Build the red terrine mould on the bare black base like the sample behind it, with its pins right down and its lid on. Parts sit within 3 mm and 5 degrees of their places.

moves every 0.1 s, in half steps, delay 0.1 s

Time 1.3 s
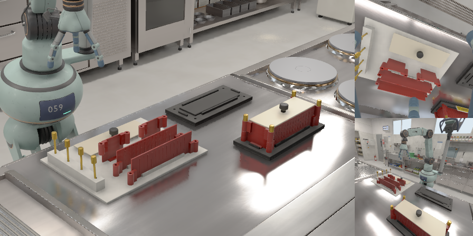C527 R431656659501600499580500560142t500418647i571541647m429541647e399579738

hold
B505501503
B517502511
B533504522
B547506530
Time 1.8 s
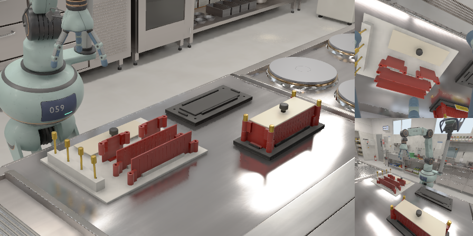C527 R435656658501600499578500562142t500418647i571541647m429541647e401579737

B553507534
B551507533
B542506528
B529504519
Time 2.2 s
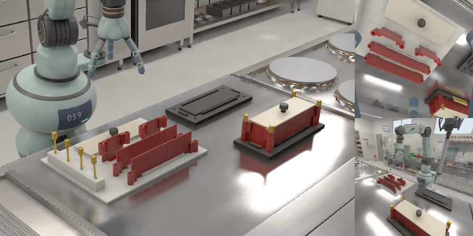C527 R463657646500600500572500569142t500418647i571541647m429541647e419579723

hold
hold
hold
hold
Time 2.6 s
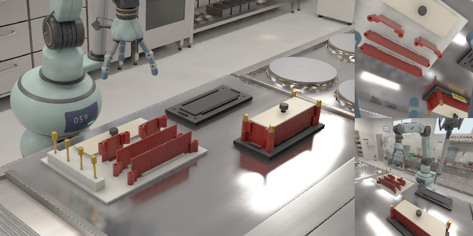C527 R468656645500600500570500571142t500418647i571541647m429541647e425579719

hold
hold
hold
hold
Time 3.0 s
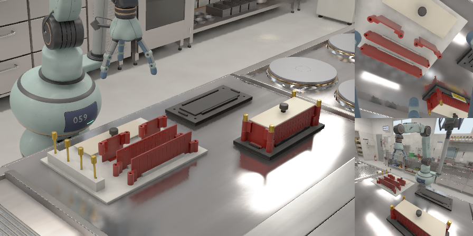C527 R468656645501600500570500571142t500418647i571541647m429541647e425579719

hold
hold
R511506488500504500500t500512500i490494500m510494500
R522514479500510500500
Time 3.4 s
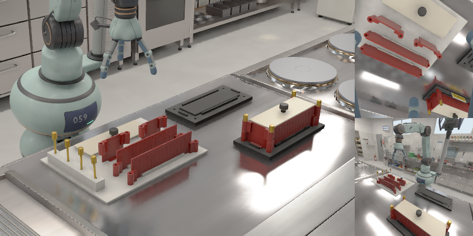C527 R469656645501600500571500571142t500419647i570541647m430541647e425579719

R535522465500528500500t500510499i491495499m509495499
R543528457500548500500t500507499i491495499m509495499
R549534452500562500500t500506500i490495500m510495500
R550538448500570500500t500505500i490494500m510494500
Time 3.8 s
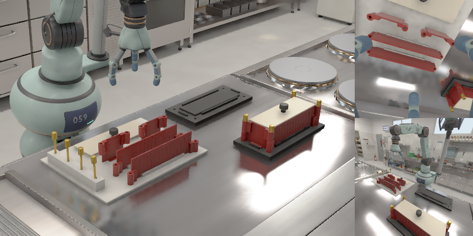C527 R476662637500600500587500550115t500433646i556533646m444533646e430583711

R550542448498576500500t500506500i489494500m511494500
R549548450498576500500t500507500i490494500m510494500
R546552454498576500500t500508500i490494500m510494500
R543556457498576500500t500508500i490494500m510494500
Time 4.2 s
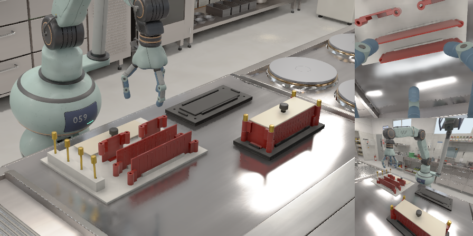C527 R487671626500600500600500497091t500441647i544525647m456525647e439593699

R539562460498578500500t500509500i490494500m510494500
R533566465498574500500t500509500i490494500m510494500
R528572472498564500500t500511500i490494500m510494500
R519574480500550498500t500512500i489494500m511494500
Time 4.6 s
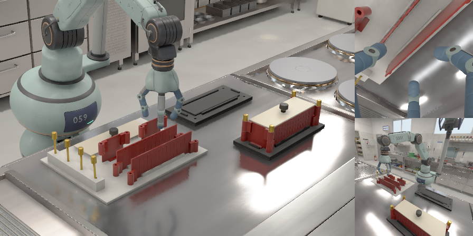C527 R495685618499600500583500444065t500452647i532519647m468519647e447604689

R511562488500530498500t500512500i489494500m511494500
R505542495t500512500i495497500m505497500
R502522500t500512500i496497500m504497500
Rt500509500i499499500m501499500
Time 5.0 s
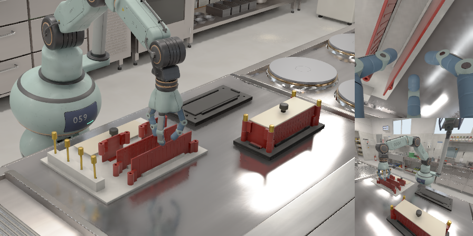C527 R497697616500600501571500430039t500468647i522513647m478513647e450611685

Rt500505498i489494496m511494496
Rt500504500i499499500m501499500
R500502500t500506498i493496497m507496497
R495514503498500500500t500503501i499499502m501499502
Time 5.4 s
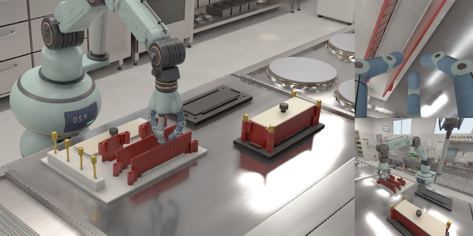C527 R497697616500600500572500430026t500476646i517509645m483509645e450611685

R492526506t500503501i498499501m502499501
R495528505498500500500t500502501i499499501m501499501
R498528501t500504500i496498500m504498500
R500524502t500505500
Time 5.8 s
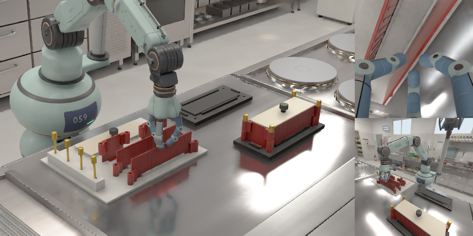C527 R496702616501600499572499430019t500480646i514508646m486508646e450611685

R500516500t500505500i496498500m504498500
Rt500505500i496498500m504498500
R500502500t500505500i496498500m504498500
Rt500505500i496498500m504498500
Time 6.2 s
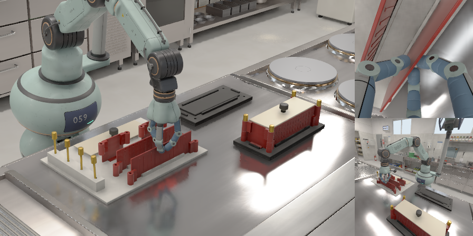C527 R496705616500600499572499430008t500486646i510506647m490506647e450612684

Rt500499500i496497500m504497500
Rt500499500i496497500m499500500
Rt500506498i495496497m505496497
Rt500517492i483490487m518490487
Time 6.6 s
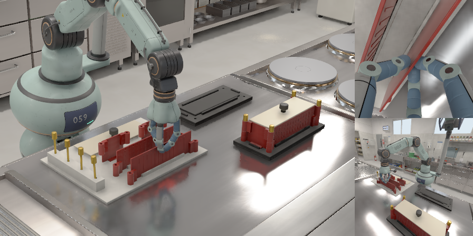C527 R496705616500600499572499430005t500486647i507504647m492505647e450612684

Rt500525485i474484476m528484477
Rt500526483i471482473m530482473
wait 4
R500496500
hold
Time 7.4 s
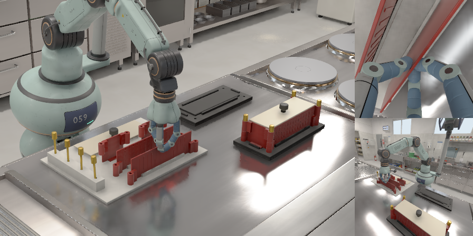C527 R496705616500600499572499430000t500490646i505504646m495504645e450612684

hold
hold
R500484502
R505470505
R521466524
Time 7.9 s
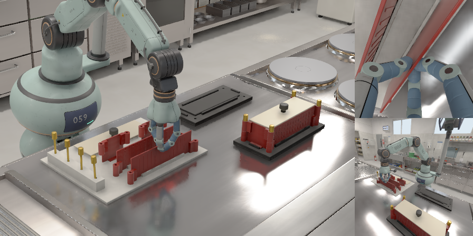C527 R496704617500600499572499430000t500490646i505504646m495504645e450611685

R540470545
R561474569
R576482584
R583488590
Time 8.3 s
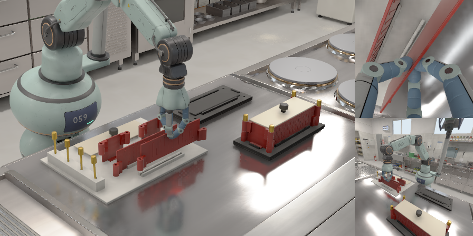C527 R505697626500600499572499430000t500490646i505504646m495504645e452607690

R584494593
R586496595502500500500
R586498595
R582498596
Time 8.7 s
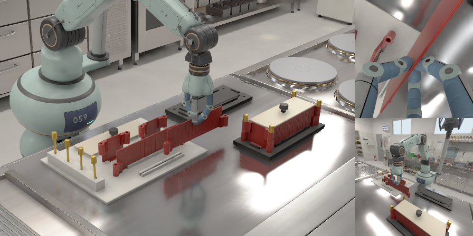C527 R523696646500600499572499430000t500490646i505504646m495504645e460606699

R577500599
R571498604
R567498607
R554498614502500500500
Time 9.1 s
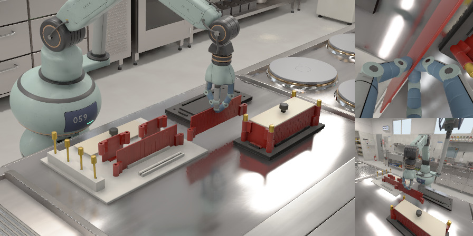C527 R540696667500600499571500430000t500490646i505504646m495504645e468607708

R541498619
R516498621
R495498622
R484500609
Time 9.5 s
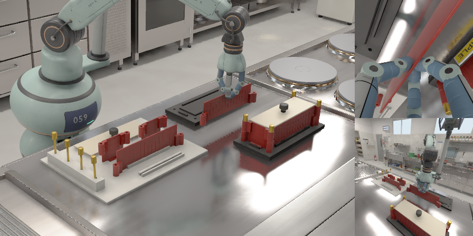C527 R549696693499600500571500430000t500490646i505504646m495504645e471605719

R483502588
R487506561
R493508537
R496506517
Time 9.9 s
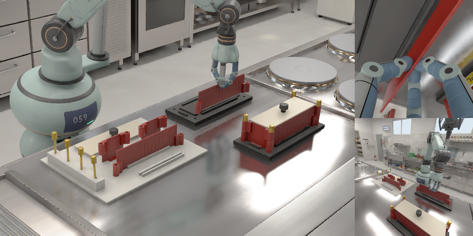C527 R545697712500600500571500430000t500490646i505504646m495504645e468599727

hold
hold
hold
hold
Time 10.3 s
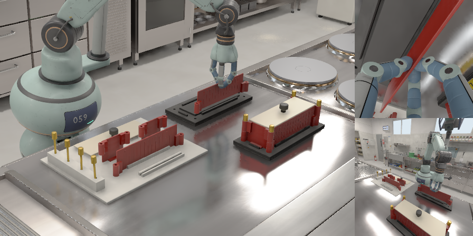C527 R545698715500600500571500430000t500490646i505504646m495504645e468598728

R500500500
hold
R500500500
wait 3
R498500500
R498504501
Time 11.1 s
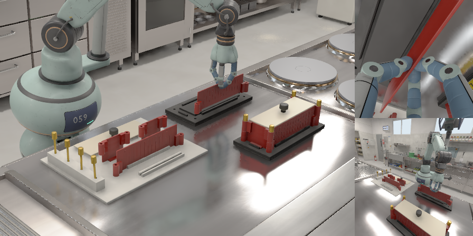C527 R545698715500600500571501430000t500490646i505504646m495504645e468598728

R496508501
R495510503
R498510501
R500510500
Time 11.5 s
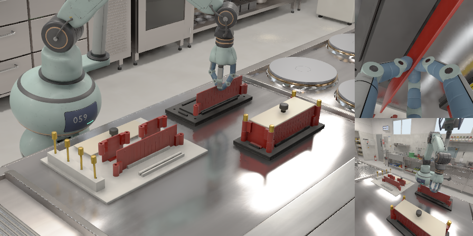C527 R544700715500600500571500430000t500490646i505504646m495504645e468598728

R500510500
R500510500
R500510500
R500508500
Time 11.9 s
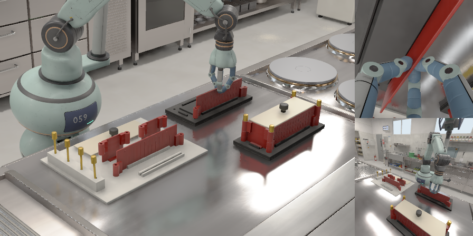C527 R544703715499600500571501430000t500490646i505504646m495504645e469599728

R500506500
hold
R500498500
hold
hold
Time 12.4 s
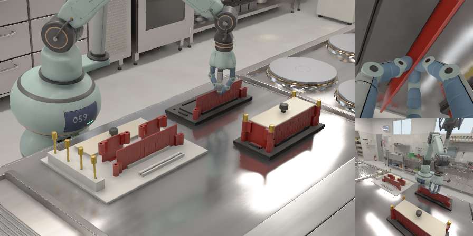C527 R544704715500600500571501430000t500490646i505504646m495504645e469600728

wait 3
Rt500513493i484490489m516490489
Rt500501500i499500500m501500500
Rt500498500i502501500m498501500
R500496500t500496499i503502499m497502499
R500484500t500490499i510505499m491505499
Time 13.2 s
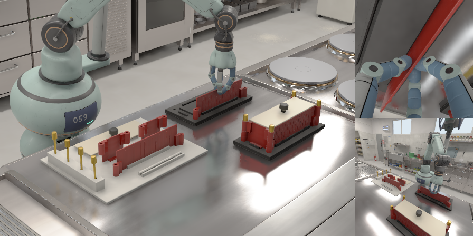C527 R544703715500600500571500430003t500488647i506505647m493505646e469600728

R499468498t500487499i512506500m489506500
R493460488t500493500m490505501
R482462473
R464474446t500501501i503501501m497501501
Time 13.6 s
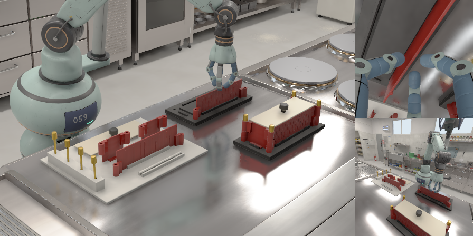C527 R543698714500600500572500430026t500476646i517510646m483511646e467597728

R446486419
R432494399
R426496389
R425498387
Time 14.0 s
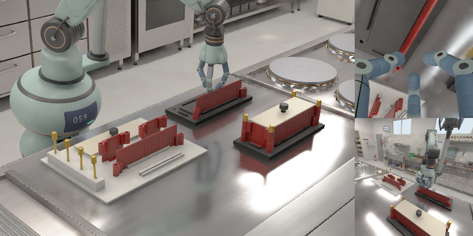C527 R533694698500600500571500430029t500477647i520512647m481512647e459593723

R423498384
R421500384
R423500384
R423500384
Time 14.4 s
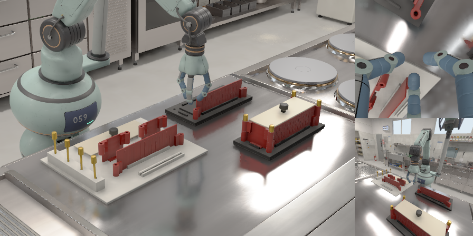C527 R516693673500600501572500430030t500477647i520512647m481512647e451591714

R425502385
R423504384
R423508386
R433510397
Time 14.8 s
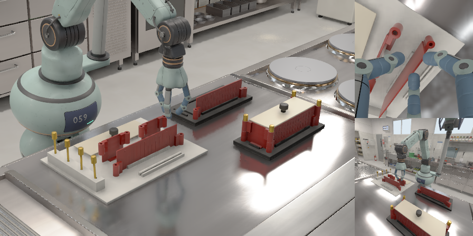C527 R499694648500600501572500430030t500477647i520512647m481512647e446593704

R443514414
R459516439
R476516463
R491512485
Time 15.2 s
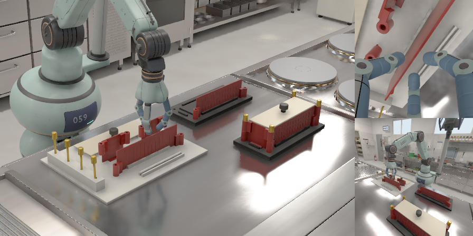C527 R487697629500600501571501430030t500477647i520512647m481512647e443598694

hold
R500500502
hold
R500502500500500498500t500505500i495497500m504497500
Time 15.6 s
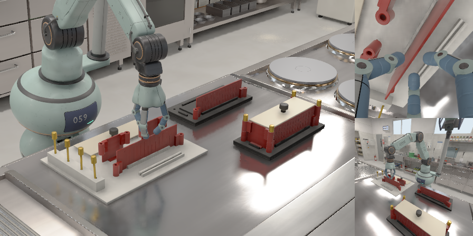C527 R485698627500600500572500430030t500477647i520512647m481512647e443599693

R502510500
R502518500499502498500t500506500i495497500m504497500
R502524500t500505500i495497500m505497500
R500526500t500505500i495497500m505498500
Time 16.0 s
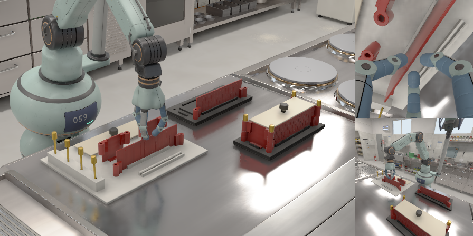C527 R486700627501600500571499430020t500482647i515509647m484509647e443599693

R500522500t500505500i495497500m505497500
R500516500t500505500i495497500m505497500
Rt500505500i495497500m505497500
R500502500t500500499i499499499m505497499
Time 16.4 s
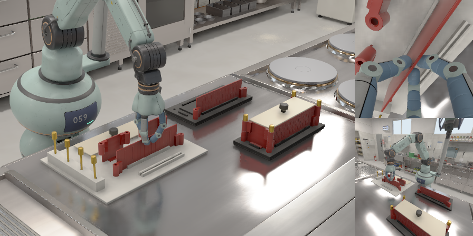C527 R486705627501600499571499429008t500488647i510506647m489506647e444601692

Rt500500499m506496499
Rt500508496i492494495m507495495
Rt500518491i480488487m518489486
Rt500526484i470483476m527483475
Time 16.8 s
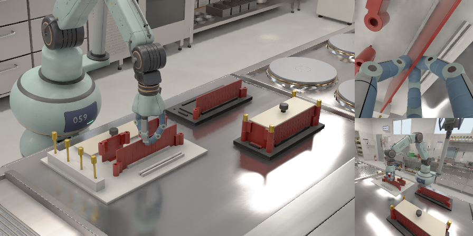C527 R486705627501600499571499429003t500488647i508505646m494505647e444601691

Rt500527483i470482474m529482473
Ri471482474
Rt500526483
Rm528482474
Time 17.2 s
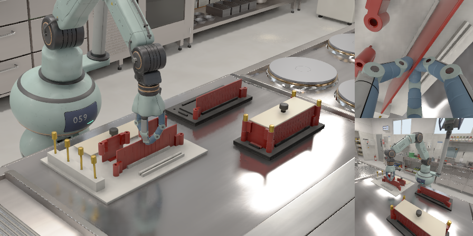C527 R486705627501600499571499429000t500491646i505505645m495505646e444601691

hold
hold
hold
R500496500
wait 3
R500482500
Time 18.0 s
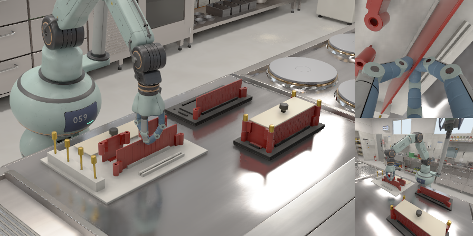C527 R486705627501600499571499430000t500491646i505505645m495505646e444601692

R501462502
R505436514
R511418530500496500500
R525412558500480500500
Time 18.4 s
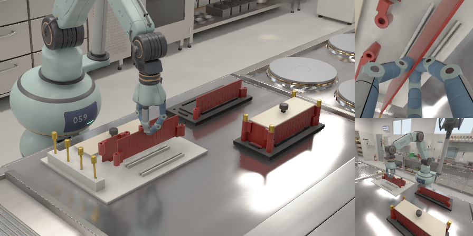C527 R487695629501600499571499430000t500491646i505505645m495505646e442598694

R535422585500460500500
R537444591500442500500
R533464582500430502500
R532478578501424502500
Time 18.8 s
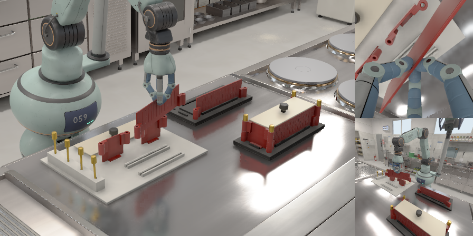C527 R494681646502600499590498457000t500491646i505505645m495505646e440588707

R532484578502424500500
R534488578502424500500
R532492578500424500500
R532494580500424500500
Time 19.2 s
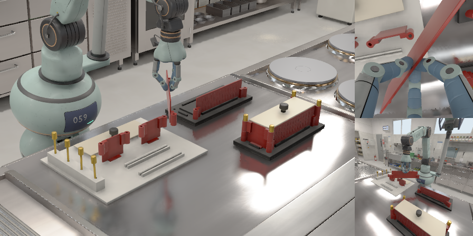C527 R501677663501600499599499513000t500491646i505505645m495505646e439584716

R532496580500424500500
R532498578502426500500
R532500578501426502500
R534498578500424500500
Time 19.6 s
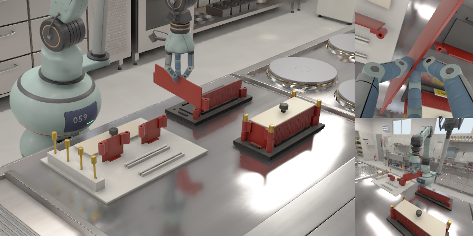C527 R508677680501600499577500564000t500491646i505505645m495505646e439582722

R534498580500424500500
R530502577502426500500
R532504578502424500500
R532506578500424500500
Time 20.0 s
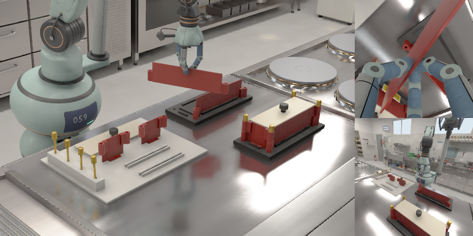C527 R515678697500600499529501596000t500491646i505505645m495505646e440581727

R533508576500426500500
R532512578502424500500
R533518576502424500500
R533528576500424500500
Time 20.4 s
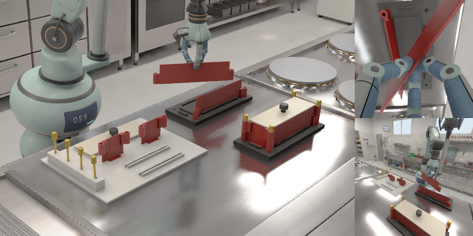C527 R522680714500600499473501596000t500491646i505505645m495505646e444582731

R531540574500430500500
R525558560502446500500
R517572541502464500500
R508564518500482500500
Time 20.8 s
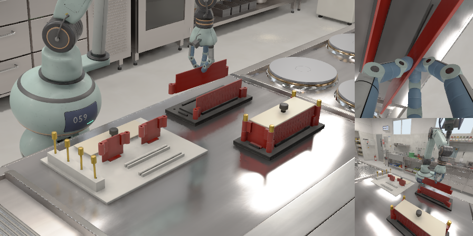C527 R528691729500600499433501574000t500491646i505505645m495505646e451585734

R501544504500494500500
R498520500
hold
hold
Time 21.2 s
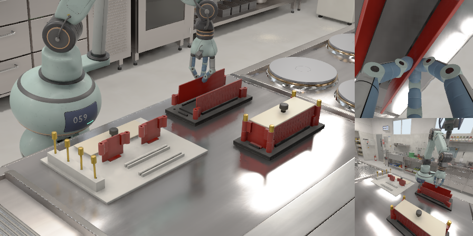C527 R529699730500600499429500570000t500491646i505505645m495505646e457589735

R500498500500500498500
R500502500
R500506502500500498500
R501510502500500498500
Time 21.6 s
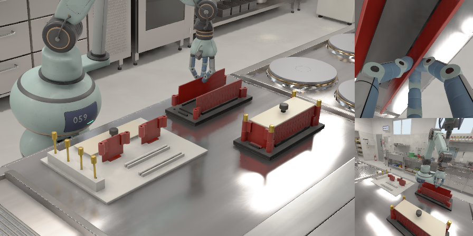C527 R529700730501600499429501570000t500491646i505505645m495505646e456588734

R502510500
R500510500
R498510500
R500510500
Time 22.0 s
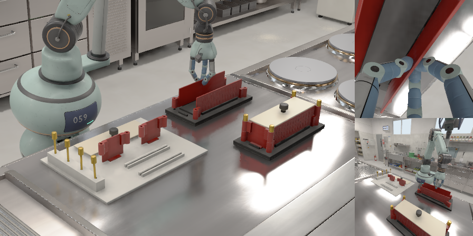C527 R529702730501600500429501570000t500491646i505505645m495505646e457589734

R500508500
R500508500
hold
R500498500
hold
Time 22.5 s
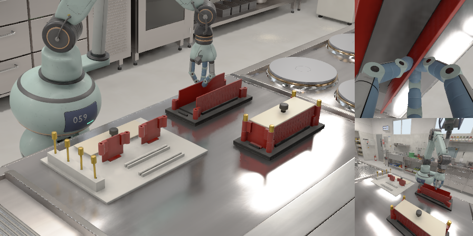C527 R529704730502600500429501570000t500491646i505505645m495505646e458590734

hold
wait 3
Rt500515492i483489488m517489488
Rt500501499i498499499m502499499
R500498500t500498500i501501500m498501500
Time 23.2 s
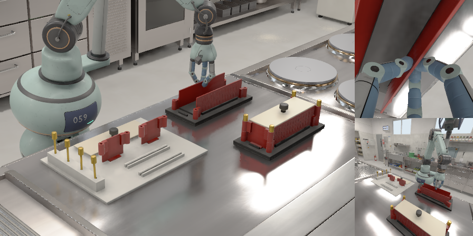C527 R529704730501600500429501570000t500491646i505505645m495505646e458590734

R500496500t500497500i503502500m497502500
R500484500t500492500i508504500m492504500
R499472498t500487499i512505500m489505500
R488466481t500491499m490504500
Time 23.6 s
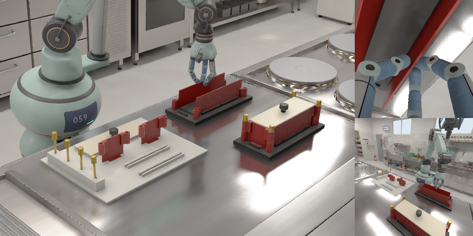C527 R529701730502600500429501570013t500484647i510508646m489508646e457589734

R478466462500504500500t500496500
R469474443500524500500
R462484429500548500500
R464492436500564500500
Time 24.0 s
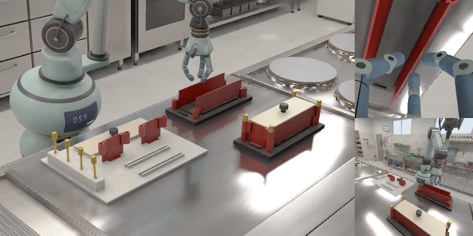C527 R524695721502600500438501579029t500477647i519511646m481511646e451586732

R470494445500570500500i501500500m499500500
R473498450502572500500
R475498451502574500500
R475498451500574502500
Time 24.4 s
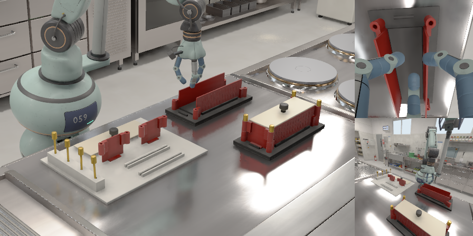C527 R517694709502600500486500599029t500477647i519511646m480511646e446584729

R475498453500572502500
R473498452500572500500
R473500452500572500500
R473500452500572502500
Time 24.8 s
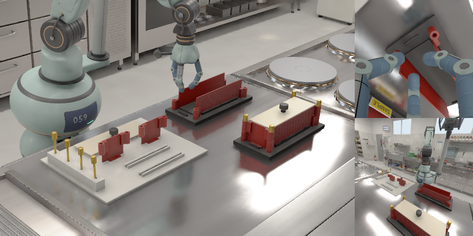C527 R511693698502600500540499592030t500477647i520511646m480511646e444583726

R475500451500574502500
R475500451500572500500
R473500452500572500500
R473500452500572500500
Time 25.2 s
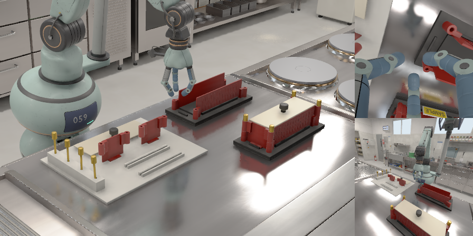C527 R506694687501600500582499557030t500477647i520511646m480511646e442583723

R475500453500574500500
R475502453500574502500
R475502453500572502500
R473502450500572500500
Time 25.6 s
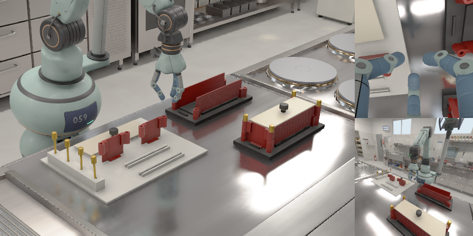C527 R500694677501600500600499506030t500477647i520511646m480511646e440584720

R473502450500572500500
R473504450500572500500
R472506448500570502500
R469508441500560502500
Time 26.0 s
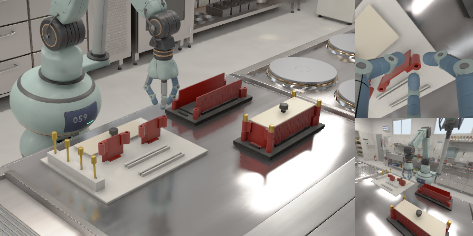C527 R494694666501600500589499454030t500477647i520511646m480511646e440585715

R468510439500546500500
R473514450500526500500
R481514467
R491510485
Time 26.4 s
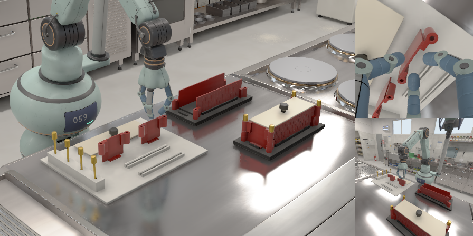C527 R488697654500600501572500431030t500477647i520511646m480511646e439587710

R499504496498500500500
hold
hold
R498510501498500500500t500505500i497498500m504498500
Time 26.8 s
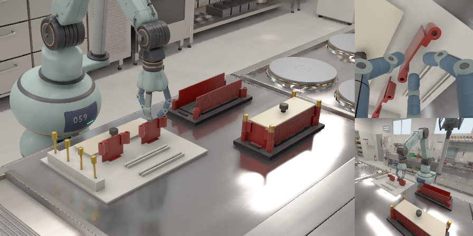C527 R487698653501600500572500430030t500477647i520511646m480511646e440588708

R498520501498502500500
R498526501498502500500t500505500i497498500m504498500
R500526500t500505500i496498500m504498500
R500522500t500505500m504498500
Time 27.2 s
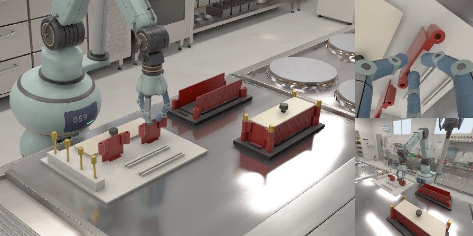C527 R487702653501600499571498430021t500482647i517510646m484509646e440588708

R500516500t500505500i496498500m504498500
R500508500t500505500i496498500m504497500
Rt500505500i496498500m504497500
Rt500499500i496497500m504497500
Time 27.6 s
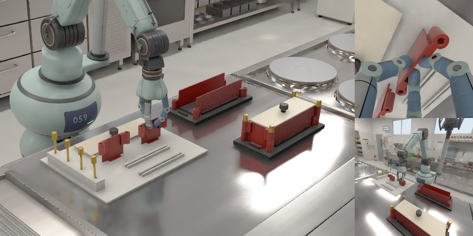C527 R487705653501600499571498430011t500488647i512508646m489507647e441589706

Ri496497500m504497500
Rt500499499i496497500m505497500
Ri496497500m505497500
Ri496497500m502498500
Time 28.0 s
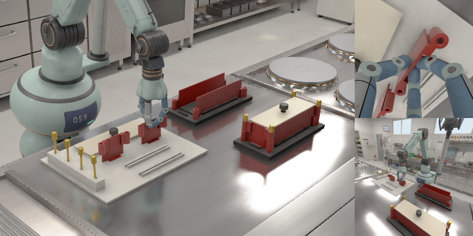C527 R487705653501600499571498430005t500486647i508505647m493505647e441589706

Rt500505498i494496497m506496496
Rt500515492i482490487m518489486
Rt500524486i473484476m528484475
Rt500525484i471483473m530482472
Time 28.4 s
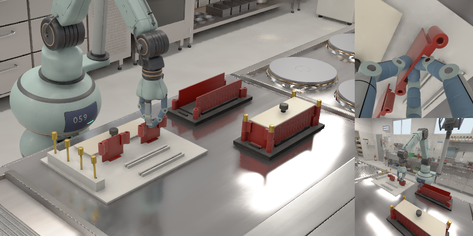C527 R487705653501600499571498430000t500488646i506503646m495503646e441589706

Rt500525484
R500492500
R500478500
R505454505500496500500
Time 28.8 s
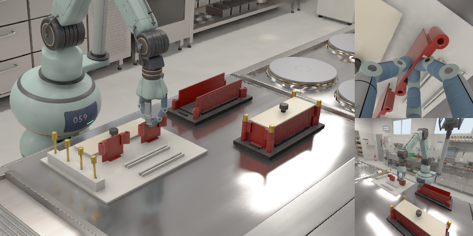C527 R487704653501600499571498430000t500489646i505503646m495503646e441589707

R511430515500492500500
R525416533500482500500t500524485
R544412556500468502500
R560424574501458502500m530483472
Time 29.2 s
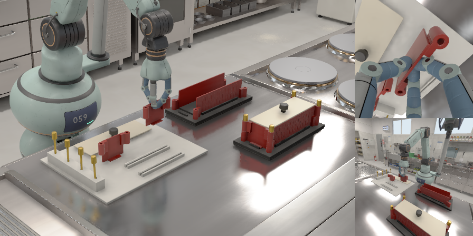C527 R491689659501600498578498438000t500489646i505503646m495503646e438585713

R569444587502454500500
R576462595502452500500i471483473
R579474600502450500500
R582486602502450500500
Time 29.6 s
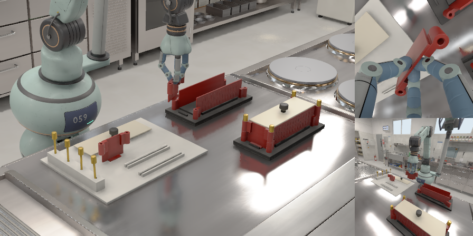C527 R506677678500600499595499468000t500489646i505503646m495503646e438582722

R582494602502452499500
R580498602502452499500
R580500602502450499500t500523485
R582502602502452500500
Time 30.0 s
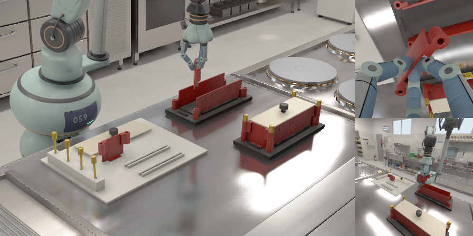C527 R524676700501600499600499505000t500489646i505503646m495503646e445583726

R581502600502452500500
R581502600500452498500
R580504602500450498500
R580506602502452499500
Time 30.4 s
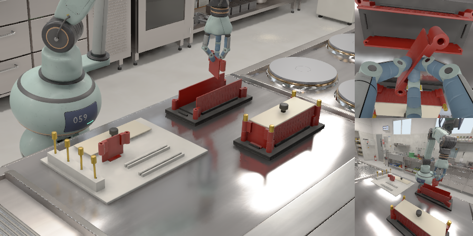C527 R541676722500600500592500540000t500489646i505503646m495503646e456589732

R579508600502454499500
R571512589502460499500
R558518574502470499500t500523486
R540534549500482498500
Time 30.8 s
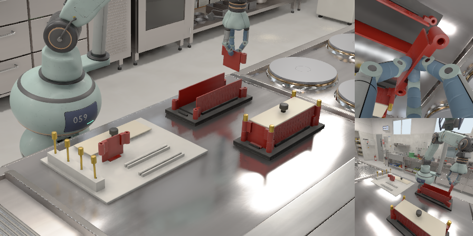C527 R557678743500600501574500567000t500489646i505503646m495503646e470599740

R519556523500490498500
R505560505
R498550500
R498528500500498500500
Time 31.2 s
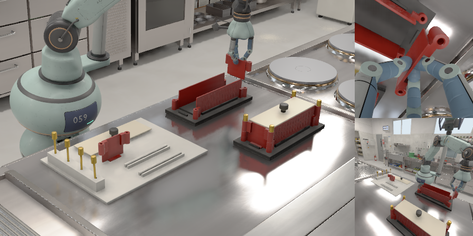C527 R561689748501600501569499572000t500489646i505503646m495503646e476605743

R498512500
Ri471483472
hold
Rm530482471
R499500498
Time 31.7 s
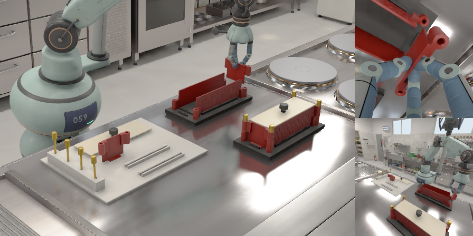C527 R561692748501600501569499573000t500489646i505503646m495503646e477606743

R497500495500502498500
R494502492
R492502492498500500500
R491504494
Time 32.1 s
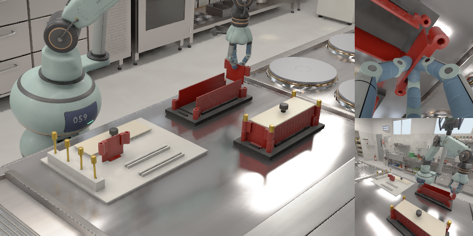C527 R560693747501600501569498572000t500489646i505503645m495503646e476605742

R495506495
R497508495
R499510498
R500512500t500522486
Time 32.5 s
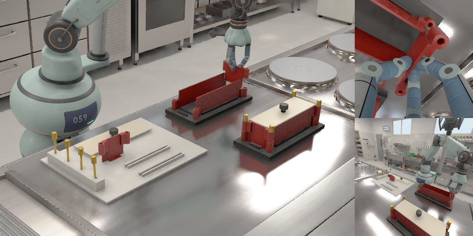C527 R559694745501600500569499572000t500489646i505503645m495503646e476604742

R500512500
R500510500
R500510500
R500510500
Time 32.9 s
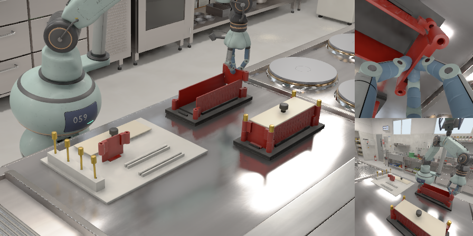C527 R559697745501600500569499572000t500489646i505503645m495503646e476605742

R500510500
R500510500
R500510500i470484472
R498510500
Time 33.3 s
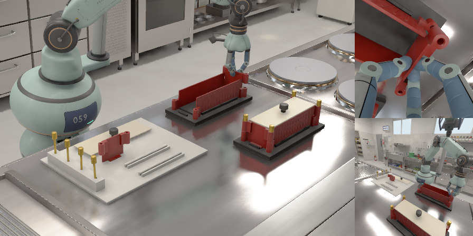C527 R559699745501600500569499572000t500489646i505503645m495503646e477606742

R498512501t500522487
R500512502m531482471
R500510500
R500510500
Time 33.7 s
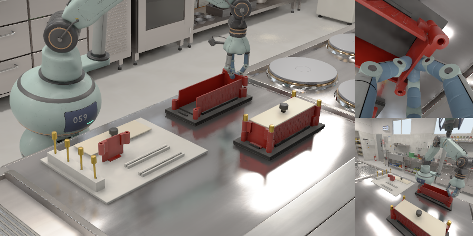C527 R559702746501600500569499572000t500489646i505503645m495503646e478606742

R500510500
R500510500
R500508500
R500498500i472484474
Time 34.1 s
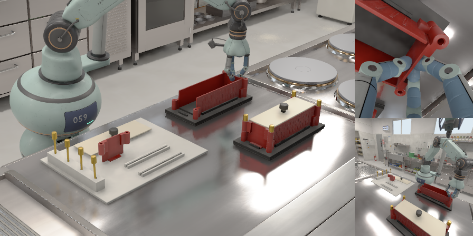C527 R559704746501600500569499572000t500489646i505503645m495503646e478607742

hold
hold
R500500500
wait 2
Rt500516491i479488483m523487481
R500498500t500505498i493496496m507496496
Rt500499500i501501500m499501500
R500496500t500497500i503501500m497501500
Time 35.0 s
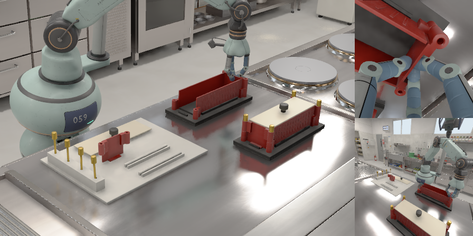C527 R559703746501600500569499572000t500488646i506503646m495503646e478607742

R500484500t500495499i505503499m495502499
R499470498t500487499i511506500m488507500
R490462489500502500500t500489500i511506501m488507501
R479462476t500496501
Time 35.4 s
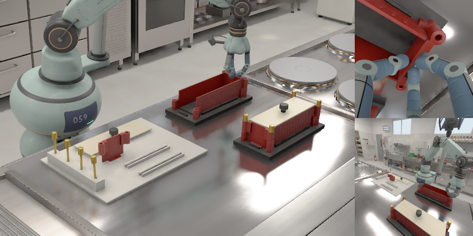C527 R559700745501600500569499572013t500481646i511506645m489506646e477606742

R460470451500508500500
R441486430500514500500i502501500
R427494412500526500500
R417496401500538502500
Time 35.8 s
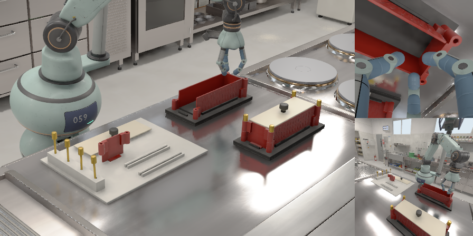C527 R551694736502600500573499568029t500477647i519511647m480511647e469598737

R416496399501542502500
R415498401501544502500
R416498399500546502500
R416498399498546501500
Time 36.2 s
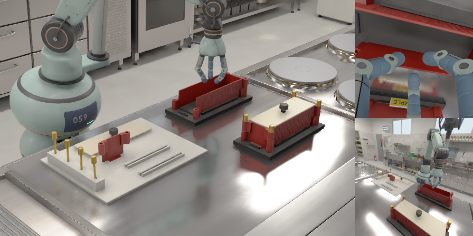C527 R533693714501600501590498544030t500477647i520511647m480511647e457590729

R415500401500546502500
R417500401500546502500
R418500400500546502500
R416500399500546502500
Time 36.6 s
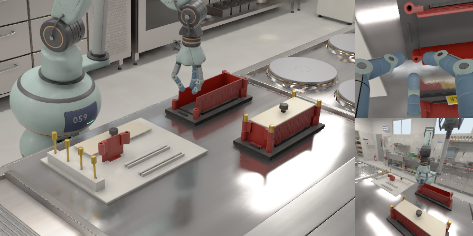C527 R515693693501600501599499510030t500477647i520511647m480511647e446585723

R416500399500546502500
R418498400498544501500
R417500401498544501500
R417502401500546502500
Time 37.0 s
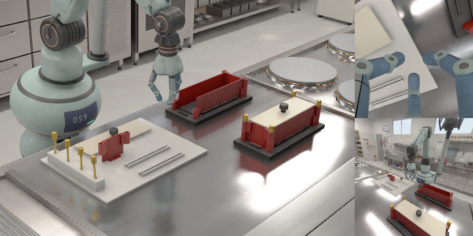C527 R496693671501600501597499476030t500477647i520511647m480511647e439584717

R418502400500546502500
R419502400498544501500
R418504400498542501500
R418508404500534502500
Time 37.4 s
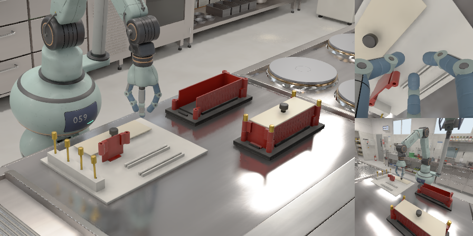C527 R478693649501600500583500445030t500477647i520511647m480511647e435585709

R427512412500524502500
R442514426498512501500
R461516449
R476516472
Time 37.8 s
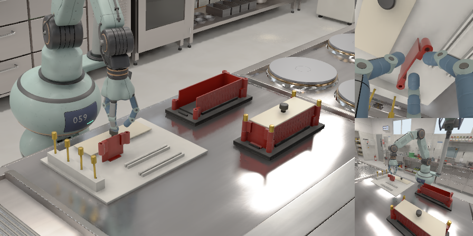C527 R462696630500600500571500430030t500477647i520511647m480511647e432590699

R491510487
R497504497500500500500
hold
hold
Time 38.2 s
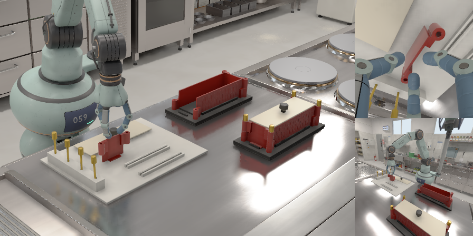C527 R459698626500600500571500430030t500477647i520511647m480511647e431592696

hold
hold
hold
R500502500
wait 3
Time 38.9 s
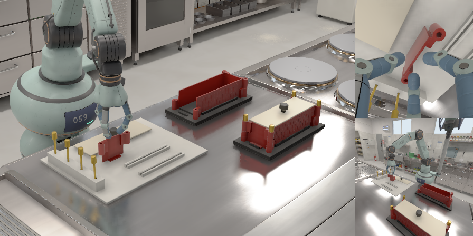C527 R459698626500600500571500430030t500477647i520511647m480511647e431592696

R504510499t500506500i496498500m505497500
R507518498498500500500
R505524497t500506500i496498500m505497500
R502526499t500506500i496498500m506497500
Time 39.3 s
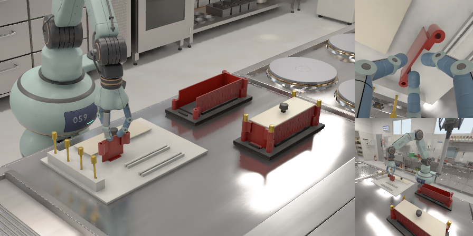C527 R460701626500600499571499430021t500482647i517510647m484509647e432592695

R500522500t500506500i496498500m505497500
R500516500t500506500i496497500m505497500
Rt500506500i496497500m506496499
Rt500500499i495497500m506496499
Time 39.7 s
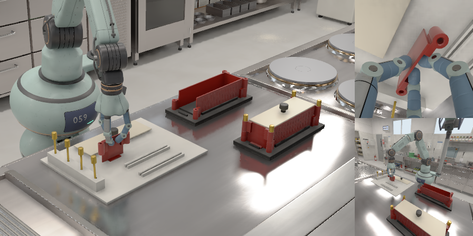C527 R460705626500600499571499430009t500488647i512507647m490507647e433594693

Ri495497500m501498499
Ri495497500
Ri495497499
R500500500t500505498i494496497m506496497
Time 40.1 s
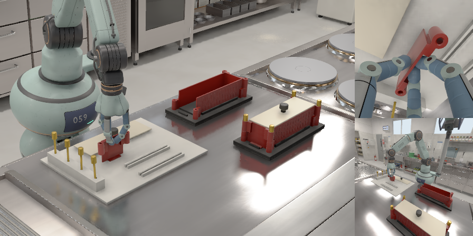C527 R460705626500600499571499430005t500487647i508505647m492505647e433594693

Rt500515492i483489487m519489488
Rt500524485i473484476m528484477
Rt500526483i471483472m529483473
Rt500525484i471483473m529483474
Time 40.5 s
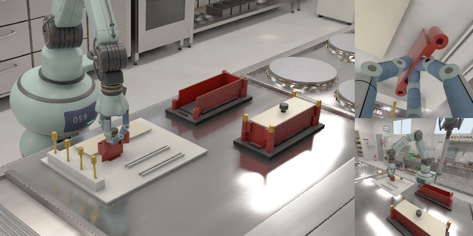C527 R460705626500600499571499430000t500489646i505503646m495503645e433594693

R500496500i472484474m528483475
R502484500
R505470505500504500500
R519454525500514500500
R534446547500528500500
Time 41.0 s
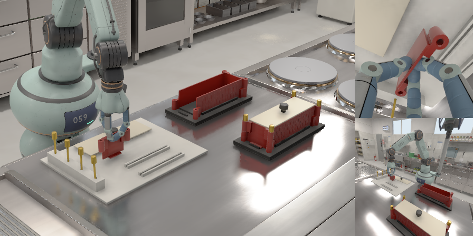C527 R460702626500600499570499429000t500489646i505503645m495503645e432593695

R552450574500548500500
R566462592502564500500t500524485
R572476600502572500500i472483474
R574486602502574499500
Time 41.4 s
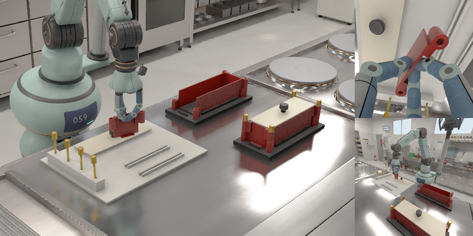C527 R471692641500600499544499410000t500489646i505503645m495503645e433586706

R574492602502572499500
R576496603502574499500
R574498601502574500500
R574500602502572500500
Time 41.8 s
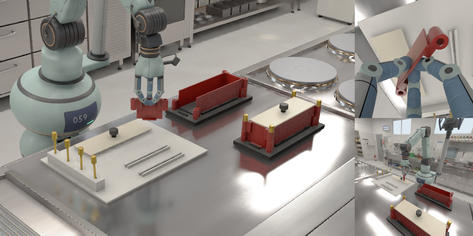C527 R487690663500600500490500400000t500489646i505503646m495503645e435582717

R576502603500572498500
R572502600500568498500
R566504592502552499500m528483474
R555506577502532499500
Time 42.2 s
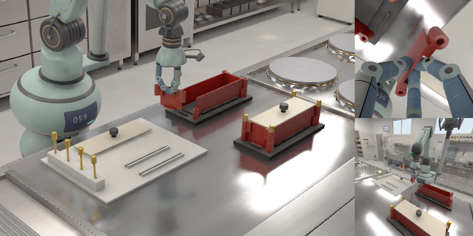C527 R503690685500600500442500419000t500489646i505503646m495503645e439582723

R540508555502516500500i471483473
R525506533
R513504515
R503502505500500498500
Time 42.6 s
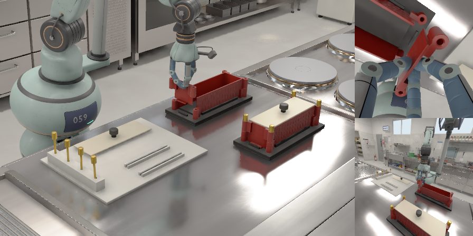C527 R512692698500600500430500429000t500489646i505503645m495503645e444583725

R500500500
hold
hold
Rt500523485
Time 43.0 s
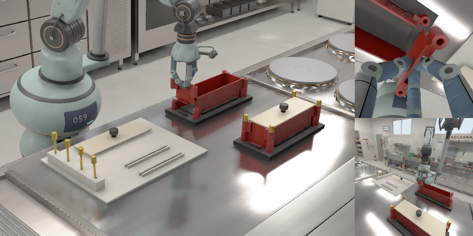C527 R513692698501600501430501429000t500489646i505503645m495503645e444583726

R502500500
R503502503502500500500
R507506506
R507508506502500500500
R507508506
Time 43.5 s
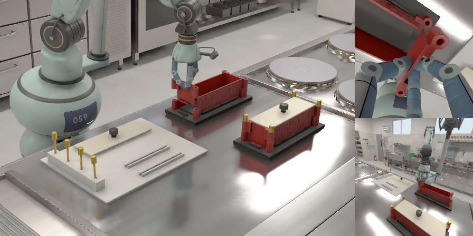C527 R514693699500600502430501429000t500489646i505503645m495503645e445584725

R503508503
R501510502
R500510500
R500510500
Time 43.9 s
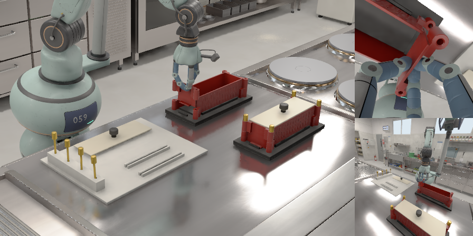C527 R514695700500600502430502429000t500489646i505503645m495503645e446585725

R500510500
R500512500
R500512500
R500510500
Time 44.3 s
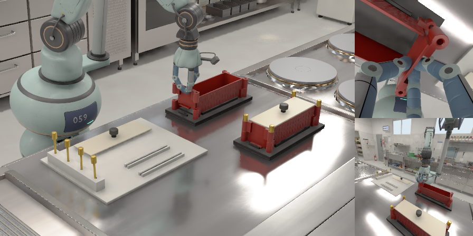C527 R514697700500600502430502429000t500489646i505503645m495503645e447585724

R500510500
R500510500
R500510500t500523486
R500510500i471483472
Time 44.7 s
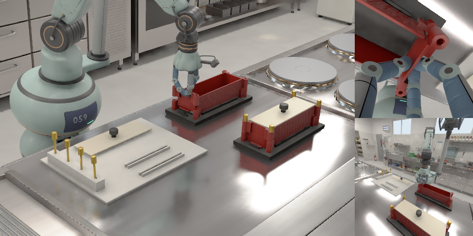C527 R514700700500600502430502429000t500489646i505503645m495503645e448586724

R500510500
R500510500
R500512500
R500512502
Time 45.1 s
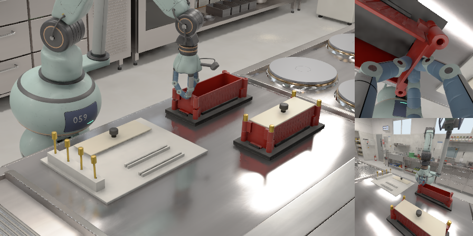C527 R514702700500600502430502429000t500489646i505503645m495503645e450587723

R501510502
R501508502
R500506500
R500498500
R500498500t500524484i472484474m528484475
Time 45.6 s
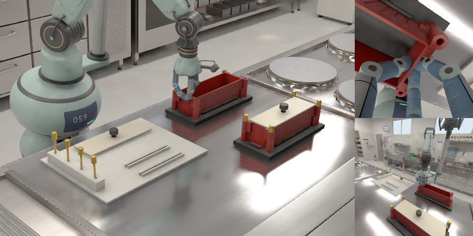C527 R515704700501600502430502429000t500489646i505503645m495503645e451587723

hold
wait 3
Rt500513493i484491489m516491489
Rt500500501i499500500m501500500
Rt500498500i502501500m498501500
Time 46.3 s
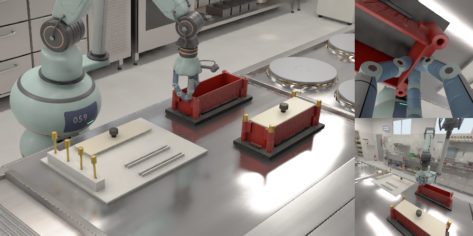C527 R515704700500600502430502429000t500489646i506504646m495504645e451587723

R500496500t500496499i503502499m497502499
R500484500t500490499i510505500m490505500
R497468497t500485500i512507501m487507501
R482454481500498502500t500492501i511506501
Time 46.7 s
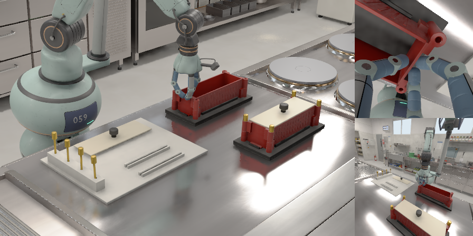C527 R515701700501600502430502429015t500481646i512507646m489507645e450587723

R464446460500496500500m493503501
R442454434500492500500
R420466413500486500500t500501500m498501500
R411480402500482502500i501500500
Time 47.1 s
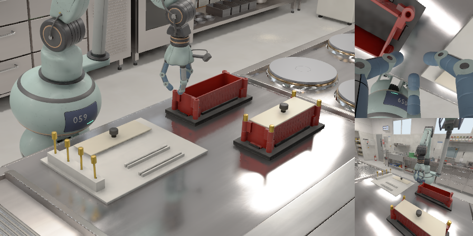C527 R505691689501600502434502425032t500475647i520512647m480512647e441583724

R409488400500482502500
R408494397500480502500
R408496397498480500500
R409498400498480501500
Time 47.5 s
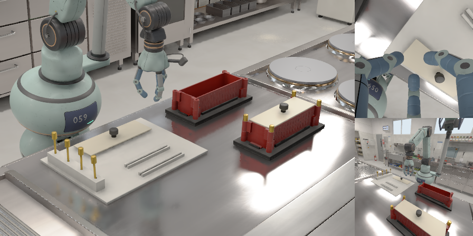C527 R485689667500600502445502417033t500476647i521512647m479512646e433581720

R407500399498480501500
R406502397498480501500
R406502397498482501500
R408502397500482502500
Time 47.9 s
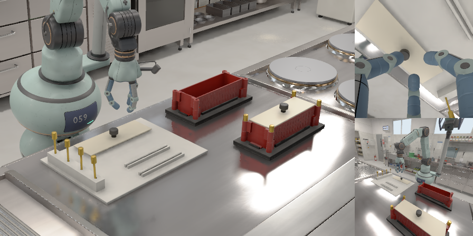C527 R465688645500600501458501409033t500476647i521512647m479512646e429582712

R410502398500480502500
R408504397498480501500
R407504399498482501500
R417504410498488501500
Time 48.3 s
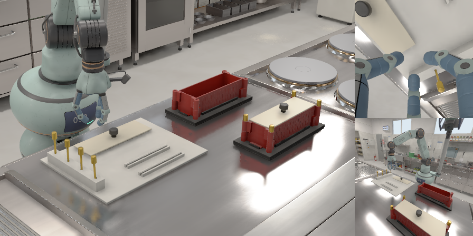C527 R445689624500600501471501404033t500476647i521512647m479512646e425587700

R431506421498494501500
R450508443
R469510466
R485506484
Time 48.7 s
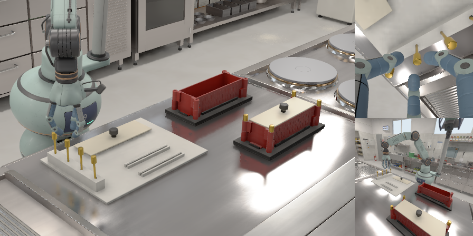C527 R431690608500600500475500403033t500476647i521512647m479512646e421594689

hold
R500500500500498500500
hold
R500500500500500500500
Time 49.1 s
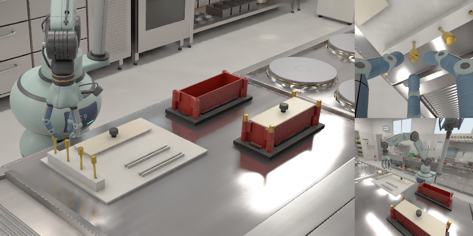C527 R430690607500600500476500403033t500476647i521512647m479512646e420595687

Rt500505500i496498500m504498500
R500510502498500500500
R499520504t500505500i496498500m504498500
R500526502t500505500i495497500m504497500
R500526500t500505500m504497500
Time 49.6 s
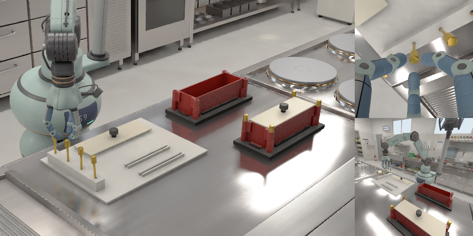C527 R430693608500600500476500403024t500481647i518510647m482511647e420595687

R500522500t500505500i495497500m504497500
R500516500t500505500i495497500m504498500
Rt500505500i495497500m504498500
Rt500501499i498499499m501499499
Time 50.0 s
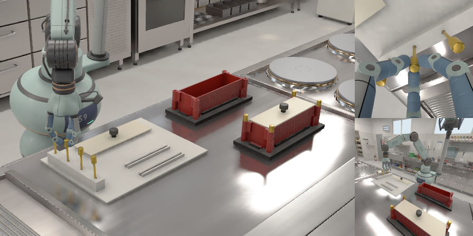C527 R430697608500600499476499403013t500487647i513507647m486508647e421597686

Rt500509495i487492492m513492492
R500502500t500519488i476486481m525486482
Rt500525484i469482474m531483475
Ri470483475
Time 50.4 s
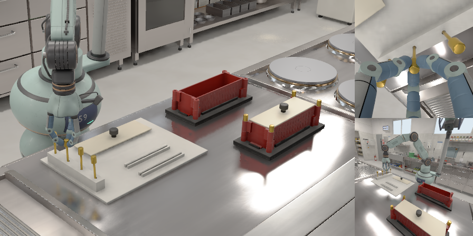C527 R430697608500600500476499403009t500488646i511506646m488506646e421597685

Rt500523485
hold
hold
R500484500
R500466502
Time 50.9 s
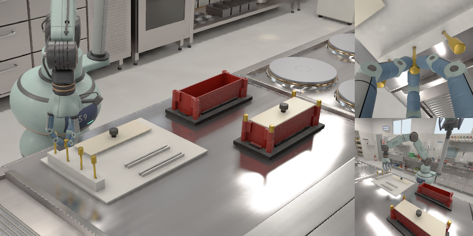C527 R430697608500600500476500403008t500489645i510506646m488506646e421597685

R500438500
R501420502
R514418518
R532430539
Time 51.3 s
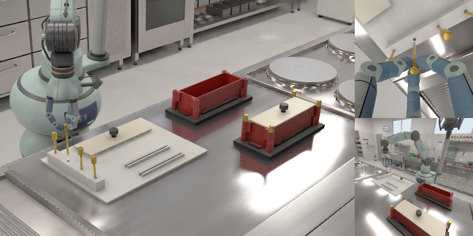C527 R431683608500600499476499403008t500489645i510506646m488506646e420593689

R554448565
R571466587500500500500
R582478600
R584486601
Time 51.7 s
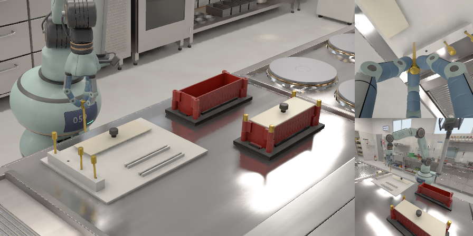C527 R443673624500600499476499403008t500489645i510506646m488506646e422585703

R584492601
R584496601
R584500601
R586500603
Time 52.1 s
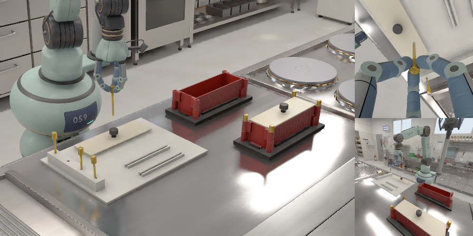C527 R461672646500600498476498403008t500489645i510506646m488506646e424579717

R584500601
R584500601
R584500601
R586502601
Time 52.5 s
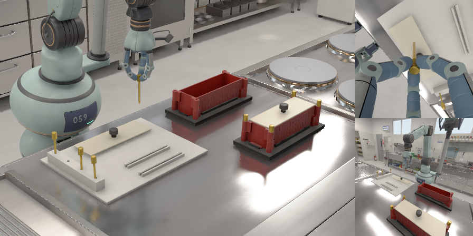C527 R479672668500600499475499403008t500489645i510506646m488506646e424577727

R586502601
R586500601
R584500601
R586500601
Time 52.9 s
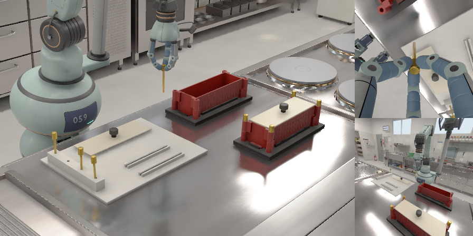C527 R498672690500600499475499403008t500489645i510506646m488506646e427577730

R588502602
R588502604i470484476m531484476
R586502603
R586502601
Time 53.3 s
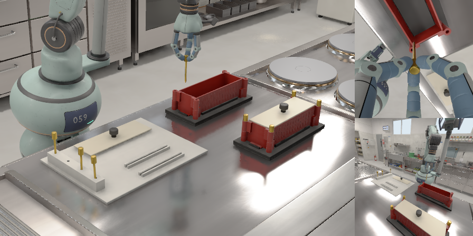C527 R516672712500600499475499403008t500490645i510506646m488506646e435579732

R586502601502502499500
R586504601
R586506601
R585508599500500498500
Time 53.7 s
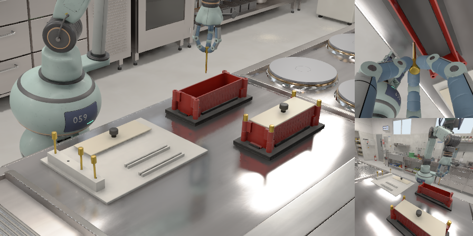C527 R534672734500600500475499403008t500490645i510506646m488507646e449584736

R575510588
R564512575
R545514552
R525516531
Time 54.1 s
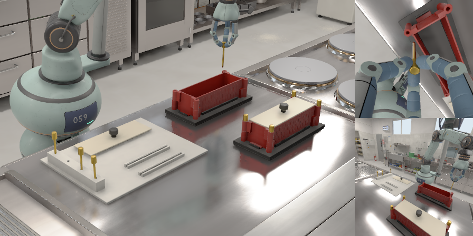C527 R549674752500600499475499403008t500490645i510506646m488507646e463592743

R511510513
hold
hold
hold
hold
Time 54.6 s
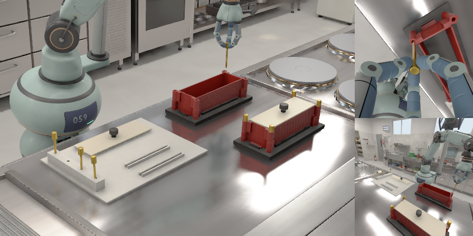C527 R551676755500600500475500403008t500490645i510506646m488507646e467595745

R498506501499500504500
R497512503499498506500
R498518501499498506500
R500520500500500502500
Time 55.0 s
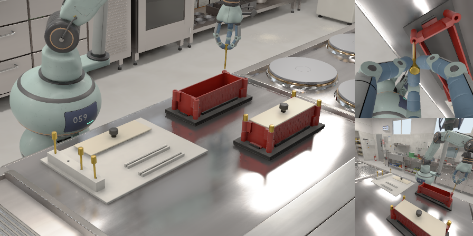C527 R551678755498600499475499403008t500490645i510506646m488507646e468596745

R500528500
R500532500
R500536500
R500536500t500522486i469484475m531485475
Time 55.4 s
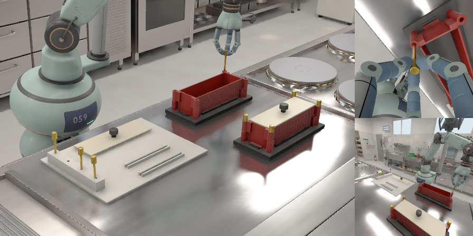C527 R551684755497600499475498403008t500490645i510506646m488507646e469598746

R498536500
R500536500
R500534500
R500532500
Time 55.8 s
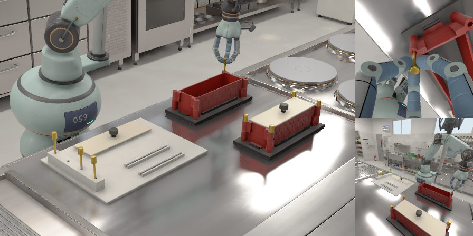C527 R551692755497600499475498403008t500490645i510506646m488507646e471599746

R500526500
R500522500
R500516500
R500512500
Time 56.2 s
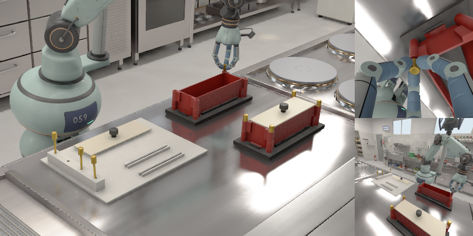C527 R551697755497600499475498403008t500490645i510506646m488507646e473601746

hold
hold
Rt500517490i475488482m525488483
R500500500t500506497i491495495m509496495
Rt500499500i501500500m499500500
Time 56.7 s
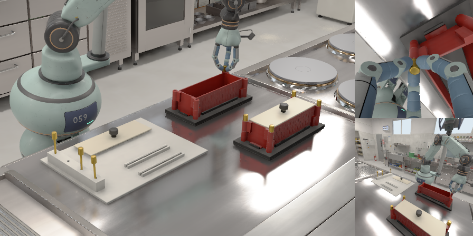C527 R551698755497600499475498403008t500489645i510506646m488507646e473601746

R500496500t500497500i502501500m498501500
R500484500t500495500i504502500m496502500
R498470500t500489500i509505500m491505500
R488462489t500490501m492505500
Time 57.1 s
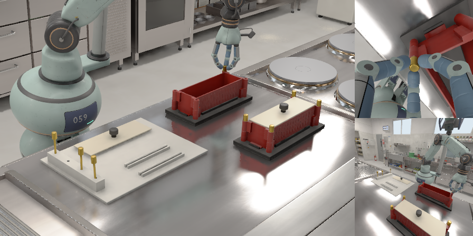C527 R551696755497600499475498403017t500485646i514508646m485509646e473601746

R474462473m496503501
R451474449
R431486428
R416494414
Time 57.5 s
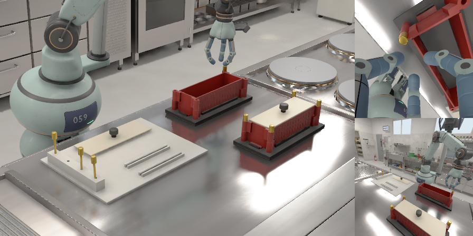C527 R543689747498600499475499403032t500476646i521512646m479512647e466595743

R408496405
R408498403
R408498405500500500500
R408500405
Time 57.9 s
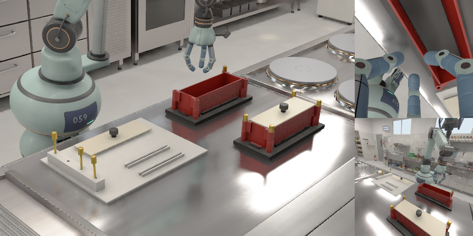C527 R524689727498600499475499403033t500476647i521512646m479512647e451585735

R406500403
R408500403
R408500405
R408500405500500500500
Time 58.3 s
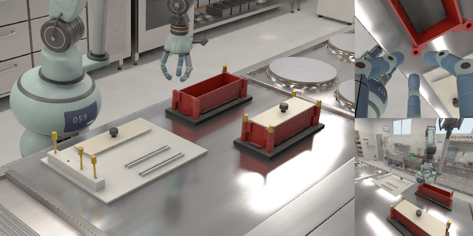C527 R504689706499600500475499403033t500476647i521512646m479512647e437579731

R408498403
R409498402
R409500402
R406500403
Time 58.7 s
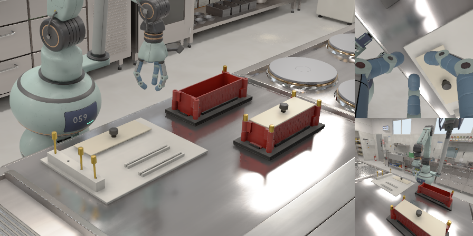C527 R484689686499600500475500403033t500476647i521512646m479512647e428577729

R408500403
R410500404
R409500402500500500500
R409500402
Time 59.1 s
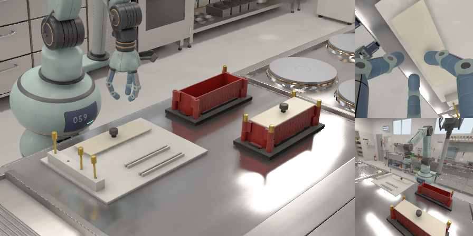C527 R464689665500600500475500403033t500476647i521512646m479512647e424577725

R409500400
R409502402
R409502402
R409502402
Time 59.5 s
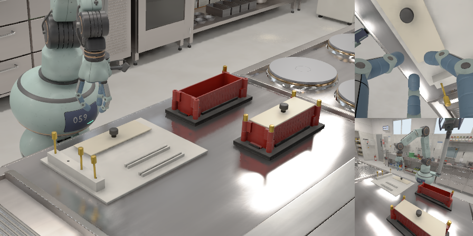C527 R444689644500600501475501403033t500476647i521512646m479512647e422579716

R411502402498500500500
R419504412
R432506426
R451508447
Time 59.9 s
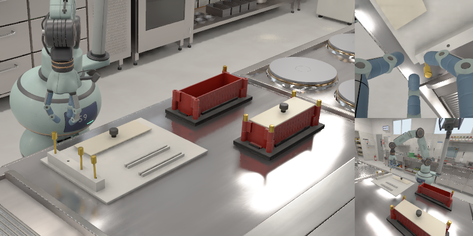C527 R425689625501600500475501403033t500476647i521512646m479512647e419585702

R471508466
R485506484
R495502495
hold
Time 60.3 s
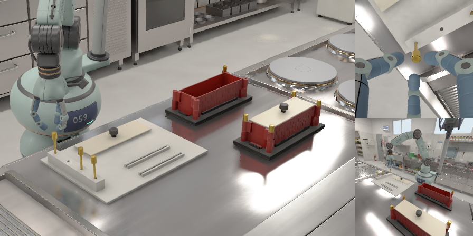C527 R419691619500600500475500403033t500476647i521512646m479512647e416588696

hold
R500510498t500505500i496498500m505497500
R501518496
R501524496t500505500i496498500m505497500
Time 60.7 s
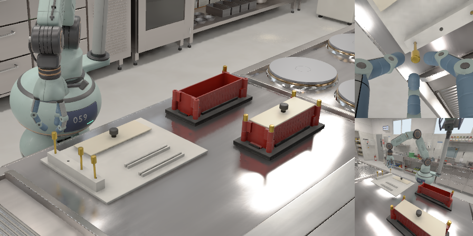C527 R419691619500600500475500403031t500477647i521512647m480512647e416588695

R500526500t500505500i496497500m505497500
R500522500t500505500i496497500m505497500
R500516500t500505500i496497500m505497499
Rt500505500i495498500m505497499
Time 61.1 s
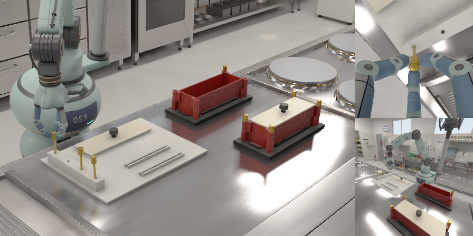C527 R420697618500600500475500403016t500485647i515508647m487508647e416590693

Rt500505500i495498500m505497500
Rt500504498i494497497m506496497
Rt500514492i482489488m518489488
Rt500522485i472483477m528483476
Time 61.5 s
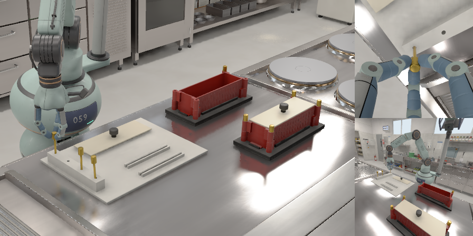C527 R420697618500600500475500403011t500487647i513507647m489506647e417590693

Rt500524484i470483475m530483474
hold
hold
R500484500
R500466500
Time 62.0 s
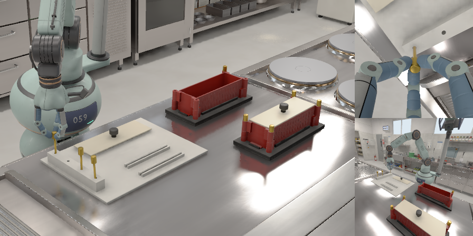C527 R419697618500600500475500403008t500489646i512506646m490505646e417590693

R500440500
R503420503
R519420515
R540430530
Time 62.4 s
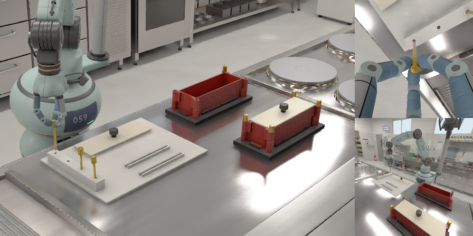C527 R420686618500600500475500403008t500489646i512506646m490506646e416587698

R565450553
R588466571
R599480582
R601488582
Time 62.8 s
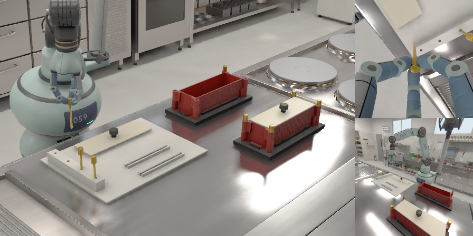C527 R433674629500600499475499403008t500489646i512506646m490506646e419581710

R601494582
R603498585
R603500585
R603500583
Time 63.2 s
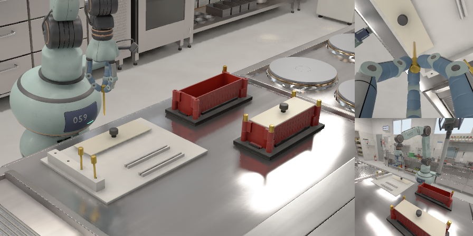C527 R455672647500600499475499403008t500489646i512506646m490506646e422578721

R603500583
R605502583
R605502583
R603502583
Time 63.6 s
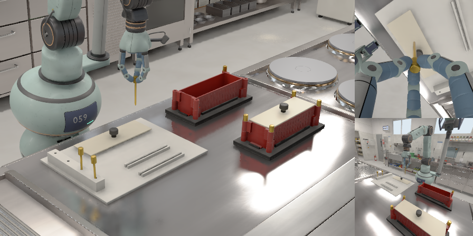C527 R477672665500600499475499403008t500489646i512506646m490506646e424577726

R603502583
R605502585500500500500
R605500583
R603502583
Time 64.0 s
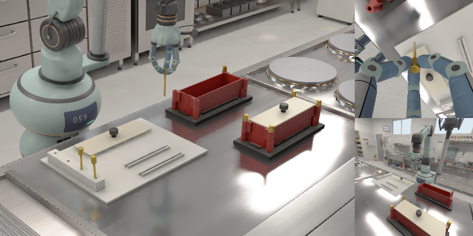C527 R499672683499600499475499403008t500489646i512506646m490506646e431578727

R607502584m530484475
R607502586
R605502583
R603502583
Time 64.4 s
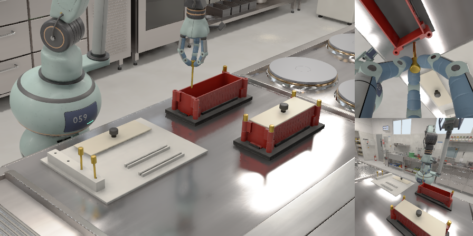C527 R521672702499600499475499403008t500489646i512506646m490506646e444583728

R603504583
R605504583
R605506583
R601508582
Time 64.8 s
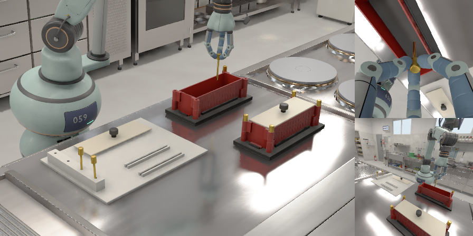C527 R543672720499600499475499403008t500489646i512506646m490506646e460591732

R589510573
R576512562
R554516542
R533516525
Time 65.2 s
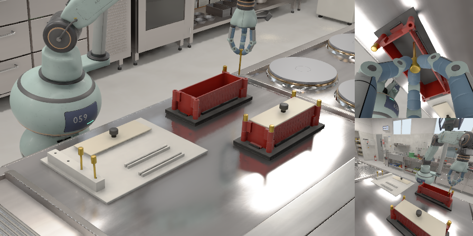C527 R563674736499600500475499403008t500489645i512506646m490506646e477606738

R514510512
hold
hold
hold
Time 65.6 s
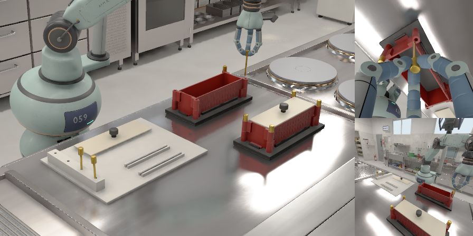C527 R567676739499600500475500403008t500489645i512506646m490506646e481610740

R501502494500500498500
R504506493499500498500
R501514496
R500522500
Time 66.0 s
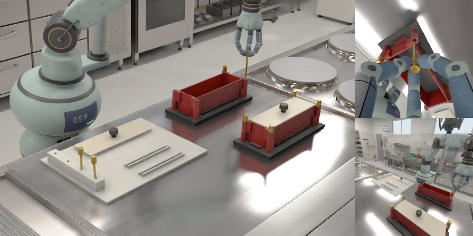C527 R567677738501600500475500403008t500489645i512506646m490506646e480610740

R500528500
R500532500
R500534500
R500536500
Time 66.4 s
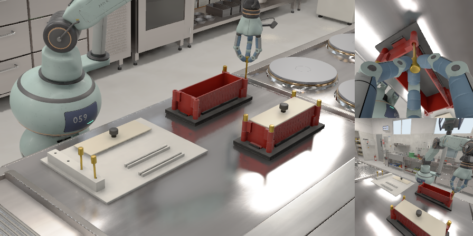C527 R568683738501600499475499403008t500489645i512506646m490506646e481611740

R500536500
R500536500
R500534500
R500532500
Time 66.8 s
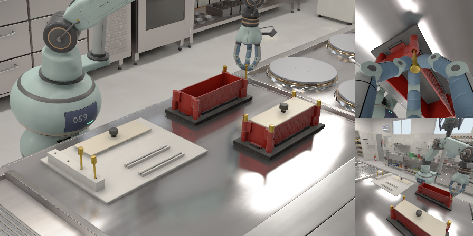C527 R568691738500600499475499403008t500489645i512506646m490506646e482612739

R500526500
R500522500
R500516500t500522486i470484476
R500510500
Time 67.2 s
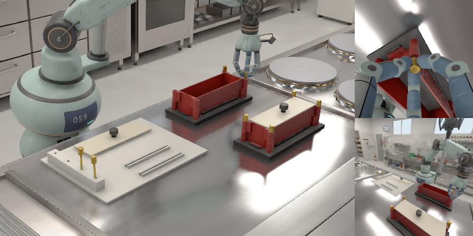C527 R568697738501600499475499403008t500489645i512506646m490506646e483613739

hold
R500502500m531485475
hold
hold
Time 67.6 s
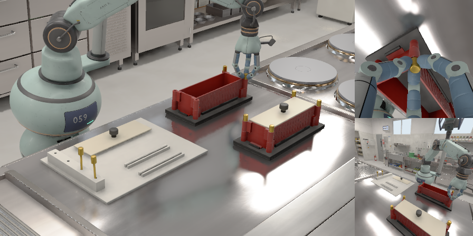C527 R568698738501600499475499403008t500489646i512507646m490506646e483614739

R500500500t500512494i483491490m517491489
Rt500499500i499500500m500499500
Rt500498500i502501500m498501500
R500498500t500496500i503502500m497502500
R500486500t500490500i508505500m491506500
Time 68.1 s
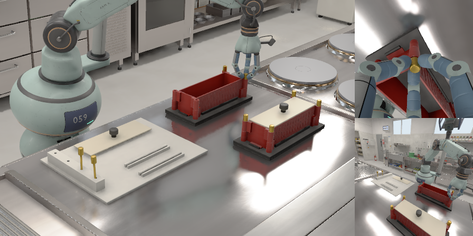C527 R568698738501600499475499403012t500487646i514508647m489506647e483614739

R499470498t500489500i509505500m490506500
R488460489t500493500i505503500m493504500
R476460473
R453472447
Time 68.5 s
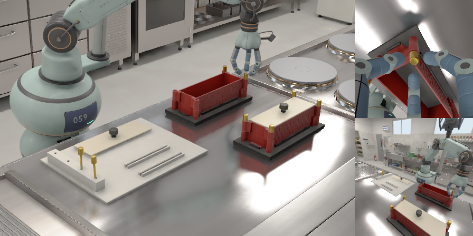C527 R567693737501600499475499403032t500476646i521512646m480512646e481611739

R432488424
R419496408
R413498402
R411498402
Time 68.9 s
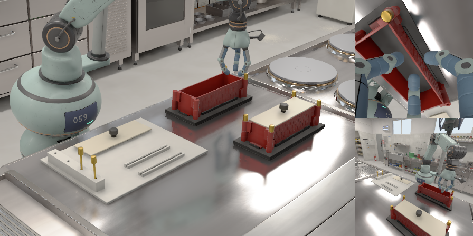C527 R553689722501600499475500403033t500476646i521512646m479512646e471600732

R413498402
R411498402
R411500402
R411500400
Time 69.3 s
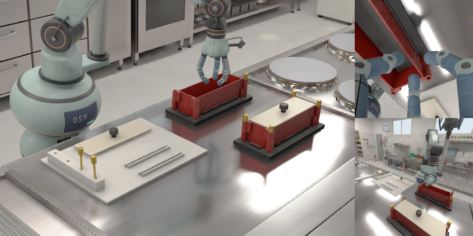C527 R534689701501600499475500403033t500476646i521512646m479512646e457591725

R413500401
R413500402501498502500
R411500400
R411500400
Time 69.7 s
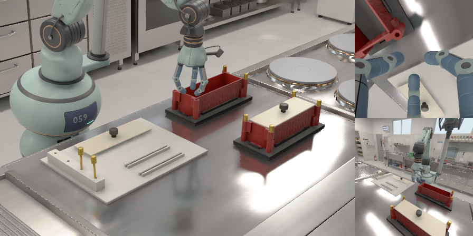C527 R515689679501600500476500403033t500476646i521512646m479512646e447587718

R411500402
R413500402
R415500403
R413500401
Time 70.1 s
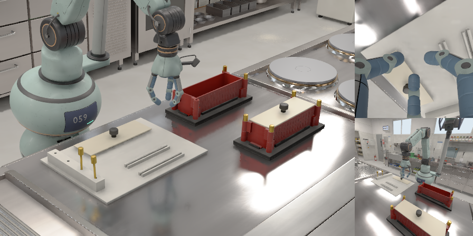C527 R496689658501600500476501403033t500476646i521512646m479512646e440586712

R411500400
R411500400
R411500400
R411502400
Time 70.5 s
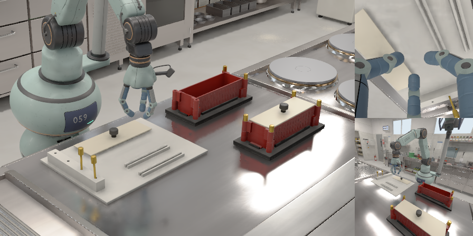C527 R476689636501600500476501403033t500476646i521512646m479512646e435589703

R413502401
R411504400
R414504405
R422504413
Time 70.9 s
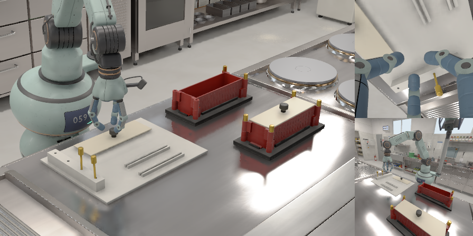C527 R457689614501600500476500403033t500476646i521512646m479512646e430595691

R434506424
R454508445
R471508468
R487504486
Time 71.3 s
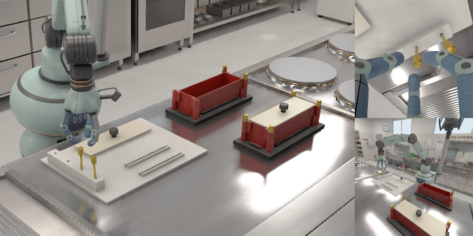C527 R443690598500600500476500403033t500476646i521512646m479512646e425603680

R497502497500502500500
hold
R500500500500500500500
hold
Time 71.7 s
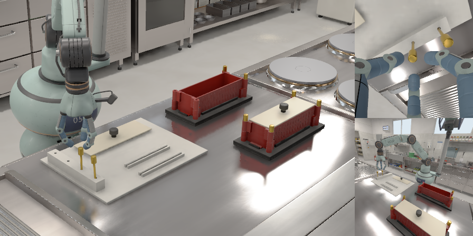C527 R441691597500600500475500403033t500476646i521512646m479512646e425605678

R500502500t500504500i496498500m504497500
R499508504
R498516508498500501500t500504500i496498500m504497500
R499522506t500504500i496498500m504498500
R500526502t500504500i496498500m504498500
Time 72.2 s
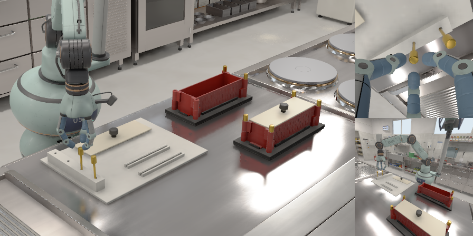C527 R441693597500600499475499403025t500480646i518510646m483510647e425604679

R500522498t500504500i496498500m504498500
R500516500t500504501i496497500m504498500
R500508500t500504501i496497500m504497500
Rt500504500i496497500m504497500
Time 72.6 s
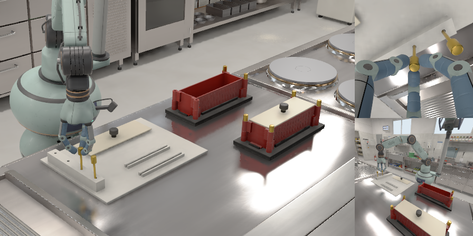C527 R441697597500600499475499403015t500485646i514508647m487508647e425605678

Rt500505498i494497497m506497497
Rt500514492i482490488m518490488
Rt500523486i472484478m528484478
Rt500525483i470483474m530483474
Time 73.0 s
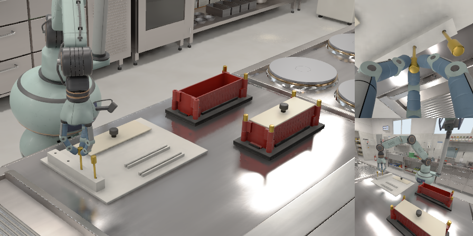C527 R441698597500600499475499403010t500487647i512507646m489506647e425605678

Rt500524484i470483475m530483475
hold
hold
R500486500
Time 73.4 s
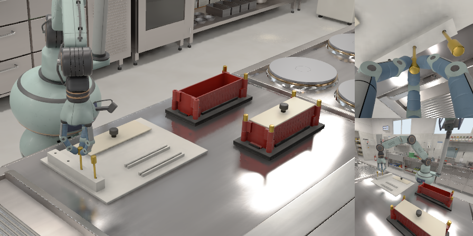C527 R441698597500600499475499403008t500489646i511506646m490506646e425605678

R500468500
R500442500
R501424502
R509422515
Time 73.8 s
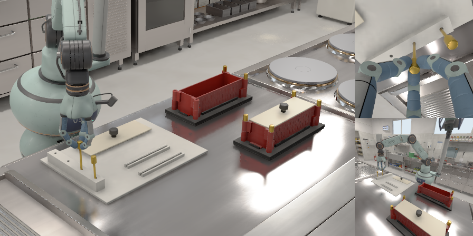C527 R441691597500600499475499403008t500489646i511506646m490506646e425603680

R519438533
R536454562
R552470589
R561480605
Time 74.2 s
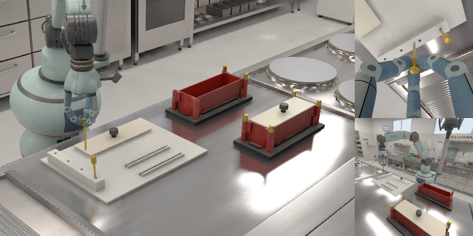C527 R445677605500600499475499403008t500489646i511506646m490506646e425596688

R562486610
R562492610
R563496612
R565498613
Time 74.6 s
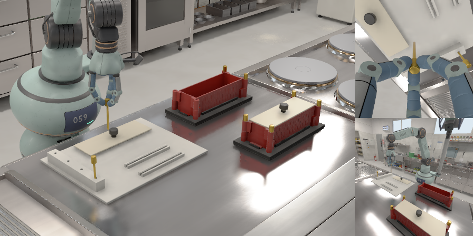C527 R458674628500600498475498403008t500489646i511506646m490506646e427585706

R565498613
R566498611
R566498611
R565500613
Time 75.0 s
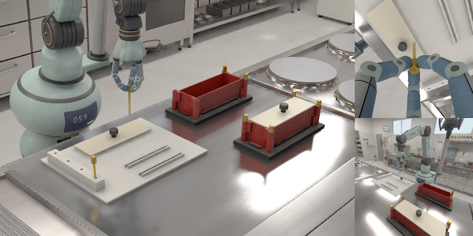C527 R472674652500600498475498403008t500489646i511506646m490506646e427579720

R563500612504500499500
R565500613
R566500611
R566502611
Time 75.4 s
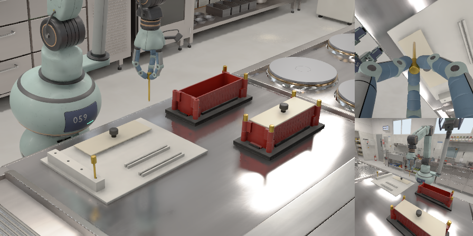C527 R486674677500600499475499403008t500489646i511506646m490506646e425576729

R564504608
R559504597
R548504580
R536506556
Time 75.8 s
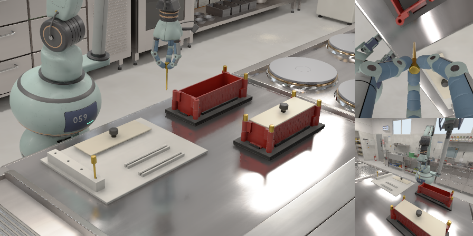C527 R499674700499600500475499403008t500489646i511506646m490506646e427576732

R522508536
R510506517
R503502505
Rt500523485m530484475
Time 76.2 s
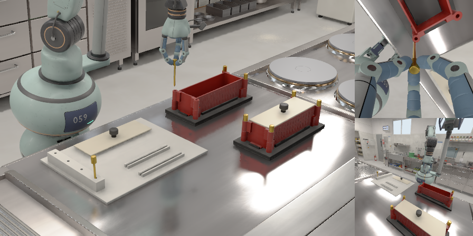C527 R504676709500600500475500403008t500489646i511506646m490506646e429577733

hold
R502500499
R505506497
R506514493500500502500
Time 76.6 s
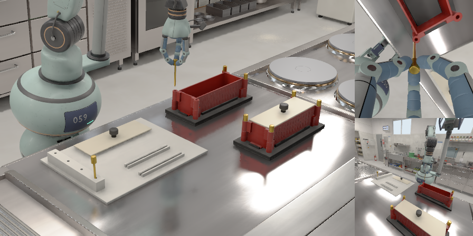C527 R505676709500600501475501403008t500489646i511506646m490506646e429577733

R503520495
R502522499
R500526500
R500532500
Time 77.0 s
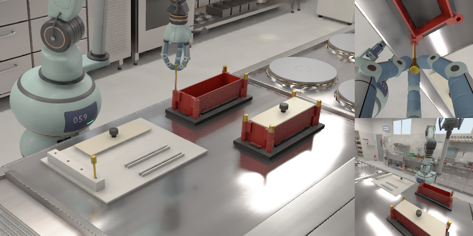C527 R505680708499600500475500403008t500489646i511506646m490506646e432578732

R500536500
R500536500
R500536500
R500536500
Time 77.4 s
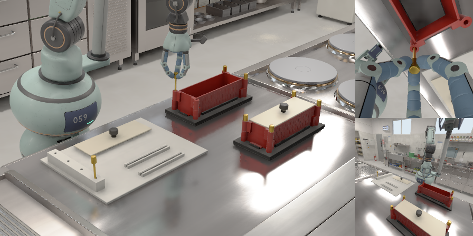C527 R505688708499600500475500403008t500489646i511506646m490506646e436579731

R500534500
R500532500
R500526500
R500520500
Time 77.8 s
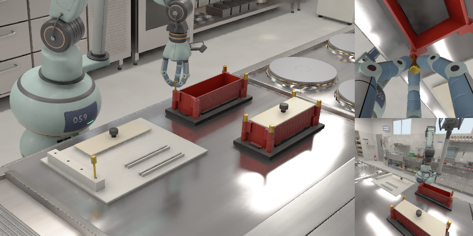C527 R505695708499600500475500403008t500489646i511506646m490506646e439581729

R500516500
R500512500
hold
hold
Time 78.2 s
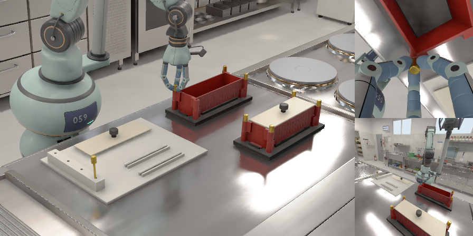C527 R505698708499600500475500403008t500489646i511506646m490506646e441582728

hold
Rt500512494i484491490m517491490
R500498500t500501500i499500500m501500500
Rt500498500i502501500m498501500
R500496500t500496500i503502500m497502500
R500484500t500490499i508504499m491505499
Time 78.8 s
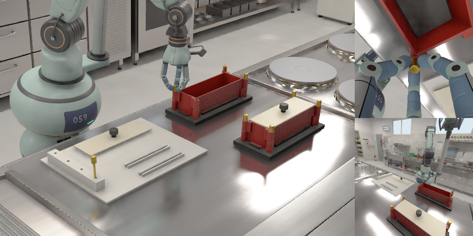C527 R505698708499600500475500403012t500487647i513508647m488507647e441581728

R499470498t500489500i508505500m491505500
R493462488t500493500i506503500m493504500
R486462472
R475476442
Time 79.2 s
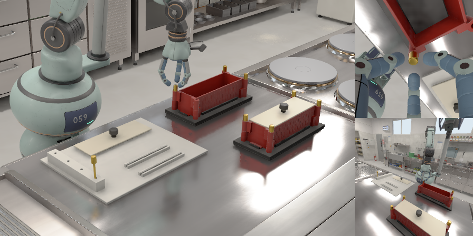C527 R505693707499600500475500403031t500476646i520512646m480512646e438580729

R461490414
R450494391
R445496379
R444498377
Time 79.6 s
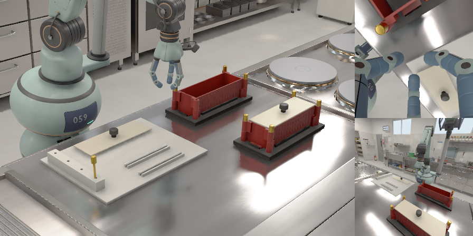C527 R497689690500600501475501403033t500476646i521512646m479513646e434579726

R446500378
R446502378498500500500
R444502375
R444500377
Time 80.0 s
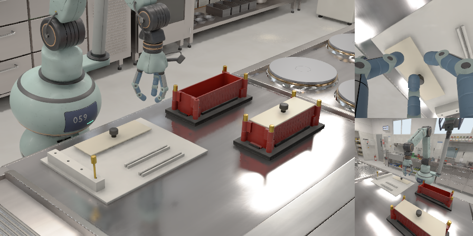C527 R485689663500600501475501403033t500476646i521512646m479513646e434582717

R444500377
R444502377
R444502375
R444502375
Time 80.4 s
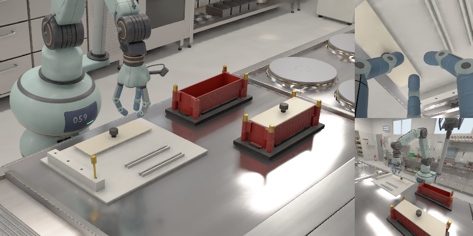C527 R473689637500600501475501403033t500476646i521512646m479513646e434588704

R444502375
R444504377498500500500
R447504380
R452506392
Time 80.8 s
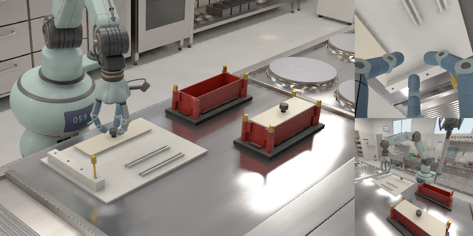C527 R460689610500600501475501403033t500476646i521512646m479513646e432599687

R459506408
R471508433
R481508458
R492506482
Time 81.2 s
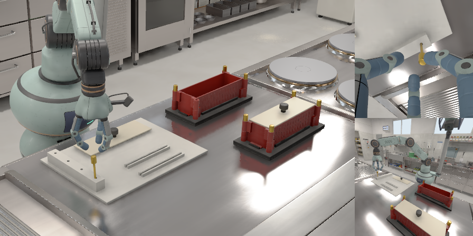C527 R451690590500600501475501403033t500476646i521512646m479513646e429614672

hold
hold
hold
R502508499t500504500i497498500m503498500
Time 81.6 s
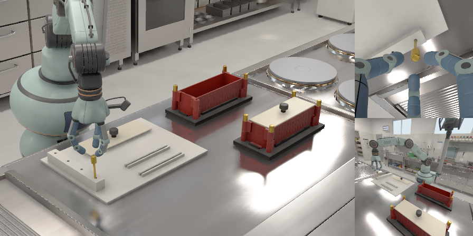C527 R450691587500600500475500403033t500476646i521512646m479513646e429616671

R502518499
R502524499498500501500t500504500i497498500m503498500
R502526500t500504500i496498500m503498500
R502522500t500504500m503498500
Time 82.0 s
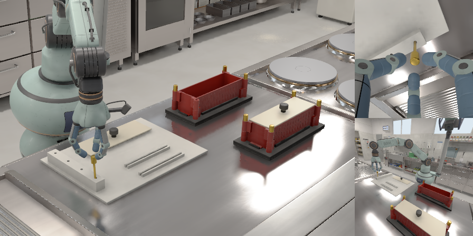C527 R451694587500600499475499403026t500480646i518510646m481511646e429617670

R500516500t500504500i496498500m503498500
R500508500t500504500i496498500m504498500
Rt500504500i496498500
Rt500504500i496498500m504498500
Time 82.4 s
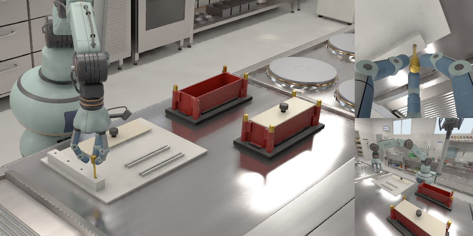C527 R451698587500600499475499403017t500485646i514508646m485509646e430617670

Rt500504500i498499500m504498500
Rt500499500i500499500m500499500
Rt500509495i488492492m512493493
Rt500518489i476486483m523487484
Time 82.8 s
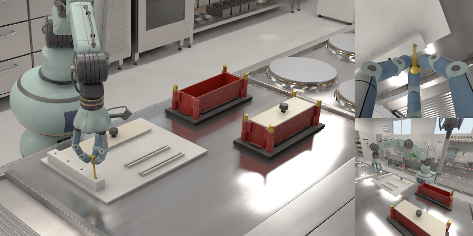C527 R451697587500600499475499403013t500487647i513508647m487508647e430617670

Rt500519489i476487483m523487484
Rt500517491i478488486m521488486
Rt500516491
R500498500
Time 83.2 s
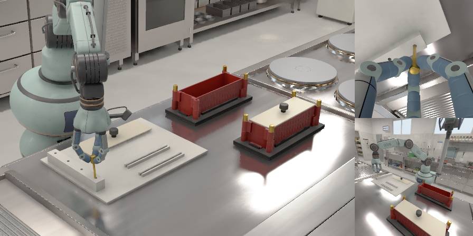C527 R451698587500600499475499403009t500489645i511506646m488507646e430617670

R500484500
R500464500
R498436500
R501418502
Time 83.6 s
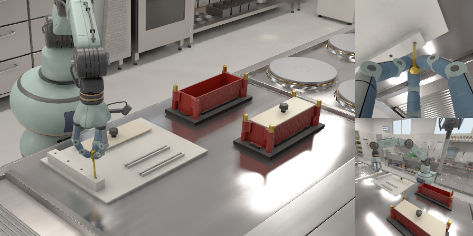C527 R451692587500600499475499403009t500489645i511506646m488506646e429616671

R516424520t500517490i477487484m522488484
R530440544t500520488i475486481m525486481
R552458574t500522486i472484478m528485478
R567472597t500523485i471483476m529484477
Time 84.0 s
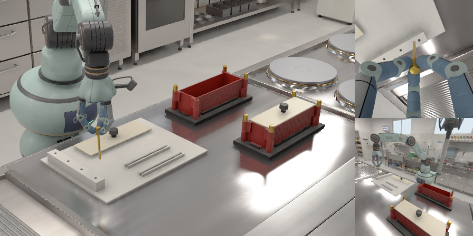C527 R455677593500600498475498403008t500489645i511506646m489506645e430610676

R576482611502500500500
R577490614
R578494612
R579496614
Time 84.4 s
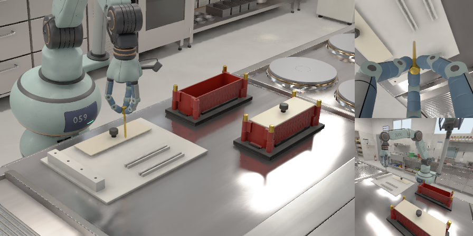C527 R472674617499600499475499403008t500489645i511506646m489507645e434595692

R577498614
R577498614502500499500
R578498610
R578500610
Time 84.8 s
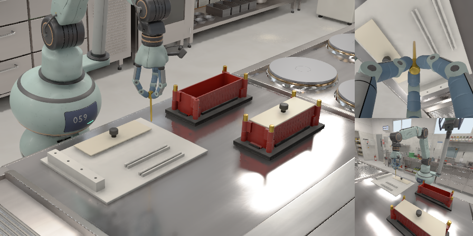C527 R489674642500600499475499403008t500489645i511506646m489507645e437587707

R580500612
R579500614
R577500614
R578500612502502499500
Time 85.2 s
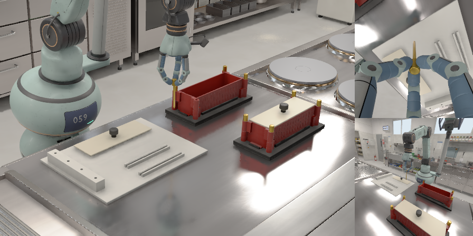C527 R506674667500600499475499403008t500489645i511506646m489507645e440584716

R572502602
R561506587
R543508560
R528508538
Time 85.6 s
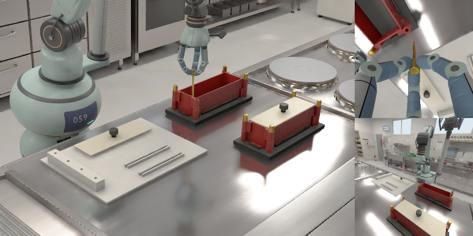C527 R520675687500600500474500403008t500489645i511506646m489507645e445585723

R514504518
hold
hold
hold
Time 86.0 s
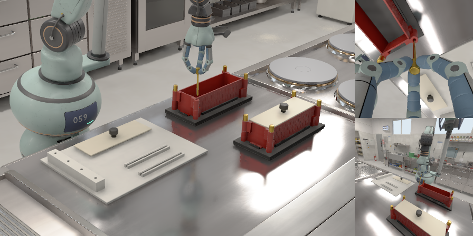C527 R523675691500600500474500403008t500489645i511506646m489507645e447585724

hold
R500508500497498503500
R502518500497498505500
R502522500499498506500
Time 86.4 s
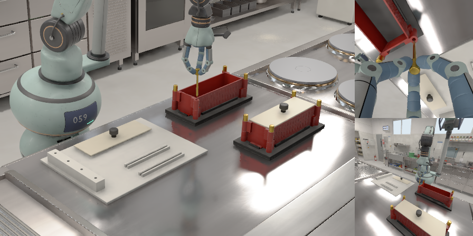C527 R522677691499600499475499403008t500489645i511506646m489507645e447585724

R502522500i470484476
R500528500
R500534500
R500534500
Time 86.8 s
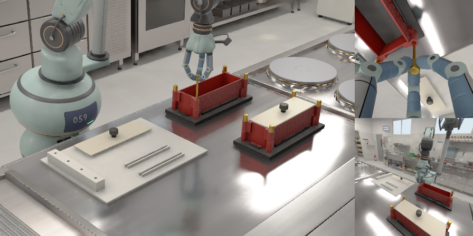C527 R523682691497600499476498403008t500490645i511506646m489507645e450587723

R500536500
R498536500
R498536500
R500534500
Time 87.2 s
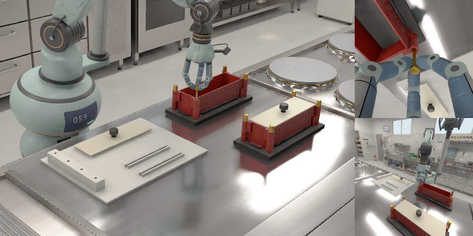C527 R523690691497600499476498403008t500490645i511506646m489507645e453589722

R500532500
R500526500
R500522502
R500516502
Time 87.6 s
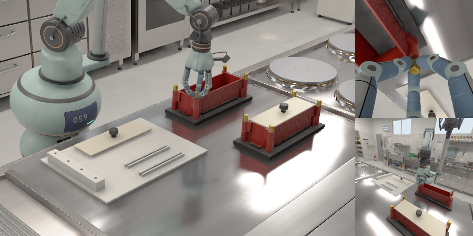C527 R523697691497600499476498403008t500490645i511506646m489507645e455591721

R500510500
hold
R500502500
hold
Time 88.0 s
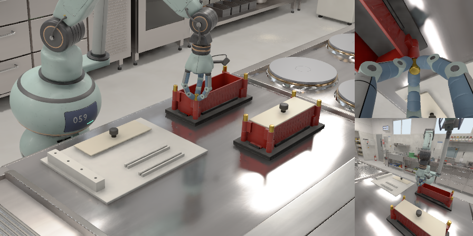C527 R523698691497600499476498403008t500490645i511506646m489507645e456591720

hold
R500500500t500512494i484491490m516491490
Rt500499500i499500500m501500500
Rt500498500i502501500m498501500
R500498500t500496500i503502500m497502500
R500486500t500489500i509505500m491505500
R498472500t500482500i515509500m485509500
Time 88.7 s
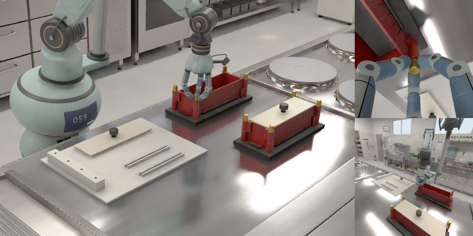C527 R523698691497600499476498403014t500486646i513508646m486508646e456591720

R491466496t500486501i512507501m489507501
R480468489498504500500m494504501
R457480475498512500500
R433490463500522498500
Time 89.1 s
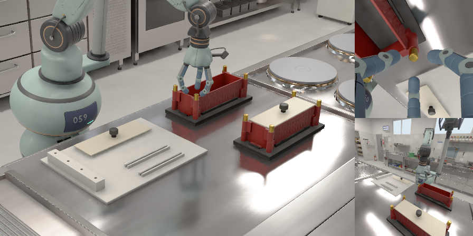C527 R521692690497600498475498403044t500470646i526515647m474515647e452589721

R410496449500538498500
R395498441500550500500
R390500438500556500500
R388500438499560498500
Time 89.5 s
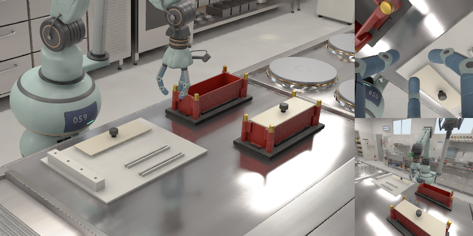C527 R502690680498600499450498413045t500469647i527516647m474516647e441583721

R388504438499560498500
R388510438500558500500
R392522438500558500500
R399536442500554500500
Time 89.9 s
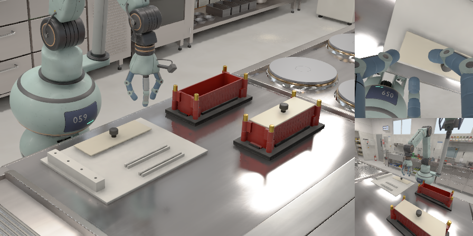C527 R478691666500600500418500443045t500469647i527516647m474516647e430580720

R417550453500540502500
R442560467500526502500
R469554482
R487540493498504501500
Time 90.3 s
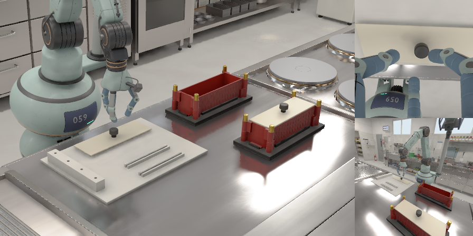C527 R460701656501600501404501472045t500469647i527516647m474516647e428582713

R498520500
R500506500
hold
hold
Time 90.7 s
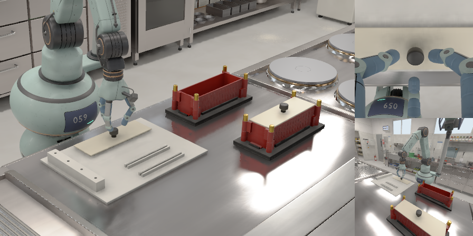C527 R458707655500600500404500473045t500469647i527516647m474516647e429583710

R500508500t500505500i495497500m505497500
R499518498500498498500
R499524498t500505500i495497500m505497500
R500526498t500505500i495497500m505497500
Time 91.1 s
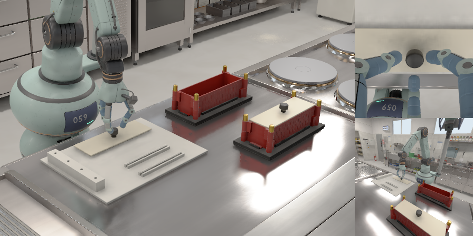C527 R458709654501600500404501473037t500474647i523513647m477513647e430584709

R500522500t500505500i495497500m505497500
R500516500t500505500i495497500m505497500
Rt500505500i495497500m505497500
Rt500505500i499499500m505497500
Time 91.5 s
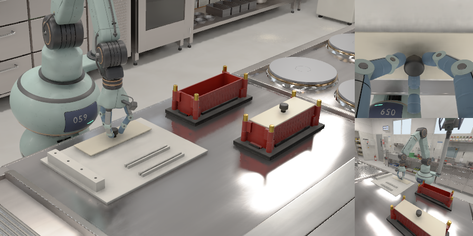C527 R458714654501600500404501473025t500479647i518511647m483510647e431586706

Rt500505498i492495497m507496497
Rt500515492i480488488m519489488
Rt500523487i470482479m528483479
Rt500518490i475486484m523486484
Rm522487485
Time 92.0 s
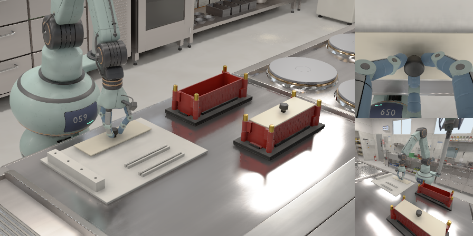C527 R458714654501600500404501473021t500481646i517510647m485509646e431586706

hold
R500496500
R502484500
R503464503t500519490i475485483m524486484
R512434511t500521488i472483480m526485481
R524408520t500524487i469482477m529483478
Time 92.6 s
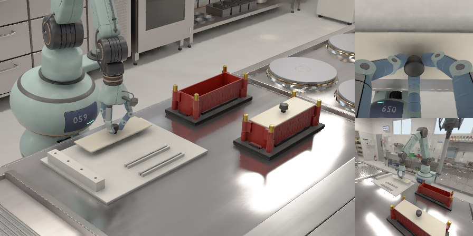C527 R459709655501600500404501473021t500482646i517510647m485509646e430585708

R548400541t500525486i468481476m530482477
R570412560
R587432575
R597450583
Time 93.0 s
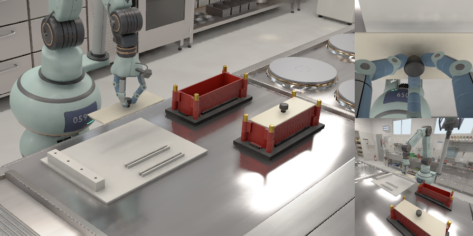C527 R470689665501600499404501473020t500482646i517510647m485509646e426579721

R602468587
R606482590
R605492592502500500500
R607496592
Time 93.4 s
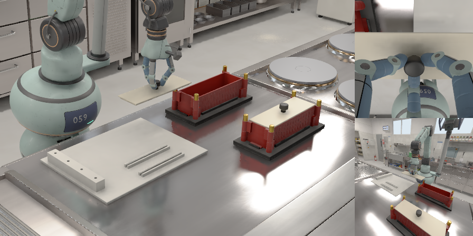C527 R489684681501600499404500473020t500482646i516510647m485509646e429578727

R606500590
R606502590
R607504592
R604506589
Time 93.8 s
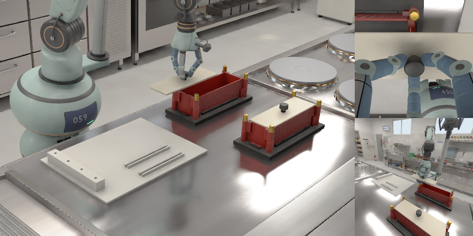C527 R515684703500600500404500472020t500482646i516510647m485509646e440581728

R594508581
R582510569
R556514549
R534514531
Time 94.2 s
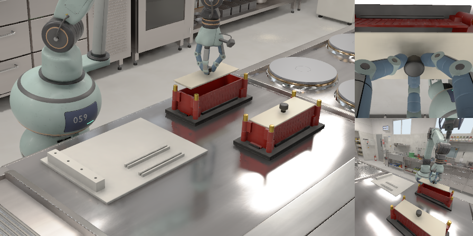C527 R534686720500600500404500472020t500482646i516510647m485509646e454587731

R516508512
hold
R500496500
hold
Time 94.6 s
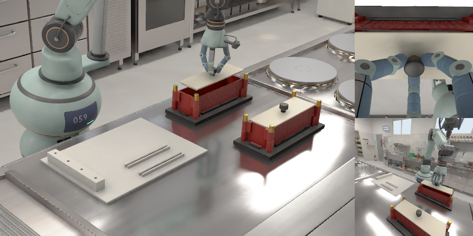C527 R537688722500600500404500473020t500482646i516510647m485509646e458590732

hold
hold
R497500503496500499500
R495504505
R495512505496502499500
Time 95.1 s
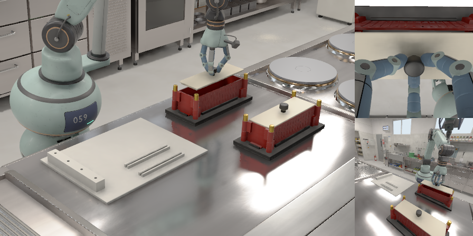C527 R537688723501600499404500473020t500482646i516510647m485509646e458590732

R498520501
R500522500500500500500
R500520500
R500516500
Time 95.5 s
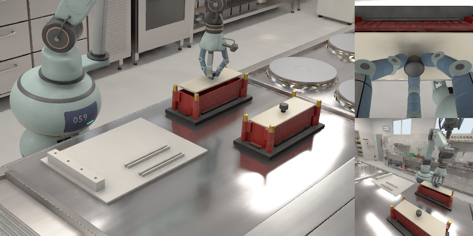C527 R536692723501600498404500473020t500482646i516510647m485509646e459590733

R500512500
R500508500
R500506500
hold
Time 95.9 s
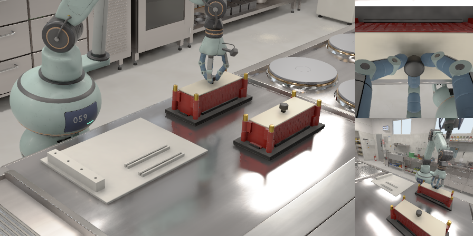C527 R536696723501600498404500473020t500482646i516510647m485509646e460591732

hold
R500502500t500513494i482489490m517491490
Rt500501500i499500500m501500500
Rt500498500i502501500m498501500
R498500500t500496500i503502500m497502500
R500490500t500490499i509505499m490505499
R500474500t500487500i510506499m489506500
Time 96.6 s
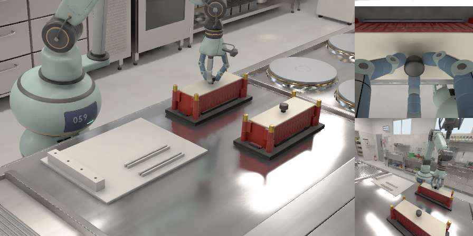C527 R536696723501600498404500473026t500479646i519511647m483510647e460591732

R500452502t500492500i507504499m492504500
R497432503t500498500i502501500
R494416507t500501500
R489408510
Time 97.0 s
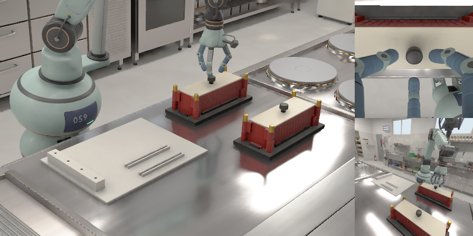C527 R536686724501600498404501473047t500468646i527516646m473516646e456589733

R482416516
R479428520
R483448519
R489468512
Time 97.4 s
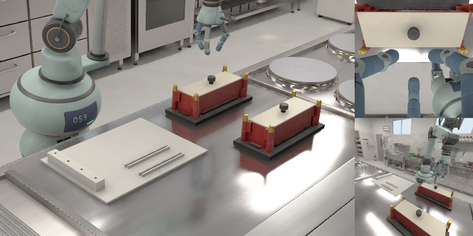C527 R533668727501600498404501473046t500469646i527516646m473516646e448583735

R494488507
R498496501
R500500500
hold
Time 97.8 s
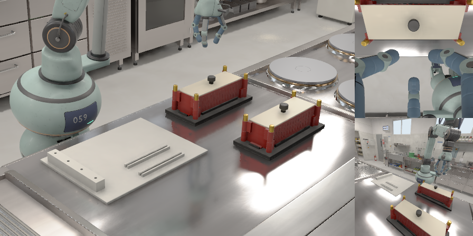C527 R531664729501600498404500473046t500469646i527516646m473516646e446582736

hold
hold
hold
hold
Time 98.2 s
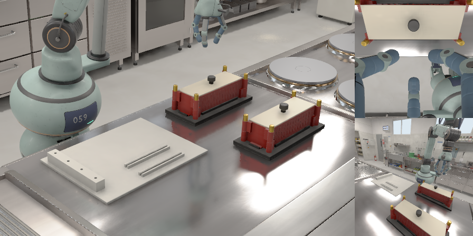C527 R531664728501600498404500473046t500469646i527516646m473516646e446582736

hold
hold
hold
hold
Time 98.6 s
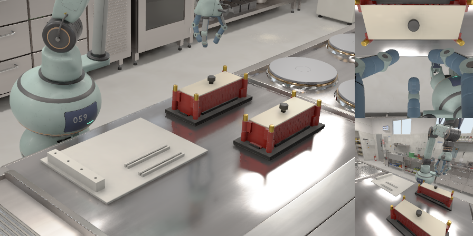C527 R531664728501600498404500473046t500469646i527516646m473516646e446582736

done
